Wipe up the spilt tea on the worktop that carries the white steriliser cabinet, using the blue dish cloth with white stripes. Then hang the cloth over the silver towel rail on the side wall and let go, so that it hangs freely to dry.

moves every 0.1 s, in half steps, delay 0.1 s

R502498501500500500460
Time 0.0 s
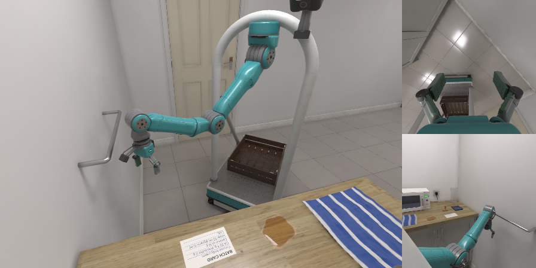C530 R440635404500600500413500550096

R507494498497498503460
R518490491494498506460
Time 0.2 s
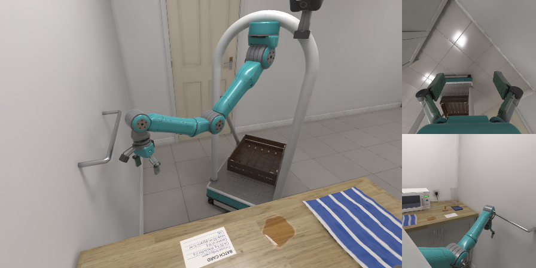C530 R441634404499600499413500549096

R533486484487496512500
R549482475481492517460
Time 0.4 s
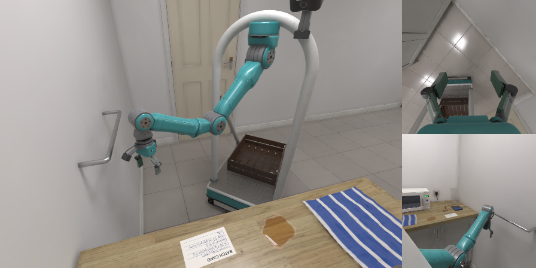C530 R444633402495600495412498548071

R565476465477490517469
R578472459477488517500
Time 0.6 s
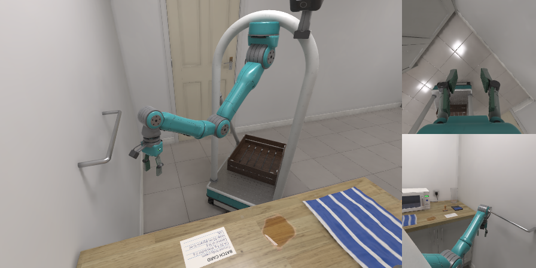C530 R451631398488598486411496545040

R588468454480486514500
R590466453484486509500
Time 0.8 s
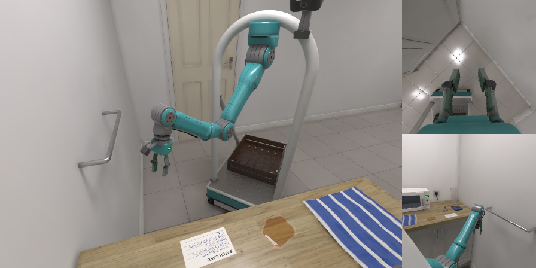C530 R461627393483596477409493541040

R590468453487486506500
R590468453488486504500
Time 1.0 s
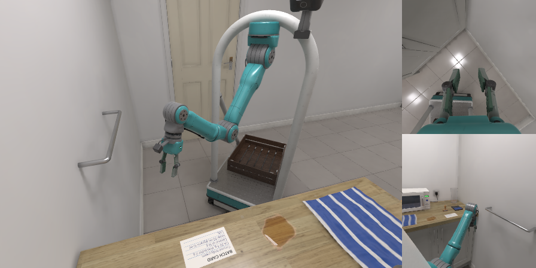C530 R471624387482594472407493536040

R590466453488488504500
R590466455490488505500
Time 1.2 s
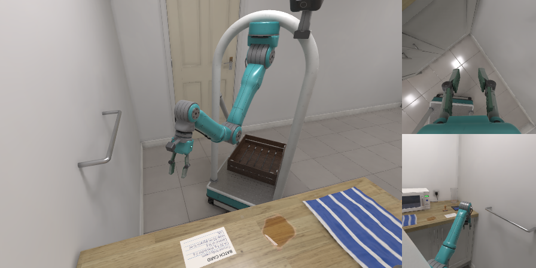C530 R481620382481592466406492532040

R590468455490486505500
R590466453490486505500
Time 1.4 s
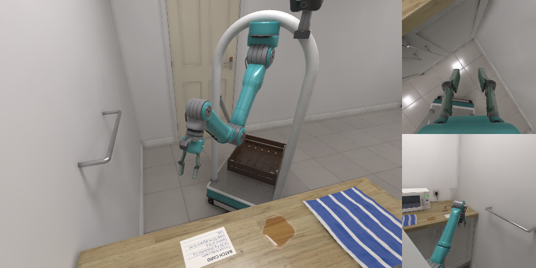C530 R491617377481590462404491527040

R590466453492486504500
R590468455492486504500
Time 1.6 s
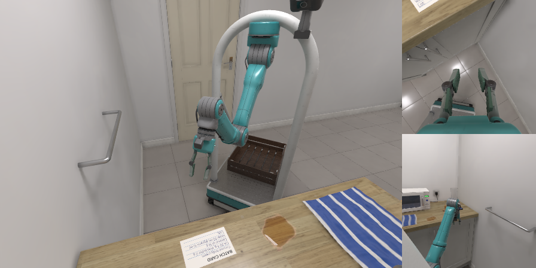C530 R501613371481589458403490523040

R590472455492486504500
R592478454497484501500
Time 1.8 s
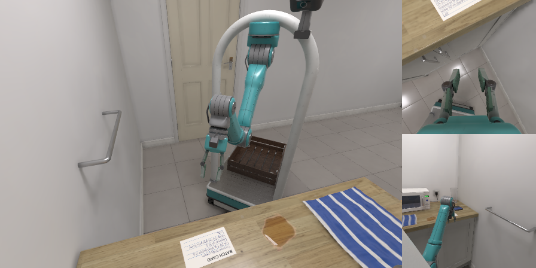C530 R511610366482587455402489518040

R595484453500484500500
R595490453500484500500
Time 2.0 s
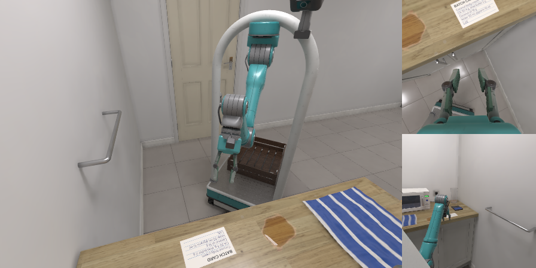C530 R522609360485587454401489512040

R594496454503484499500
R594496454504482499500
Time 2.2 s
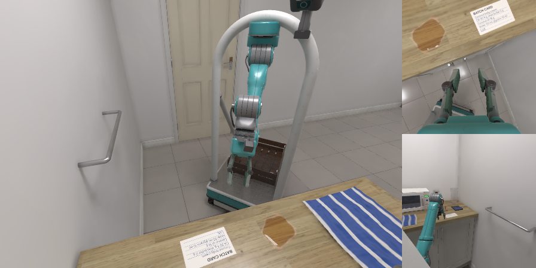C530 R533609355487588454401489505040

R596496455504482499500
R596496455505484498500
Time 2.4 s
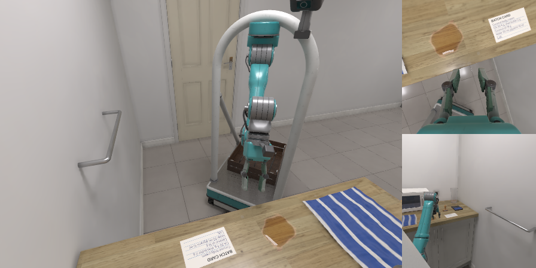C530 R543608349490589455401488498040

R594496454506484496500
R594496454508482496500
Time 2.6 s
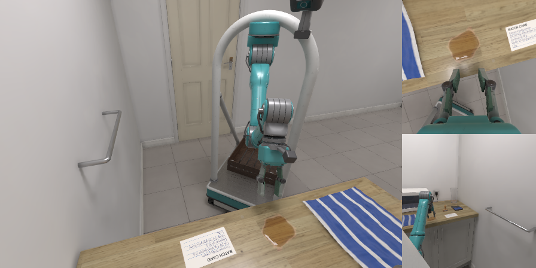C530 R554608344494590457401490492040

R594496454509482499500
R594496454510484497500
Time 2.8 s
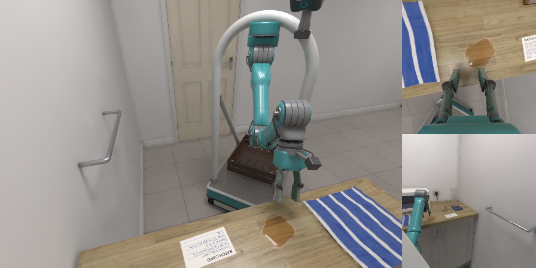C530 R565608338497592460402491485040

R591500458512486496500
R588508461518488498500
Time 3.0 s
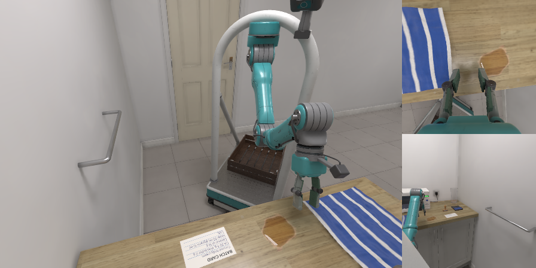C530 R575609333501594465403493479040

R580518464523490500500
R571524467528494499500
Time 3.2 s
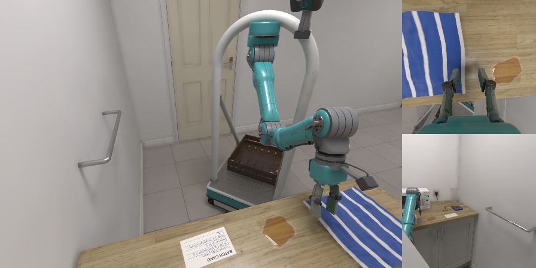C530 R584611329502597474403495475040

R553524476526498498500
R534518487520500498500
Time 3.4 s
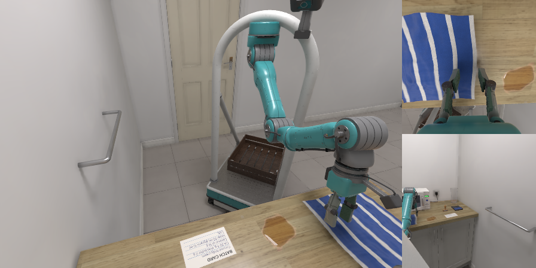C530 R591614326502599485404498473040

R518508496511500500500
R506500500
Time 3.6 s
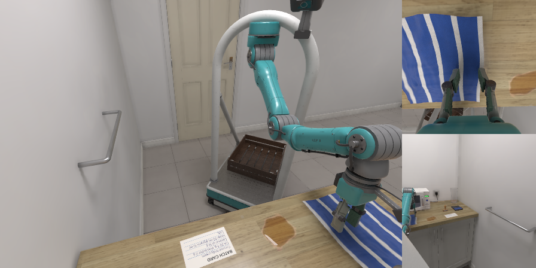C530 R593616325502599490404500473040

hold
hold
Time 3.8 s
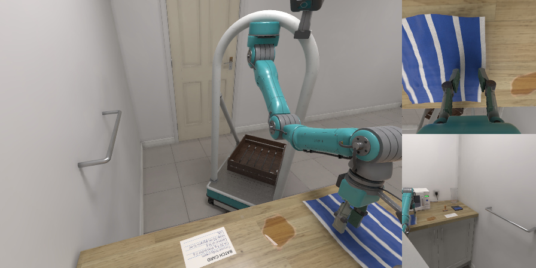C530 R593616325503599490404500473040

hold
hold
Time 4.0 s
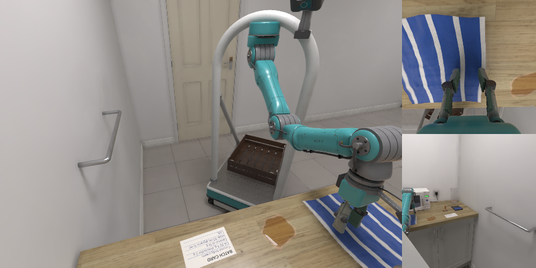C530 R593616325503599490404500473040

R497496503
R496494505
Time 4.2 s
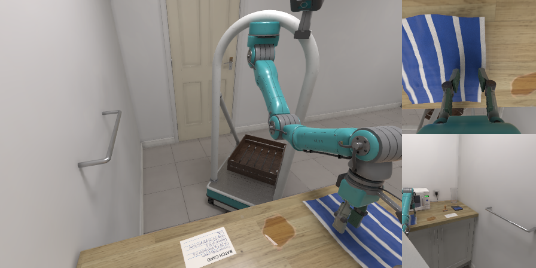C530 R593616325503599490404500473040

hold
hold
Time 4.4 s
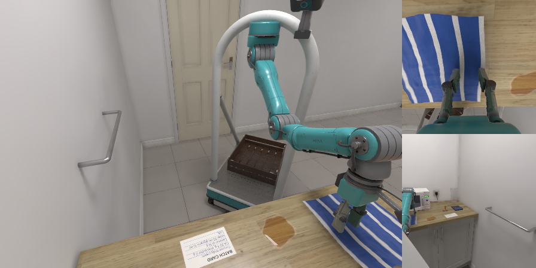C530 R593615325503599490404500473040

hold
R499498502
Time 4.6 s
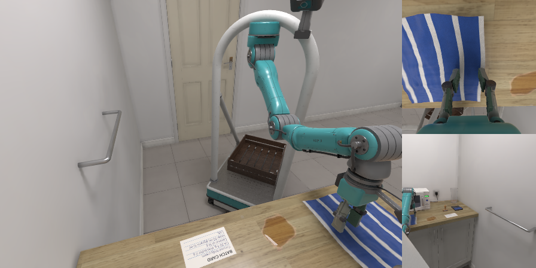C530 R593615325503599490404500473040

R497502501
R496506501
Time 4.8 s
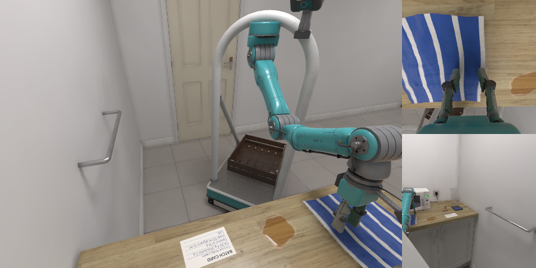C530 R593616325503599490404500473040

R493506502
R493506502
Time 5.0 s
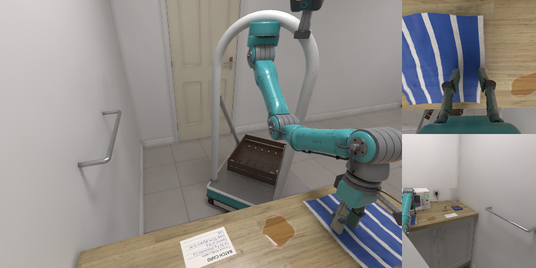C530 R592617325503599490404500473040

R496506501
R496506501
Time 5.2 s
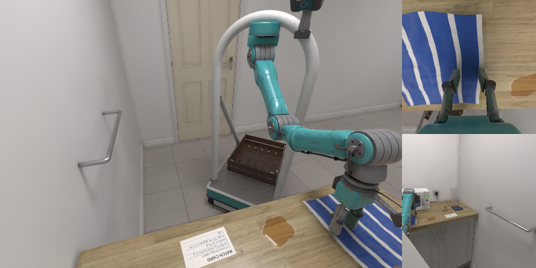C530 R592618324503599490404500473040

R496506501
R497508501
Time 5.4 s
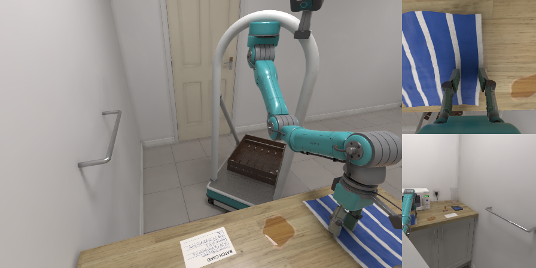C530 R591619324503599490404500473040

R499508502
R501508504
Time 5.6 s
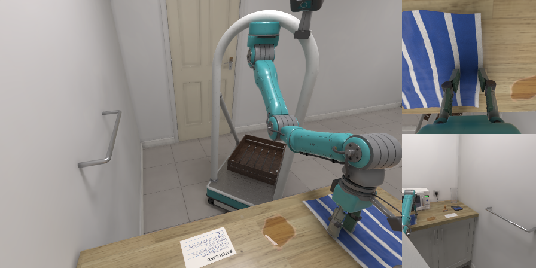C530 R591620324503599490404500473040

R501508504
R499508502
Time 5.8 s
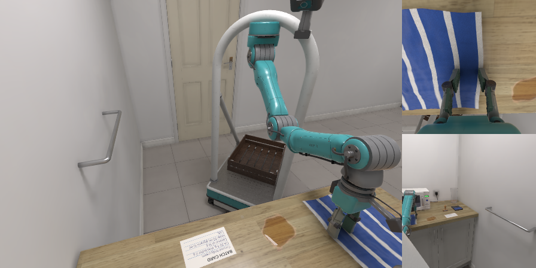C530 R591621324503599490404500473040

R499496502
hold
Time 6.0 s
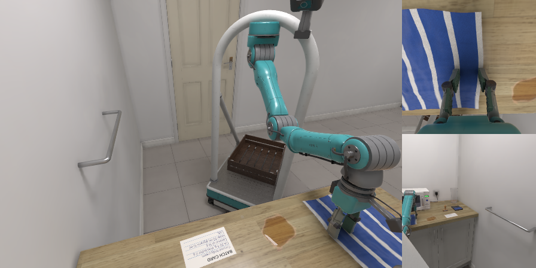C530 R591621324503599490404500473040

hold
hold
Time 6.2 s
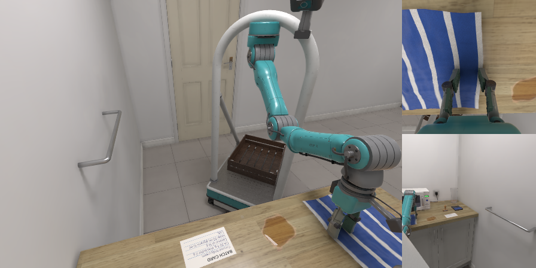C530 R591621324503599490404500473040

hold
hold
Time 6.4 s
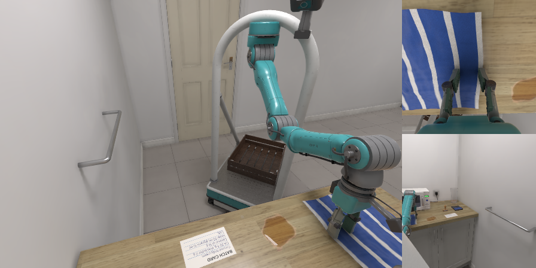C530 R591621324503599490404500473040

R501498503500500500490
R501498503500500500490
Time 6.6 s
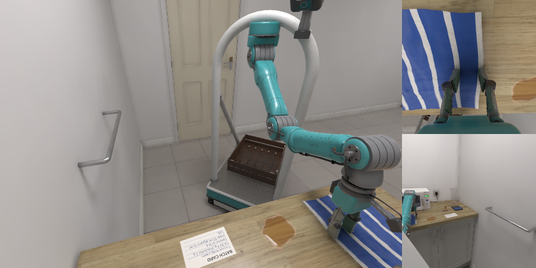C530 R591621324503599490404500473040

R499498504500500500490
R499498504500500500490
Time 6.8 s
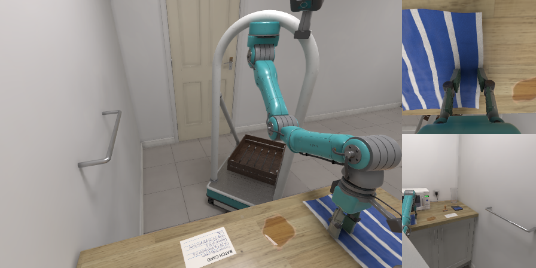C530 R591621324503599490404500473030

R499498502500500500490
R499498502500500500490
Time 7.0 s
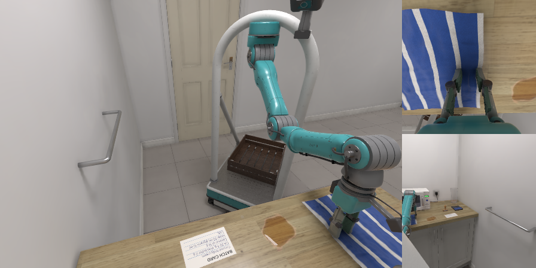C530 R591621324503599490404500473030

R499498502500500500490
hold
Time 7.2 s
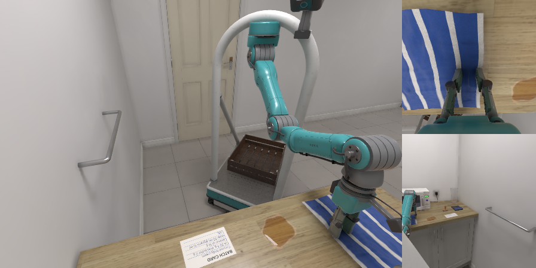C530 R591621324503599490404500473030

hold
hold
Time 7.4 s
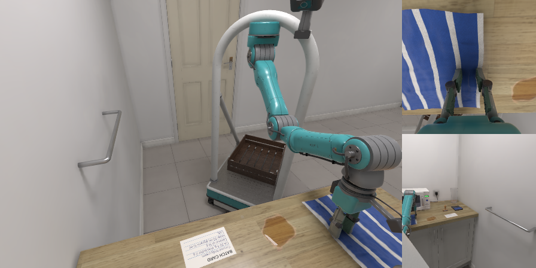C530 R591621324502599490404500473027

R499498502498500499490
R501500504498500499490
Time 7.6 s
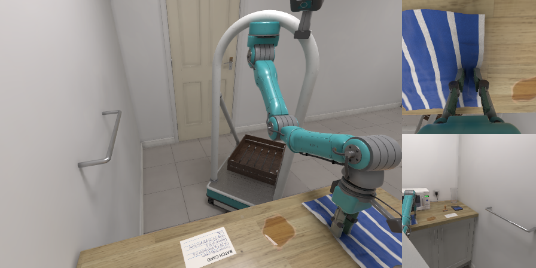C530 R591621324503599490404500473020

R501500504500500500490
R499500502500500500490
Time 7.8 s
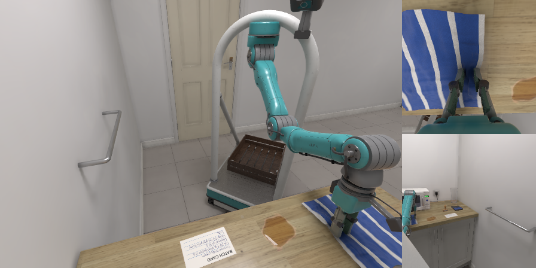C530 R591621324502599490404500473016

R499500502500500500492
R499498502500500500495
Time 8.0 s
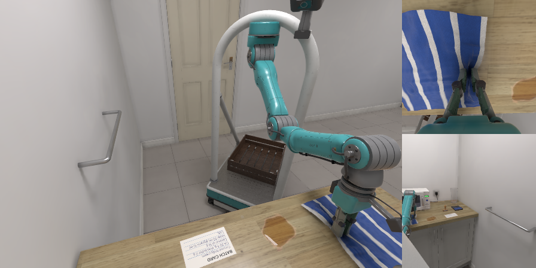C530 R591621324502599490404500473010

R501498503500500500495
R501498503500500500495
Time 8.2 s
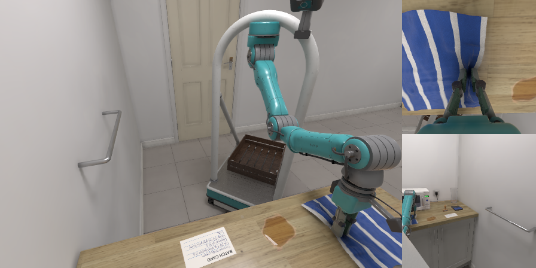C530 R591621324502599490404500473005

hold
hold
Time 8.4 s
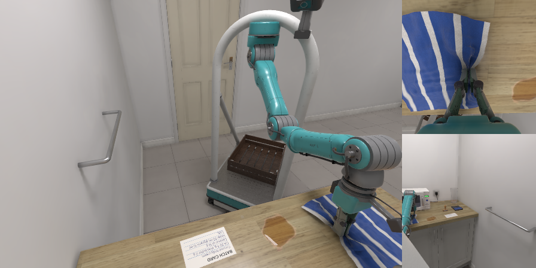C530 R591621324502599490404500473003

hold
hold
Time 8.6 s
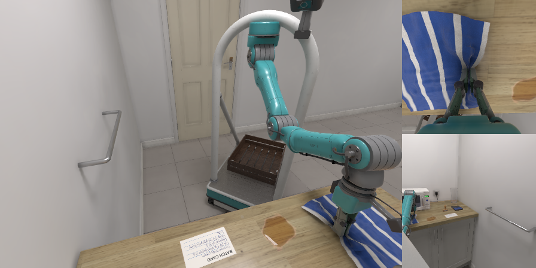C530 R591621324502599490404500473003

hold
hold
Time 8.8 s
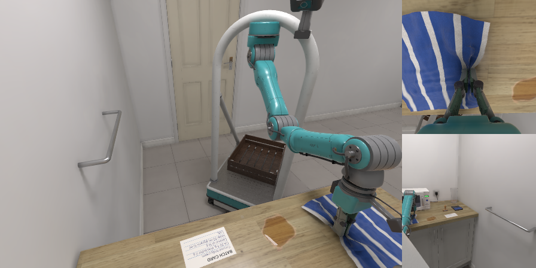C530 R591621324502599490404500473003

hold
hold
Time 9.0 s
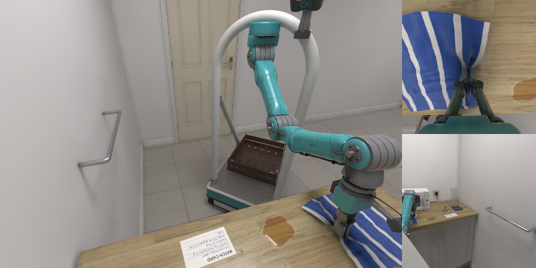C530 R591621324502599490404500473003

hold
hold
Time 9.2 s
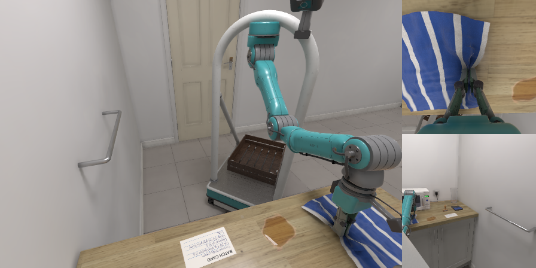C530 R591621324502599490404500473003

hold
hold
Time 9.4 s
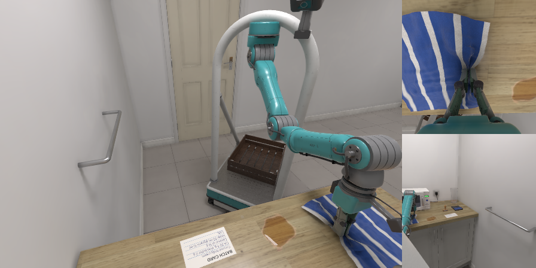C530 R591621324502599490404500473003

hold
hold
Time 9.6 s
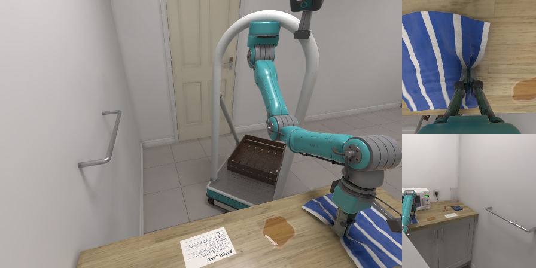C530 R591621324502599490404500473003

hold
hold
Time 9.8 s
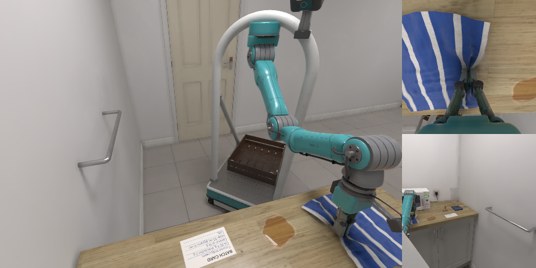C530 R591621324502599490404500473003

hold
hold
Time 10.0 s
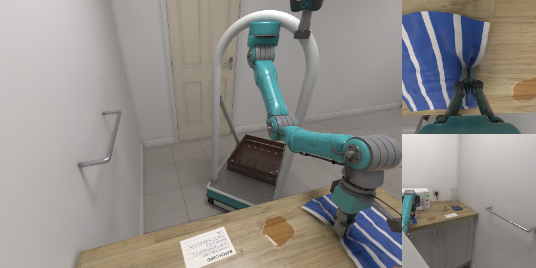C530 R591621324502599490404500473003

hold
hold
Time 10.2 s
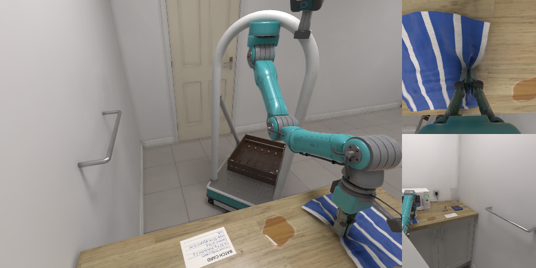C530 R591621324502599490404500473003

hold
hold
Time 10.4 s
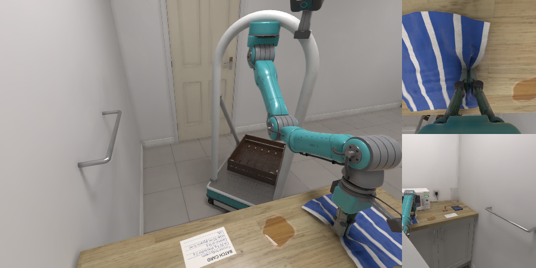C530 R591621324502599490404500473003

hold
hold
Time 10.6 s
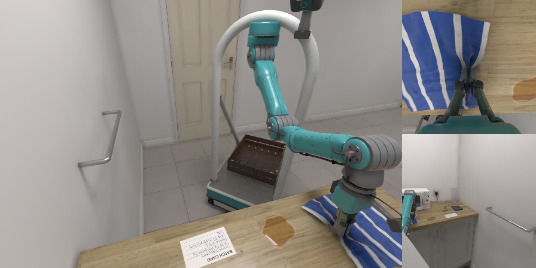C530 R591621324502599490404500473003

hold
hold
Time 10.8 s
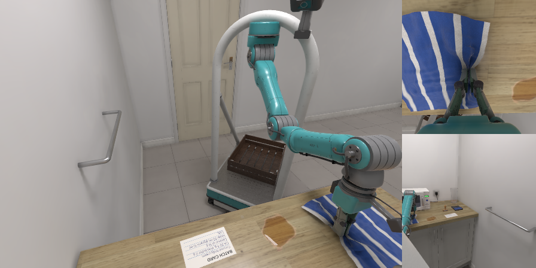C530 R591621324502599490404500473003

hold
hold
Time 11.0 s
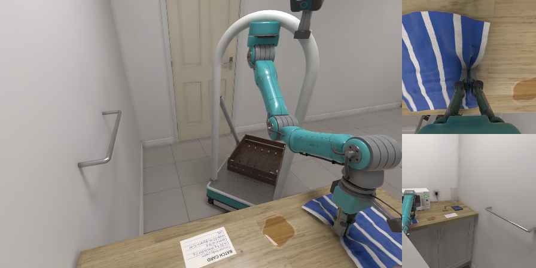C530 R591621324502599490404500473003

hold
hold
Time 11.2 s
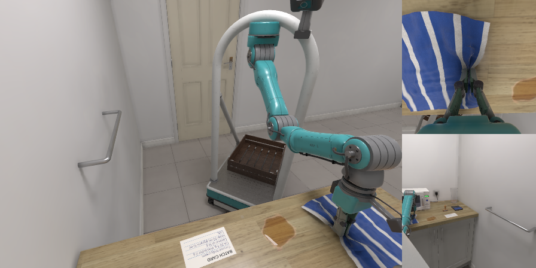C530 R591621324502599490404500473003

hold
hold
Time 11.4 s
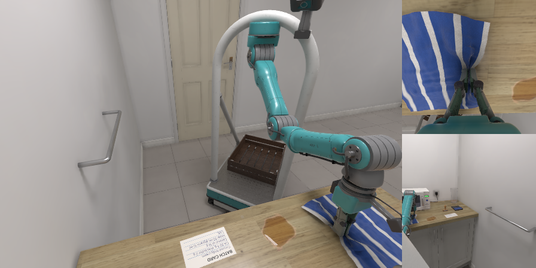C530 R591621324502599490404500473003

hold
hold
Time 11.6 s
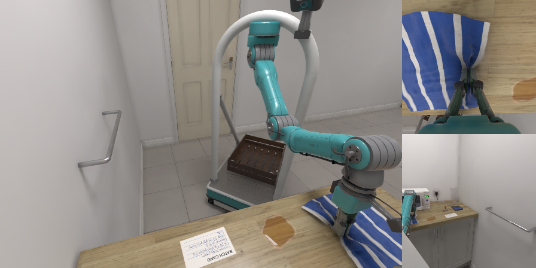C530 R591621324502599490404500473003

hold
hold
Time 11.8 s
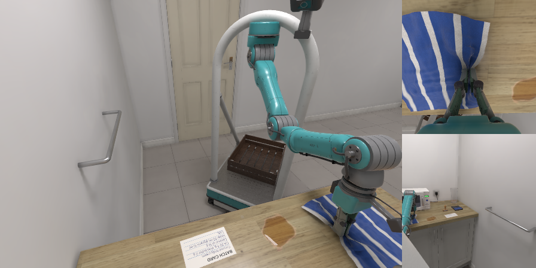C530 R591621324502599490404500473003

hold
R501500503
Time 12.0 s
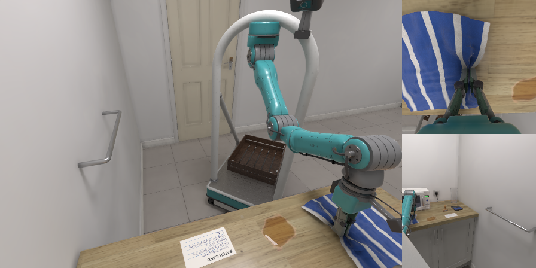C530 R591621324502599490404500473003

hold
hold
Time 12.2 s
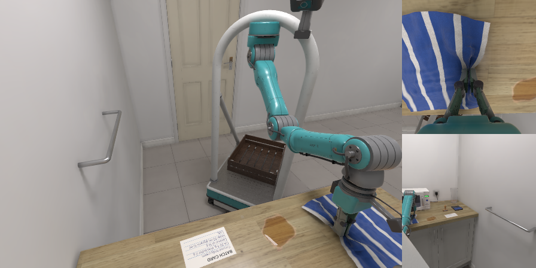C530 R591621324502599490404499473003

hold
R499498504
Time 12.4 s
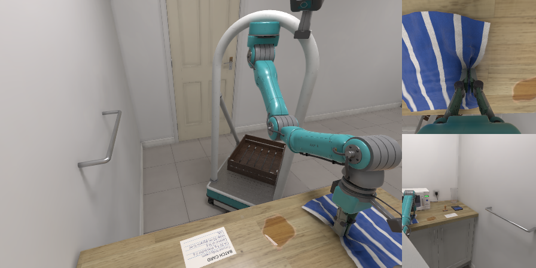C530 R591621324502599490404499473003

R485500507498500499500
R466502513497502501500
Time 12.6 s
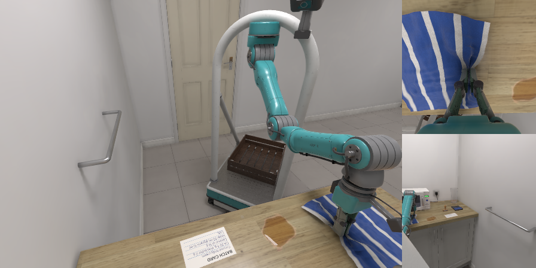C530 R590621325502599489404499473003

R447504518494502504500
R434504519494500504500
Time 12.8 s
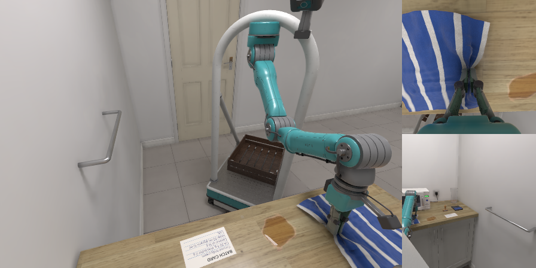C530 R585621326501599487403498474003

R427506521494500504500
R430506518494500504500
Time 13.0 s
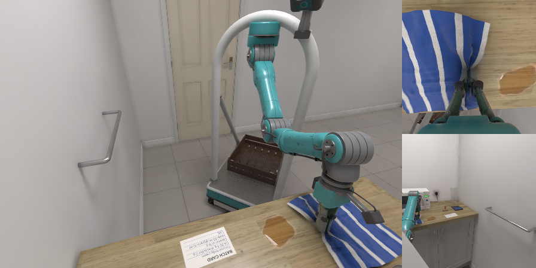C530 R577621328500599485404496474003

R435506511496500505500
R437506504
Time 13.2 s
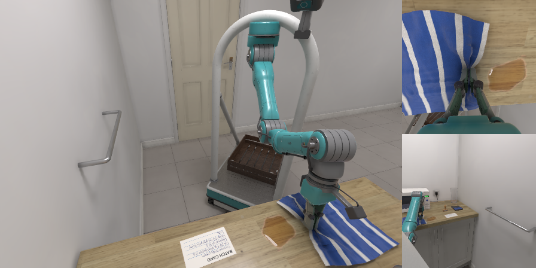C530 R570621329498599483404494474003

R441504499
R443504495
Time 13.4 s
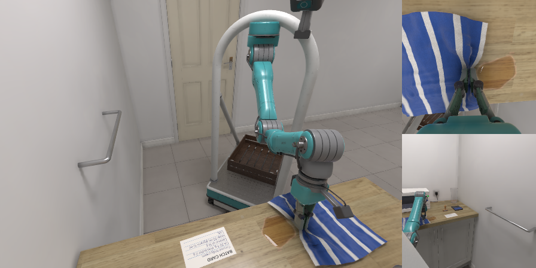C530 R563621329498599483404494474003

R447502494
R447502494
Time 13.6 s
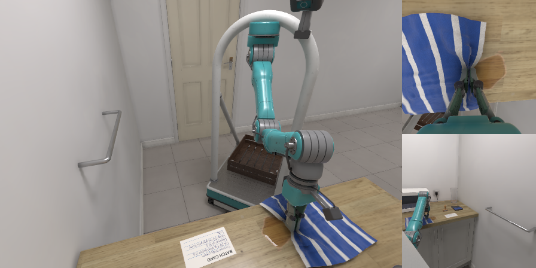C530 R558621328498599483404494474003

R448502492
R446500492
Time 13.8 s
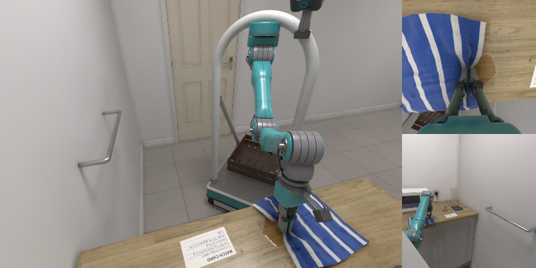C530 R552621327498599484404494474003

R446500492
R446500490497500501500
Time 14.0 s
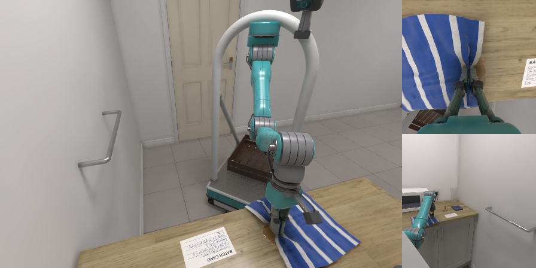C530 R546621326498599484404494474003

R453500482
R465500473
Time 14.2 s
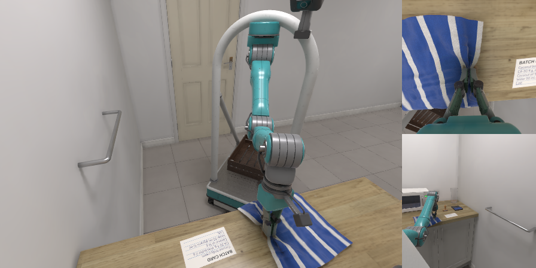C530 R541621324498599483404493474003

R489498464
R515498463
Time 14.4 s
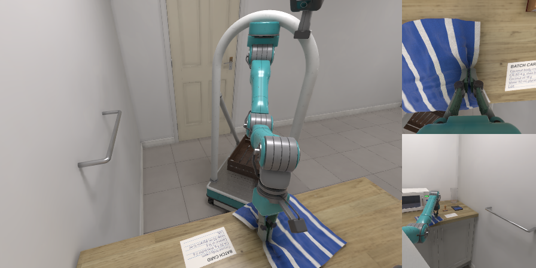C530 R539621320498599483404494474003

R537496473
R548496489
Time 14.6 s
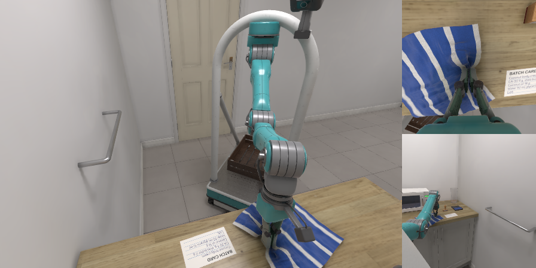C530 R543621316498599483404493474003

R549498504
R550502515
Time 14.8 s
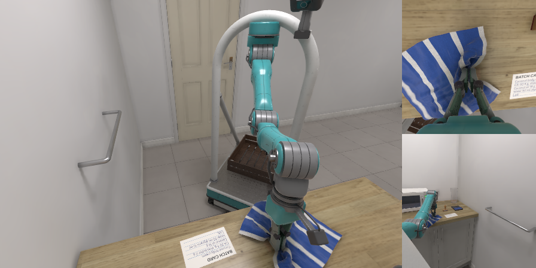C530 R548621316497598483404493474003

R547504523
R545506528
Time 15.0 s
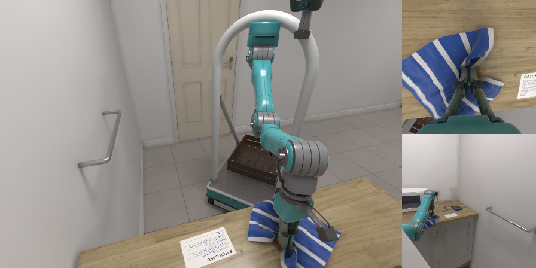C530 R554621319497598482404492474003

R531508538
R517510548
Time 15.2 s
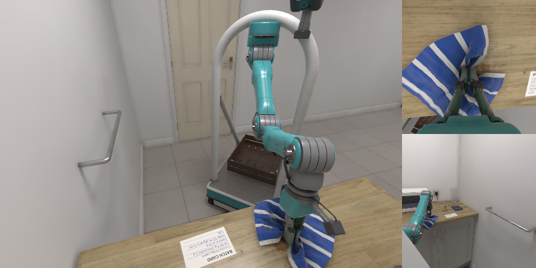C530 R557621322497598482404492474003

R499510551
R482512547
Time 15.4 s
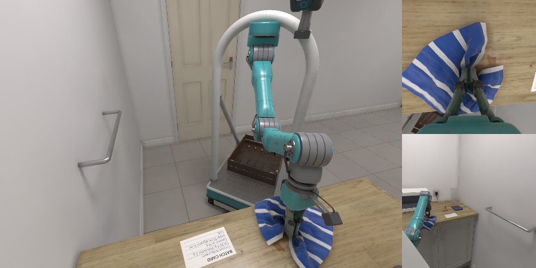C530 R558621327497598482404492474003

R465512532
R452512515
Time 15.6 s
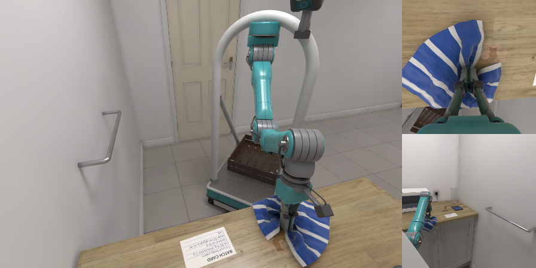C530 R555621330498598482404493474003

R446510498
R448508486
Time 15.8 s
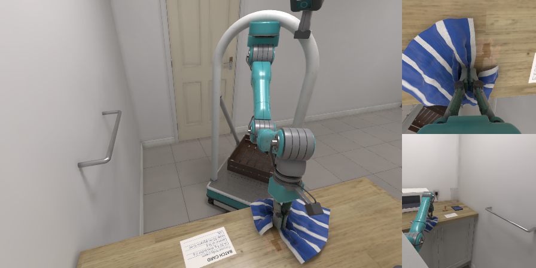C530 R550621330498598482404493474003

R448504480
R448502478
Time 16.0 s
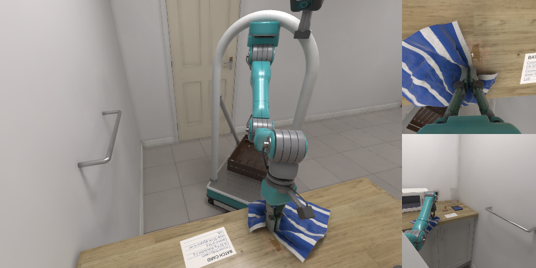C530 R544621328498599483404494474003

R448500478
R450498478
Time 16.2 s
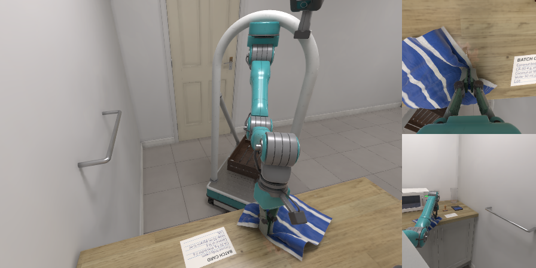C530 R539621325498599483404494474003

R458498481
R465498486
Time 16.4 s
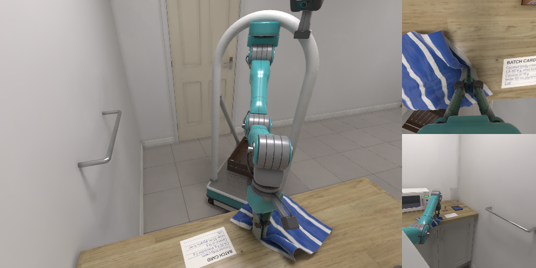C530 R534621323498599483404494474003

R479498493
hold
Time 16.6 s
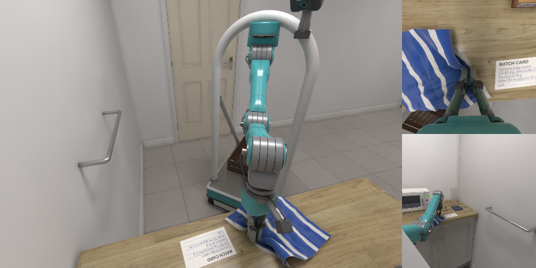C530 R532621321498599483404493474003

hold
hold
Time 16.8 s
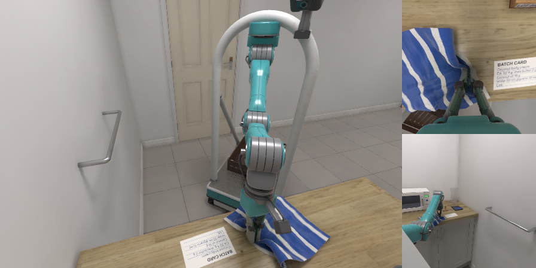C530 R532621321498598483404493474003

hold
hold
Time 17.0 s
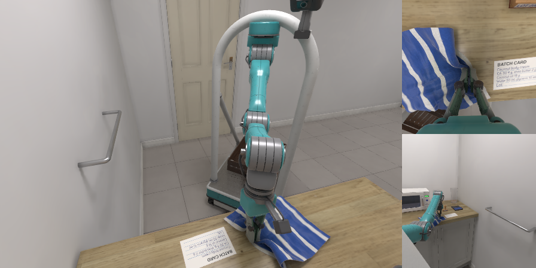C530 R532621321498598483404493474003

hold
R499496502500502500500
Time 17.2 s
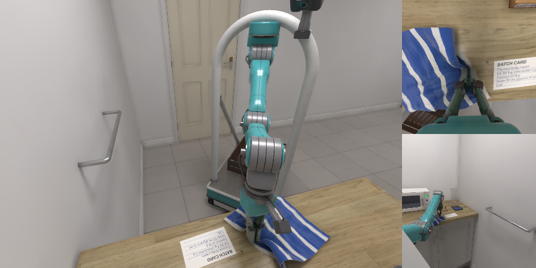C530 R532621321498598483404493474003

R499484502498506499500
R499466502494512500500
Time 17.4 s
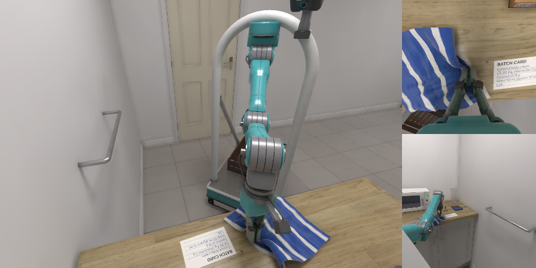C530 R531620321497598482403493476003

R500442500490520499500
R500424500488526498500
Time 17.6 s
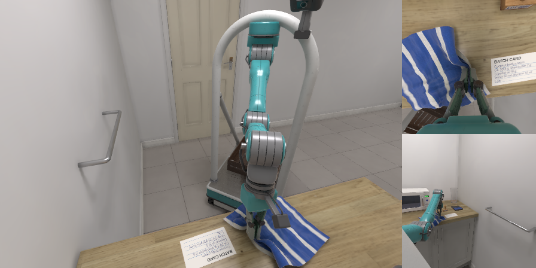C530 R531614321496598479402493484003

R500414500485528499500
R499412502484530499500
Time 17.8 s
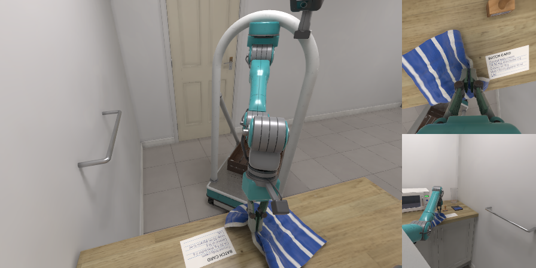C530 R531605321494596474400493495003

R499410502484532497500
R499412502486532497500
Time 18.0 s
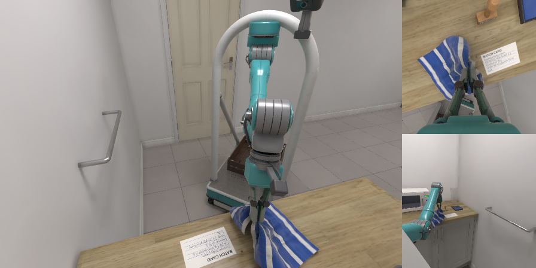C530 R531595321492595469400494508003

R497414503484532499500
R491418507484532499500
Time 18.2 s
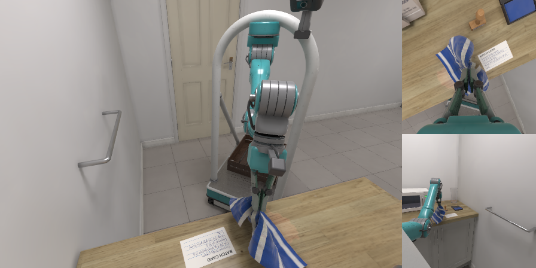C530 R531585321488593464402495521003

R487424512484530497500
R482430515484530497500
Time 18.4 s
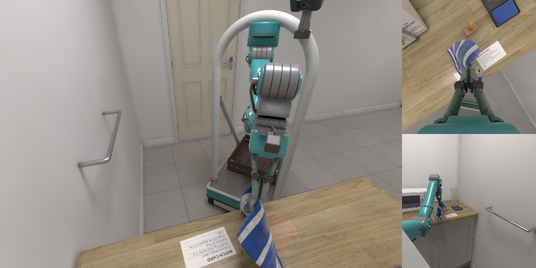C530 R529577322485591460405498532003

R476434519484530497500
R474438525482530496500
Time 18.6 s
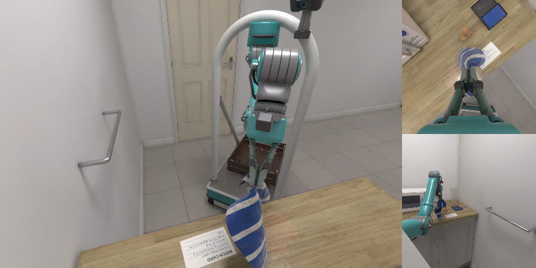C530 R527570324481588457410502543003

R469444527482532496500
R464450530482532496500
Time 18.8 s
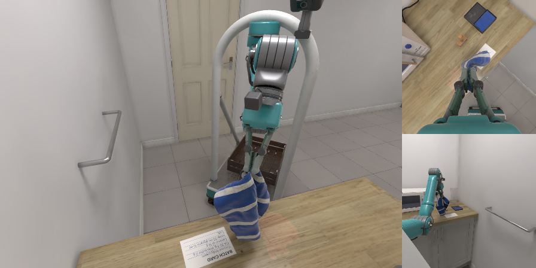C530 R524564327477585453416507554003

R460454535482530496500
R457458538483528494500
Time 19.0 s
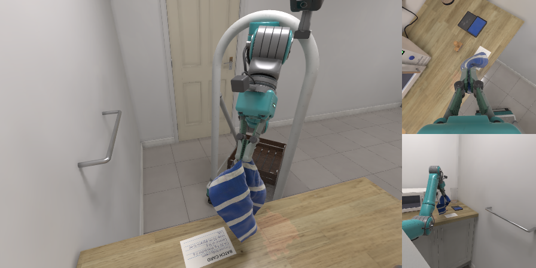C530 R519559331473582450423512563003

R454462541483530494500
R450464546480530495500
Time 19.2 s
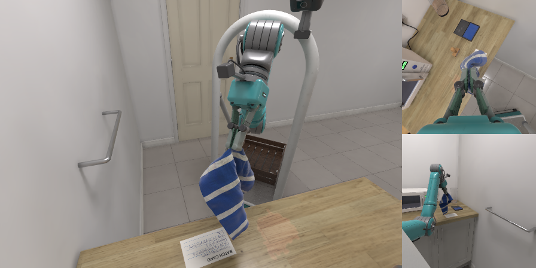C530 R514555335469580448431519570003

R447468547480530495500
R445470549480530495500
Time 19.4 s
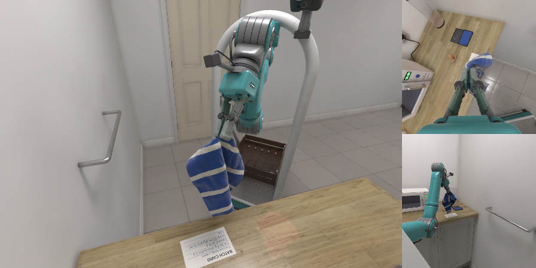C530 R508551340464576446440526576003

R445472549482528496500
R442472550483528494500
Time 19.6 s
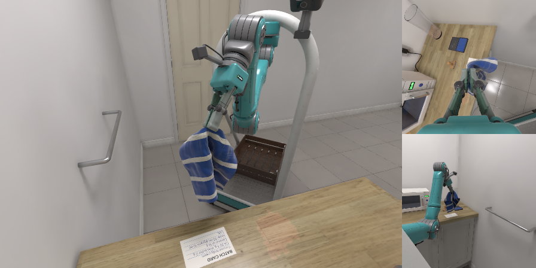C530 R502548345460573445449532580003

R444472550481530493500
R444474550481530493500
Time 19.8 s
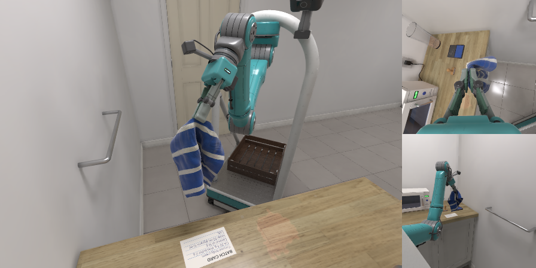C530 R495546351455570444459540582003

R442474552481530493500
R441474554481530493500
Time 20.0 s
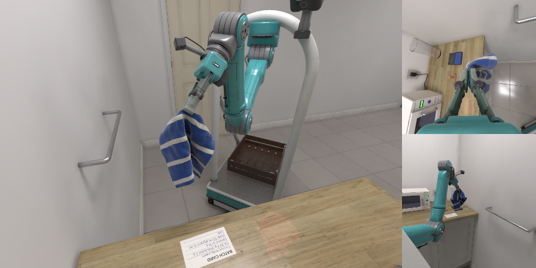C530 R489543356451567444470547583003

R441476554481530493500
R441478554482528492500
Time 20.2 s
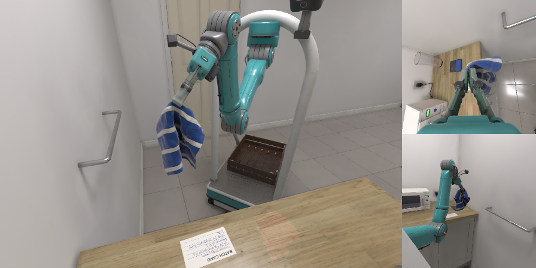C530 R482540362446564445481554582003

R441478554482528492500
R440476555482530492500
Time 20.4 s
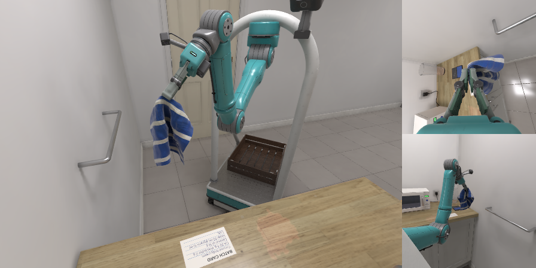C530 R475538368443563447492560580003

R439478555482530490500
R438480557482528490500
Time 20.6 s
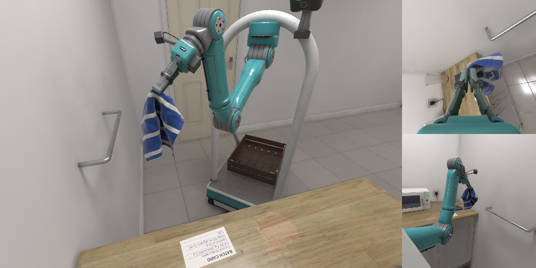C530 R468536374439561449503566575003

R438480557482528490500
R437480559482528490500
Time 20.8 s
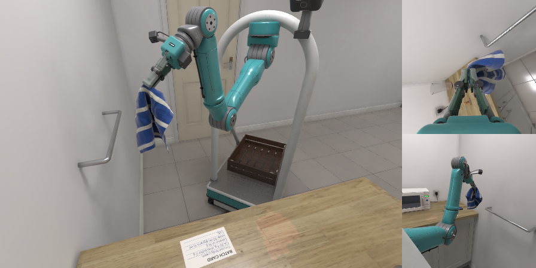C530 R461534380437561452514570570003

R437480559482528490500
R437480559482528490500
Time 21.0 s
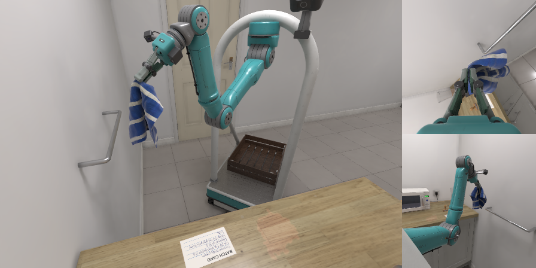C530 R454532387434560455524574563003

R438482557482528490500
R436484556483528488500
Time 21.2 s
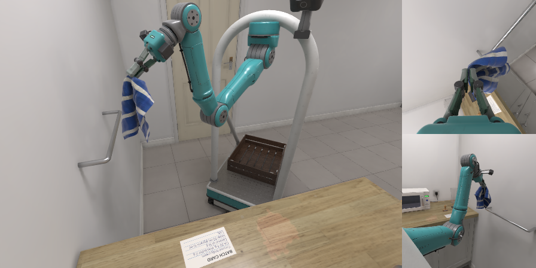C530 R447531393432560458534577554003

R433484553484528486500
R428486549486528487500
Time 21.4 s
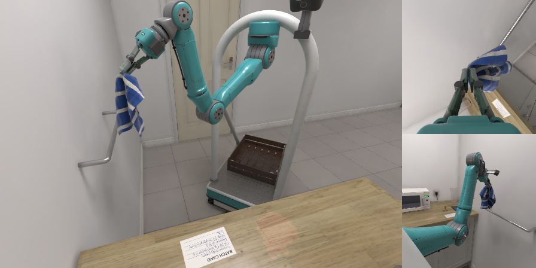C530 R439529399431561461544578545003

R423492539489528482500
R419498531493526478500
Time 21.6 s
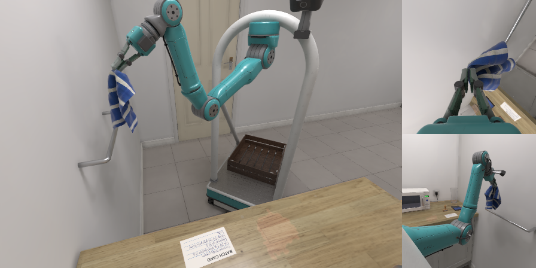C530 R430528403432565466554576537003

R419502525496524475500
R421502519501522473500
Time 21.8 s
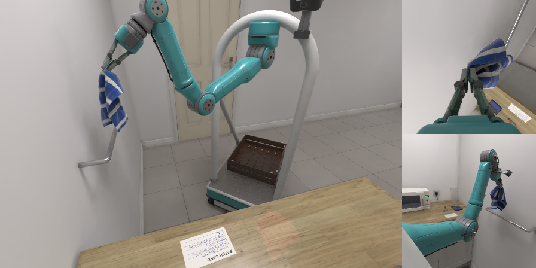C530 R420529406435571471564571530003

R429502515503518473500
R438502514502516475500
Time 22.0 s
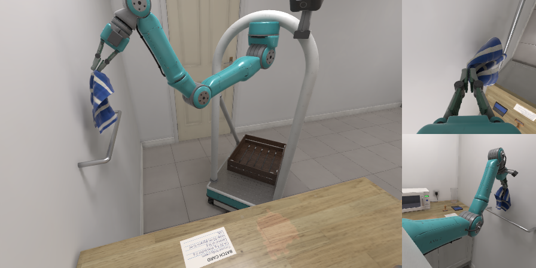C530 R412530407442578477574563525003

R454500511500512481500
R472498507500508487500
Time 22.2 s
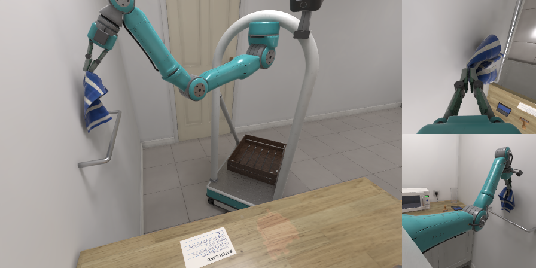C530 R406530409447583480580556521003

R489498502
hold
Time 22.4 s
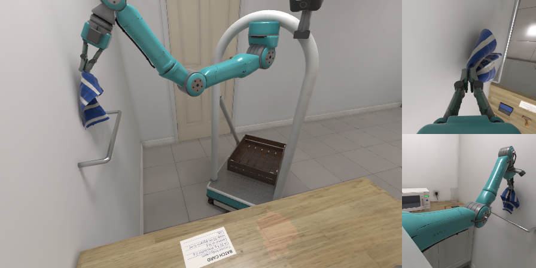C530 R404530409449584481582554520003

R502498501
hold
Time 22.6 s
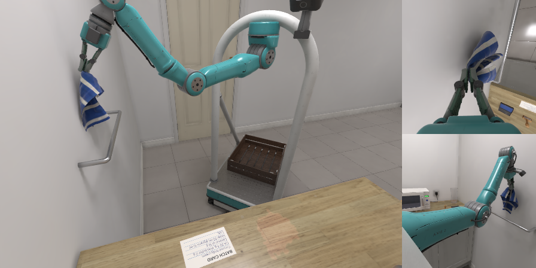C530 R404530409449584481582554520003

hold
hold
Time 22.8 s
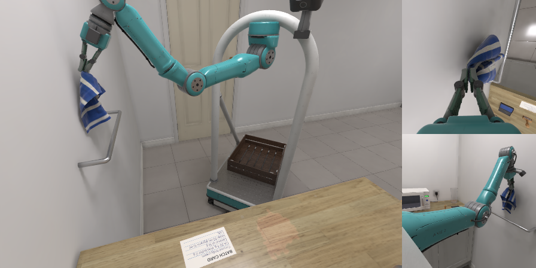C530 R404530409449584481581554520003

hold
R506496500
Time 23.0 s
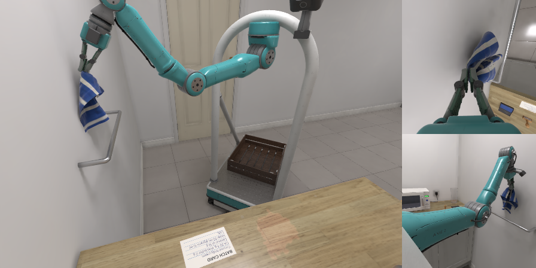C530 R404530409449584481581554520003

hold
R504496499
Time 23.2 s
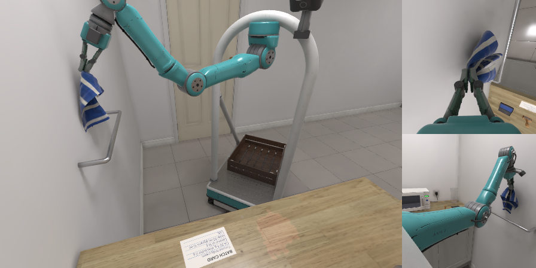C530 R404530409449584481581554520003

hold
hold
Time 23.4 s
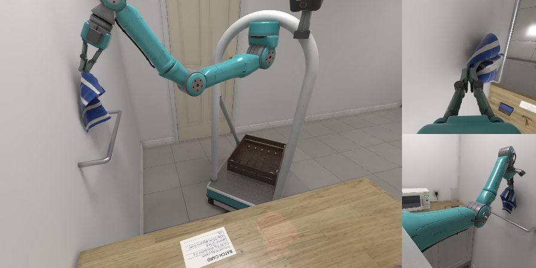C530 R405530409449584481581554520003

hold
hold
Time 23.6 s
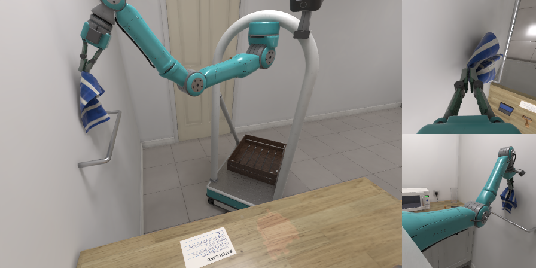C530 R405530409449584481581554520003

hold
hold
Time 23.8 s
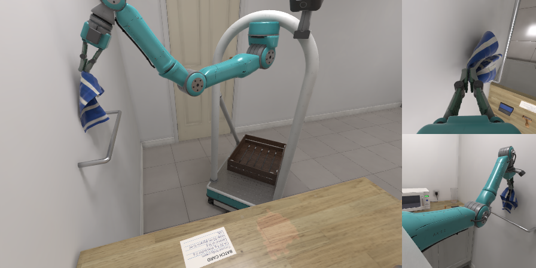C530 R405530409449584481581554520003

hold
hold
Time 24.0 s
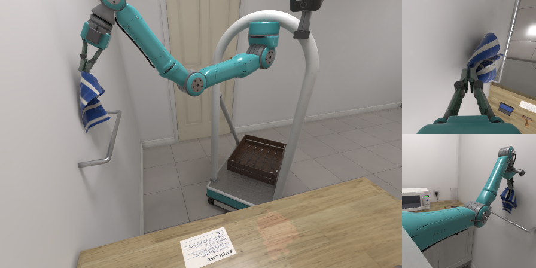C530 R405530409449584481581554520003

hold
hold
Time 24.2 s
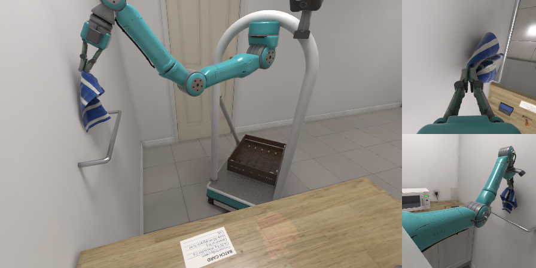C530 R405530409449584481581554520003

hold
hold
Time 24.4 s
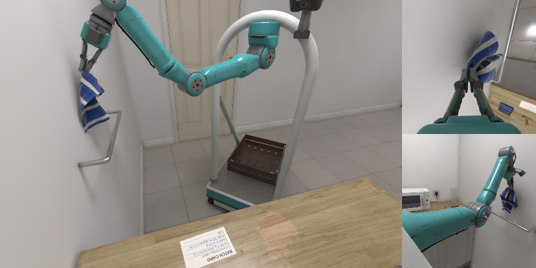C530 R405530409449584481581554520003

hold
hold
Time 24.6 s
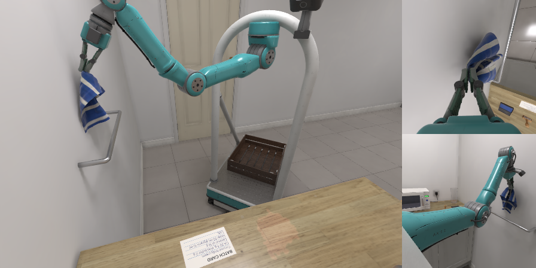C530 R405530409449584481581554520003

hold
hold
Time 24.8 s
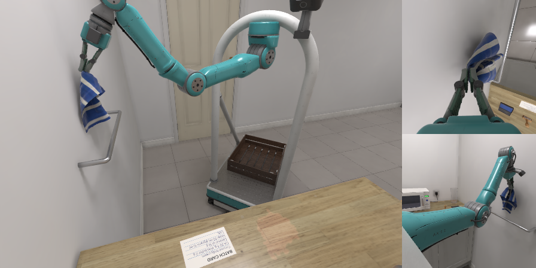C530 R405530409449584481581554520003

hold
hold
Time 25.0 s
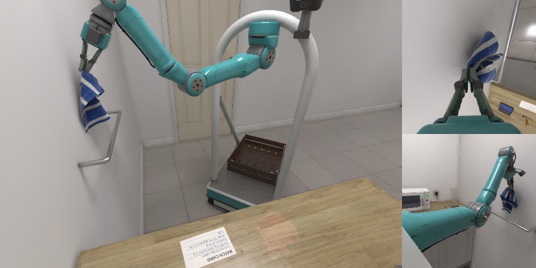C530 R405530409449584481581554520003

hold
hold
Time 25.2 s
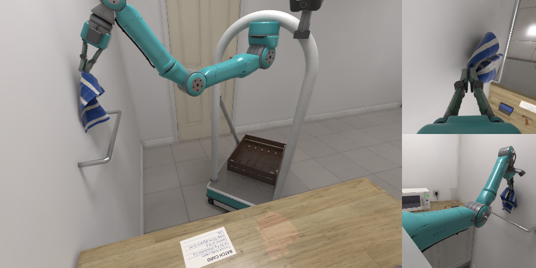C530 R405530409449584481581554520003

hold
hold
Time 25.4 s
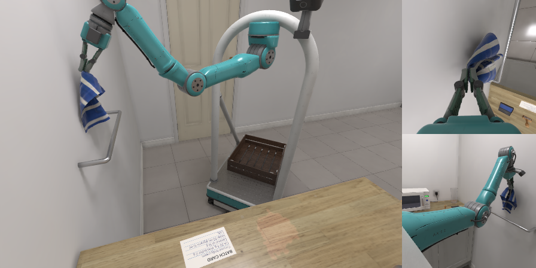C530 R405530409449584481581554520003

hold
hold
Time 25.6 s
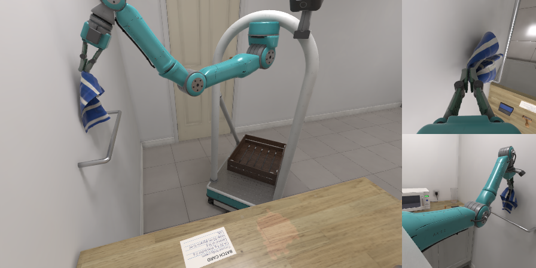C530 R405530409449584481581554520003

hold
R501514503
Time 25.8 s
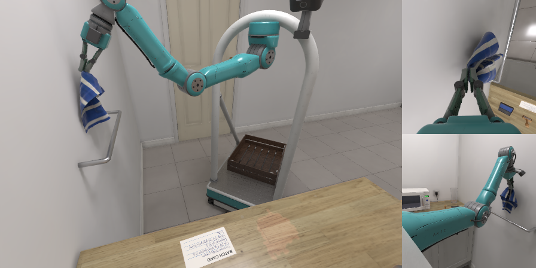C530 R405530409449584481581554520003

R503536503
R504558501
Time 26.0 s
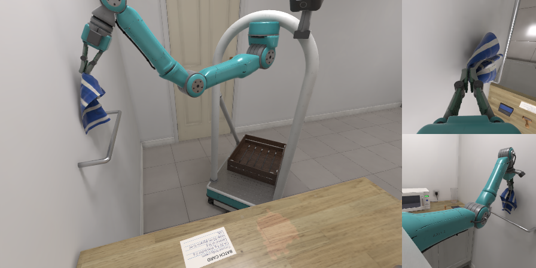C530 R405535409449584481581554520003

R504570501
R503578503
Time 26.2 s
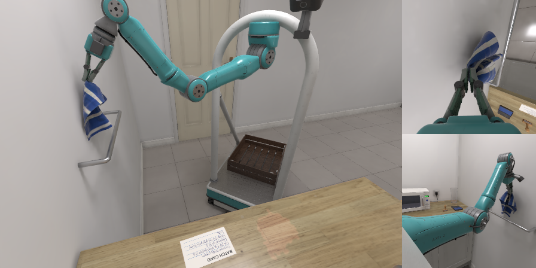C530 R405543409449584481581554520003

R503578503
R503578503
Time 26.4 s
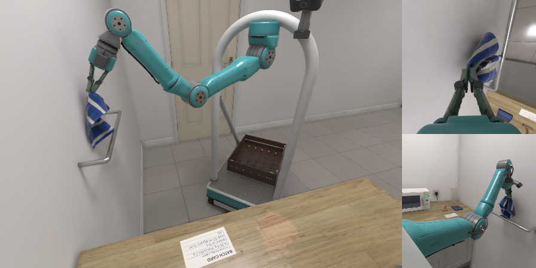C530 R405552409449584481581555520003

R506576502
R509574503
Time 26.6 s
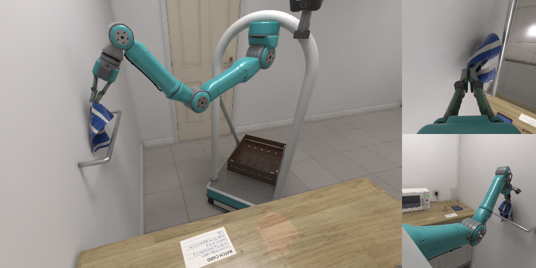C530 R405561409449584481581554520003

R517570506
R534552512499500502500
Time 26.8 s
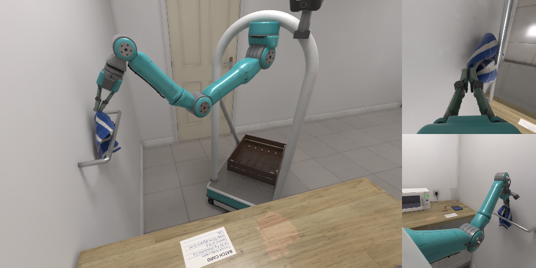C530 R407569409449584481581555520003

R550532515499500504500
R556516515498500506500
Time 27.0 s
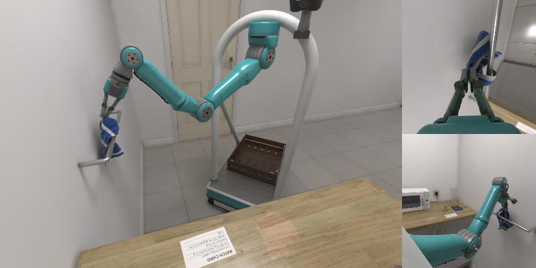C530 R412573411447583481580556520003

R557510513
R556512515501500504500
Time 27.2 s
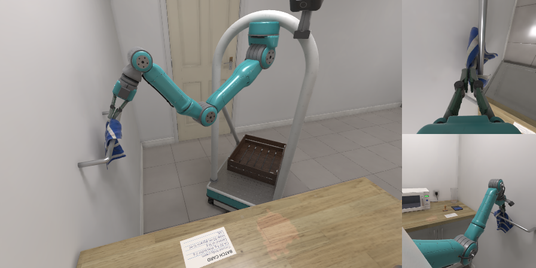C530 R418575413446582480579558520003

R550518513500500506500
R538528511498502506500
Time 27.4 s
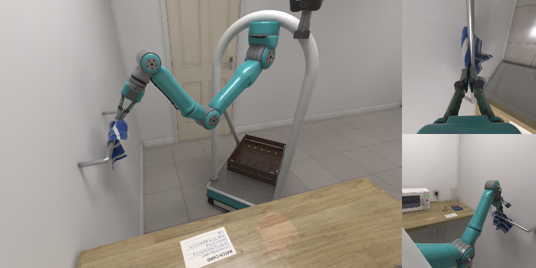C530 R424577414443580480578560520003

R527538507499502504500
R515544505499500504500
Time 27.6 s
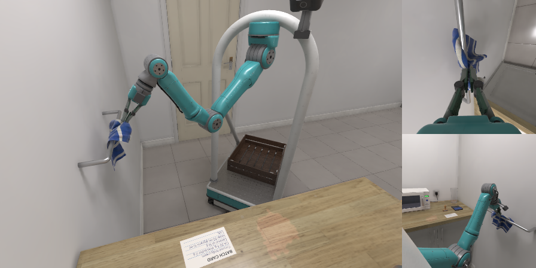C530 R427581415442579480577561519003

R504546501499500504500
R496544501499500504500
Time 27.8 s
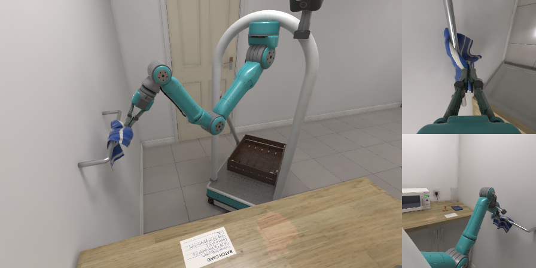C530 R427587415441578479576563518003

R490542499
R488536498499500502500
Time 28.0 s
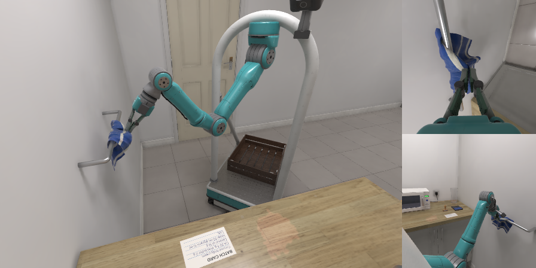C530 R426592415440577479575563518003

R490526499
R496514501499500502500
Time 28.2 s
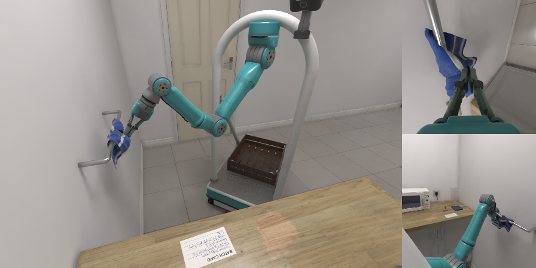C530 R424595414440577479575564518003

hold
hold
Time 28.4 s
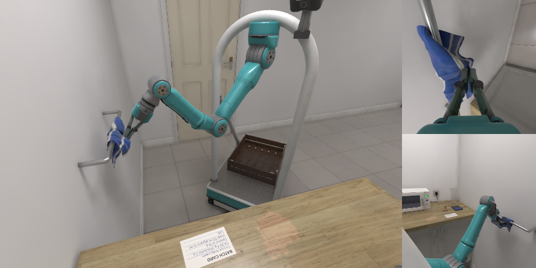C530 R424596414439577479575564518003

hold
hold
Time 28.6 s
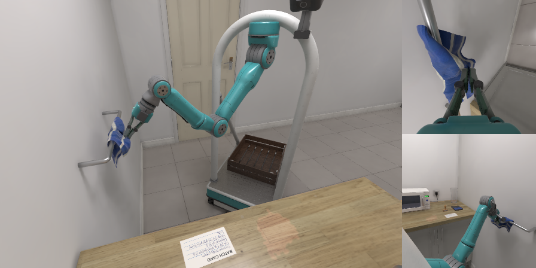C530 R424596414439577479574564518003

hold
R499498502
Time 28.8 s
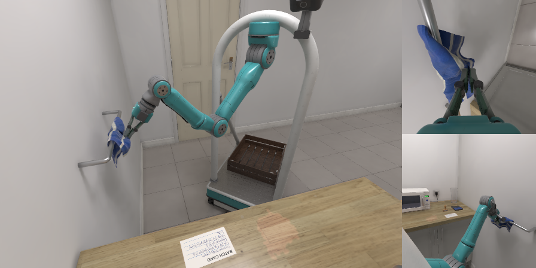C530 R424596414439577479574564518003

hold
R501496503
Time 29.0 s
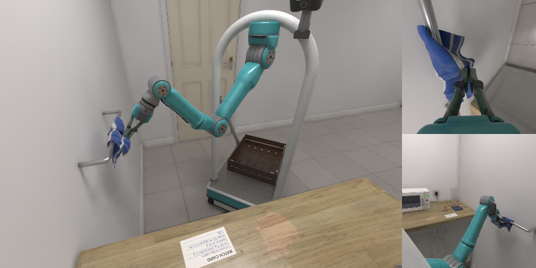C530 R424596414439576479574564518003

hold
hold
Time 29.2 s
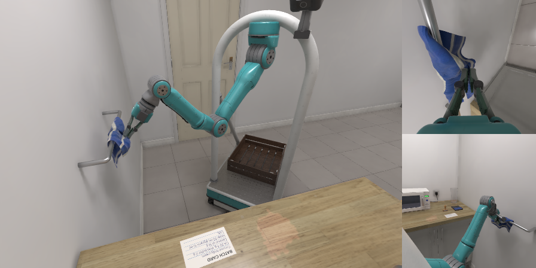C530 R424596414439576479574564518003

hold
hold
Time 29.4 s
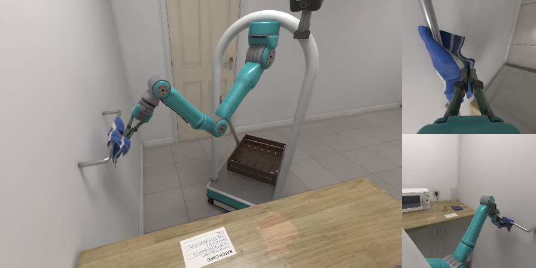C530 R424596414439576479574564518003

hold
R501504503
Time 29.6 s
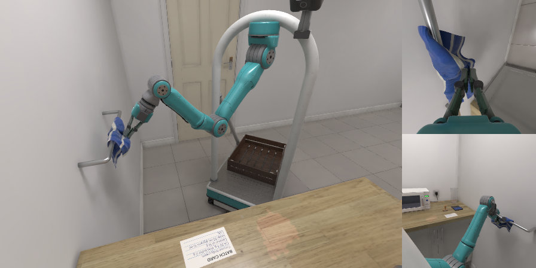C530 R424596414439576479574564518003

R501512503
R502514501
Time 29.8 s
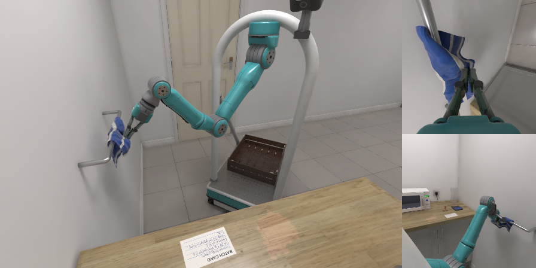C530 R424598414439576479574564518003

R502510501
R502504501
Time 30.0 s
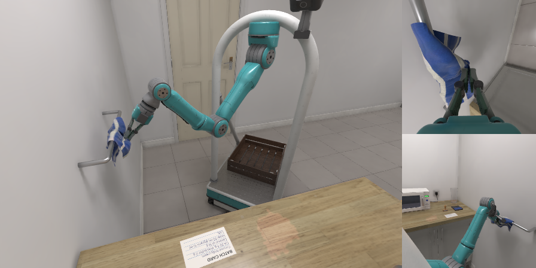C530 R424599414439576479574564518003

R501500503
hold
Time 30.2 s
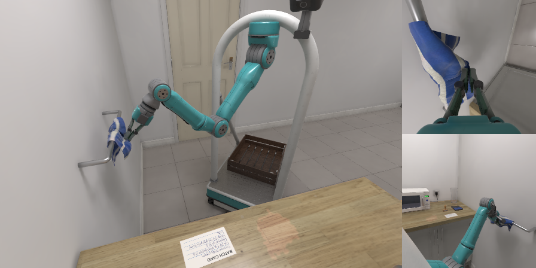C530 R424599414439576479574564518003

hold
hold
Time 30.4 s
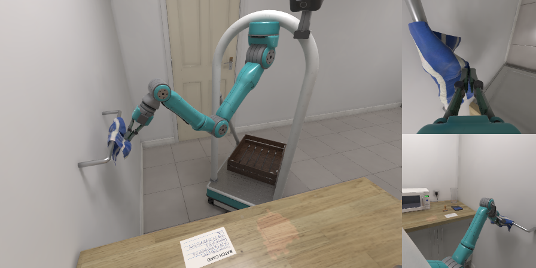C530 R424599414439576479574564518003

hold
hold
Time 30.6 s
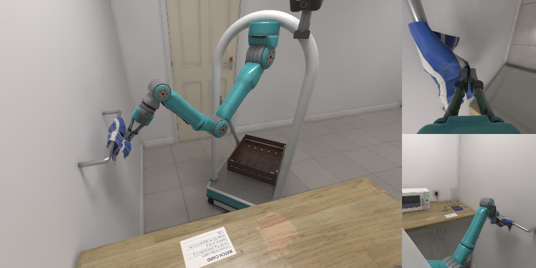C530 R424599414439576479574564518003

hold
hold
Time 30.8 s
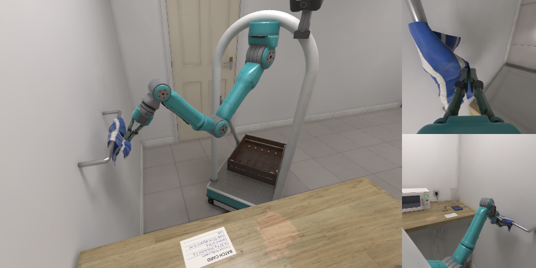C530 R424599414439576479574564518003

hold
hold
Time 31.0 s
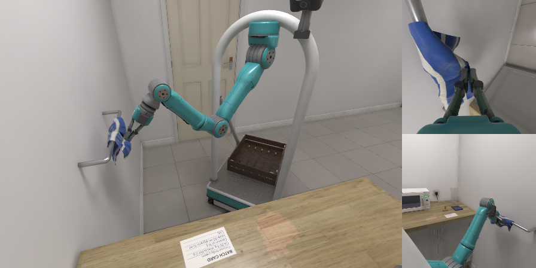C530 R424599414439576479574564518003

hold
hold
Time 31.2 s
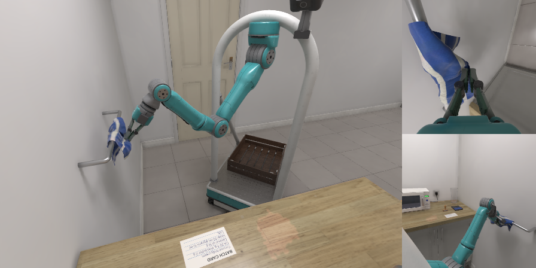C530 R424599414439576479574564518003

hold
hold
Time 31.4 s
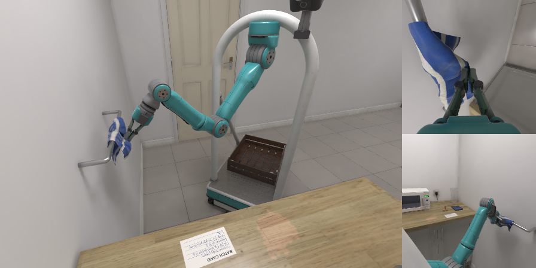C530 R424599414439576479574564518003

R502498501500500500528
hold
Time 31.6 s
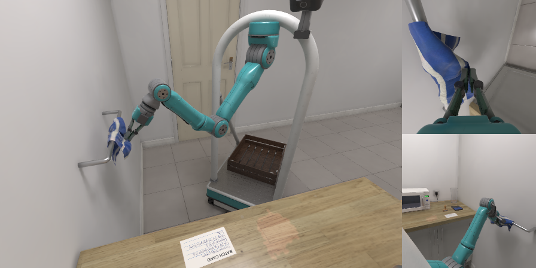C530 R424600414439577479575564518003

hold
hold
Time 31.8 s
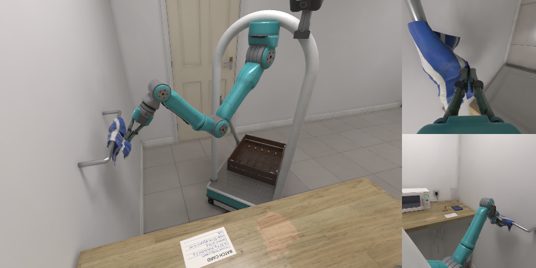C530 R424600414439577479575564518005

hold
hold
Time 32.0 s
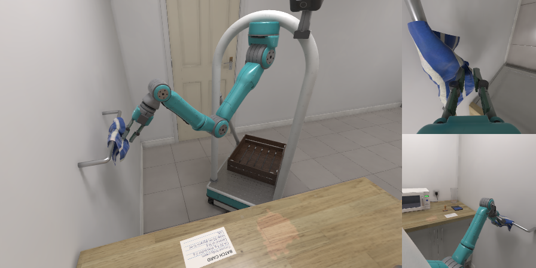C530 R424600414439577479575564518031

hold
hold
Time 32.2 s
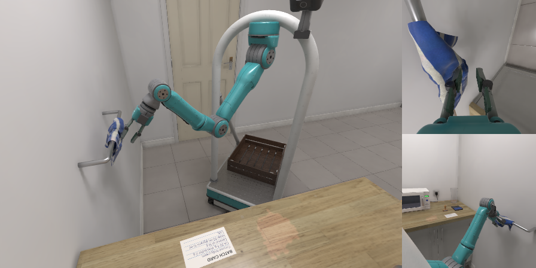C530 R424600414439577479575564518031

hold
R509492503
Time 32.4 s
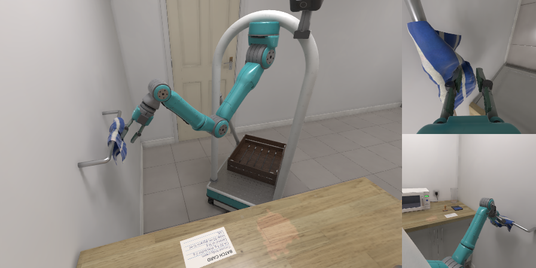C530 R424600414439577479575564518031

R519484507499500502500
R530476511499500504500
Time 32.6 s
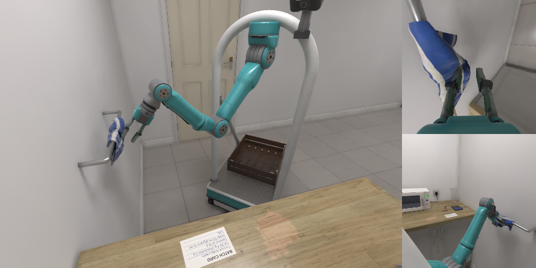C530 R426598415439576479574565518031

R542468514497500503500
R551460518496500505500
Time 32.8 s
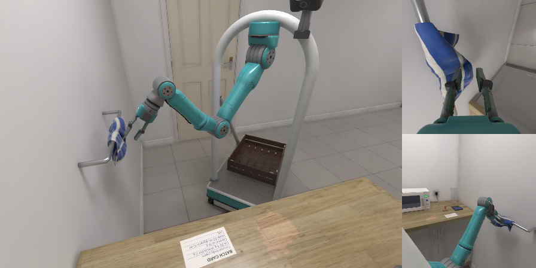C530 R430595416438575478573566517031

R559454520496500505500
R563454520496500505500
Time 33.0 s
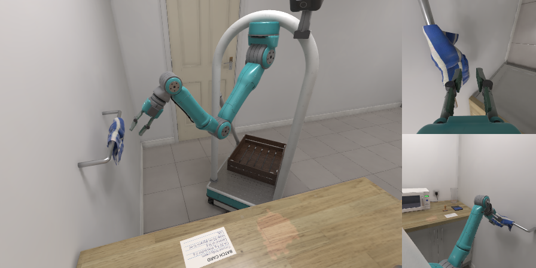C530 R437590418436573476572568516031

R563454520496500505500
R557458518497500503500
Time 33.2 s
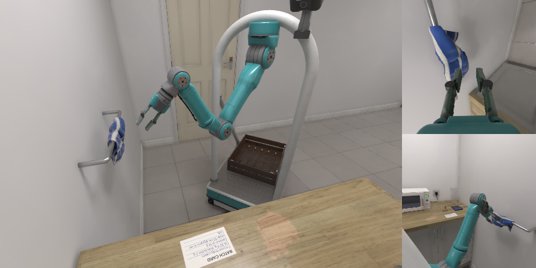C530 R444585421434571475570570515031

R547464516497500503500
R534474512
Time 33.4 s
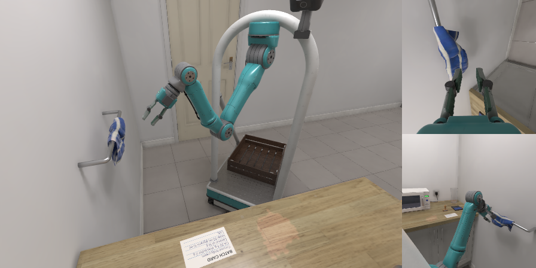C530 R449581422433570474569571514031

R523482508
R511488504
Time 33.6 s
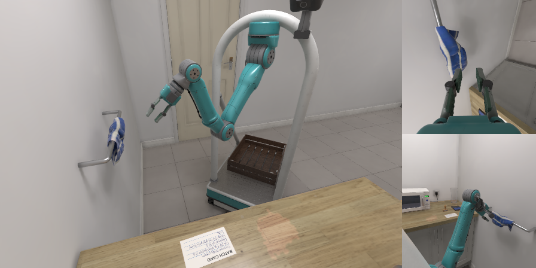C530 R451580423433570474569571514031

hold
hold
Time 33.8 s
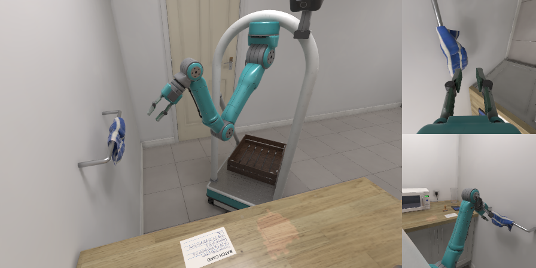C530 R452579423433570474569571514031

hold
R501498503499500502500
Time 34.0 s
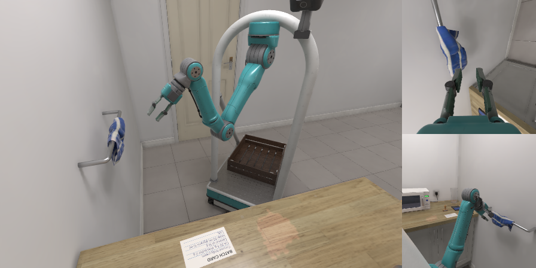C530 R452579423433570474569571514031

hold
hold
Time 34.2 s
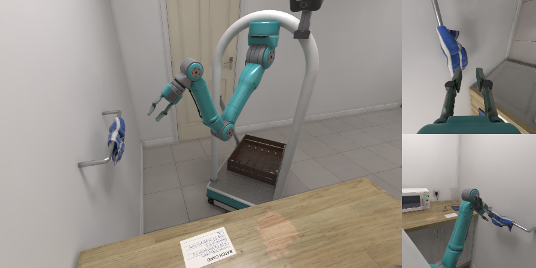C530 R452579423433569474569571514031

hold
hold
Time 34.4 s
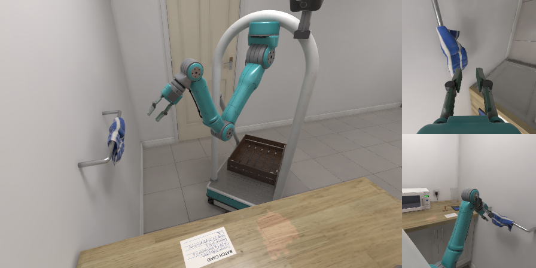C530 R452579423433569474569571514031

hold
hold
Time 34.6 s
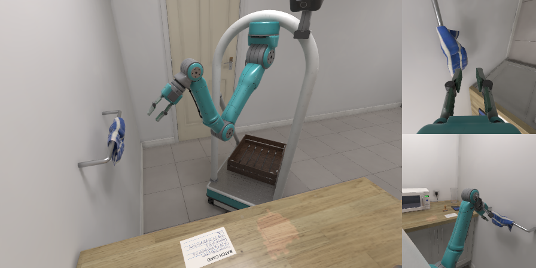C530 R452579423433569474569571514031

hold
hold
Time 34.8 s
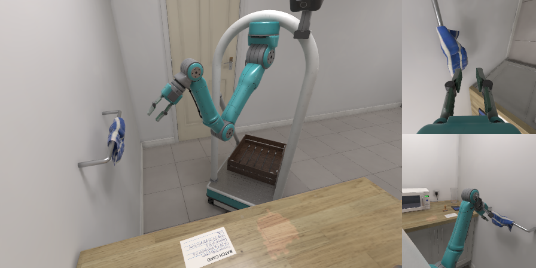C530 R452579423433569474569571514031

hold
hold
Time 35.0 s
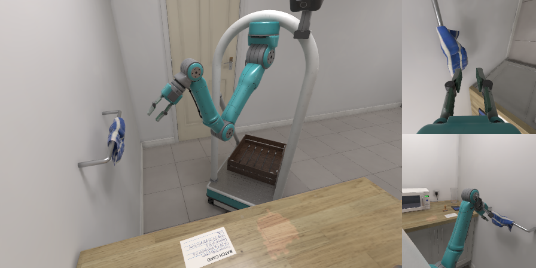C530 R452579423433569474569571514031

hold
hold
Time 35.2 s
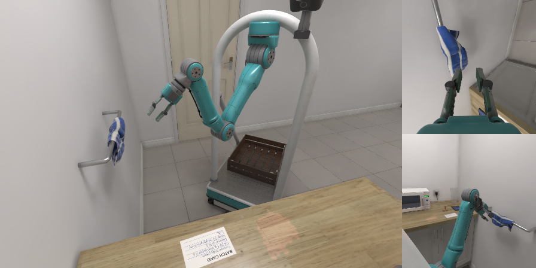C530 R452579423433569474569571514031

hold
hold
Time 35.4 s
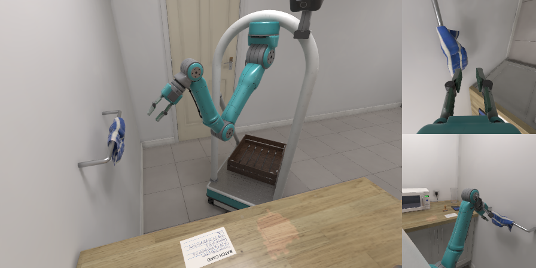C530 R452579423433569474569571514031

hold
hold
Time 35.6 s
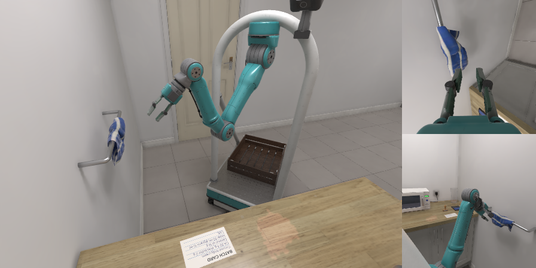C530 R452579423433569474569571514031

hold
hold
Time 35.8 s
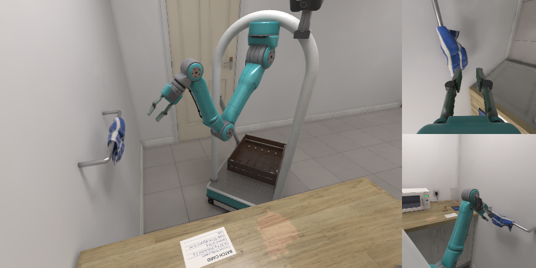C530 R452579423433569474569571514031

done
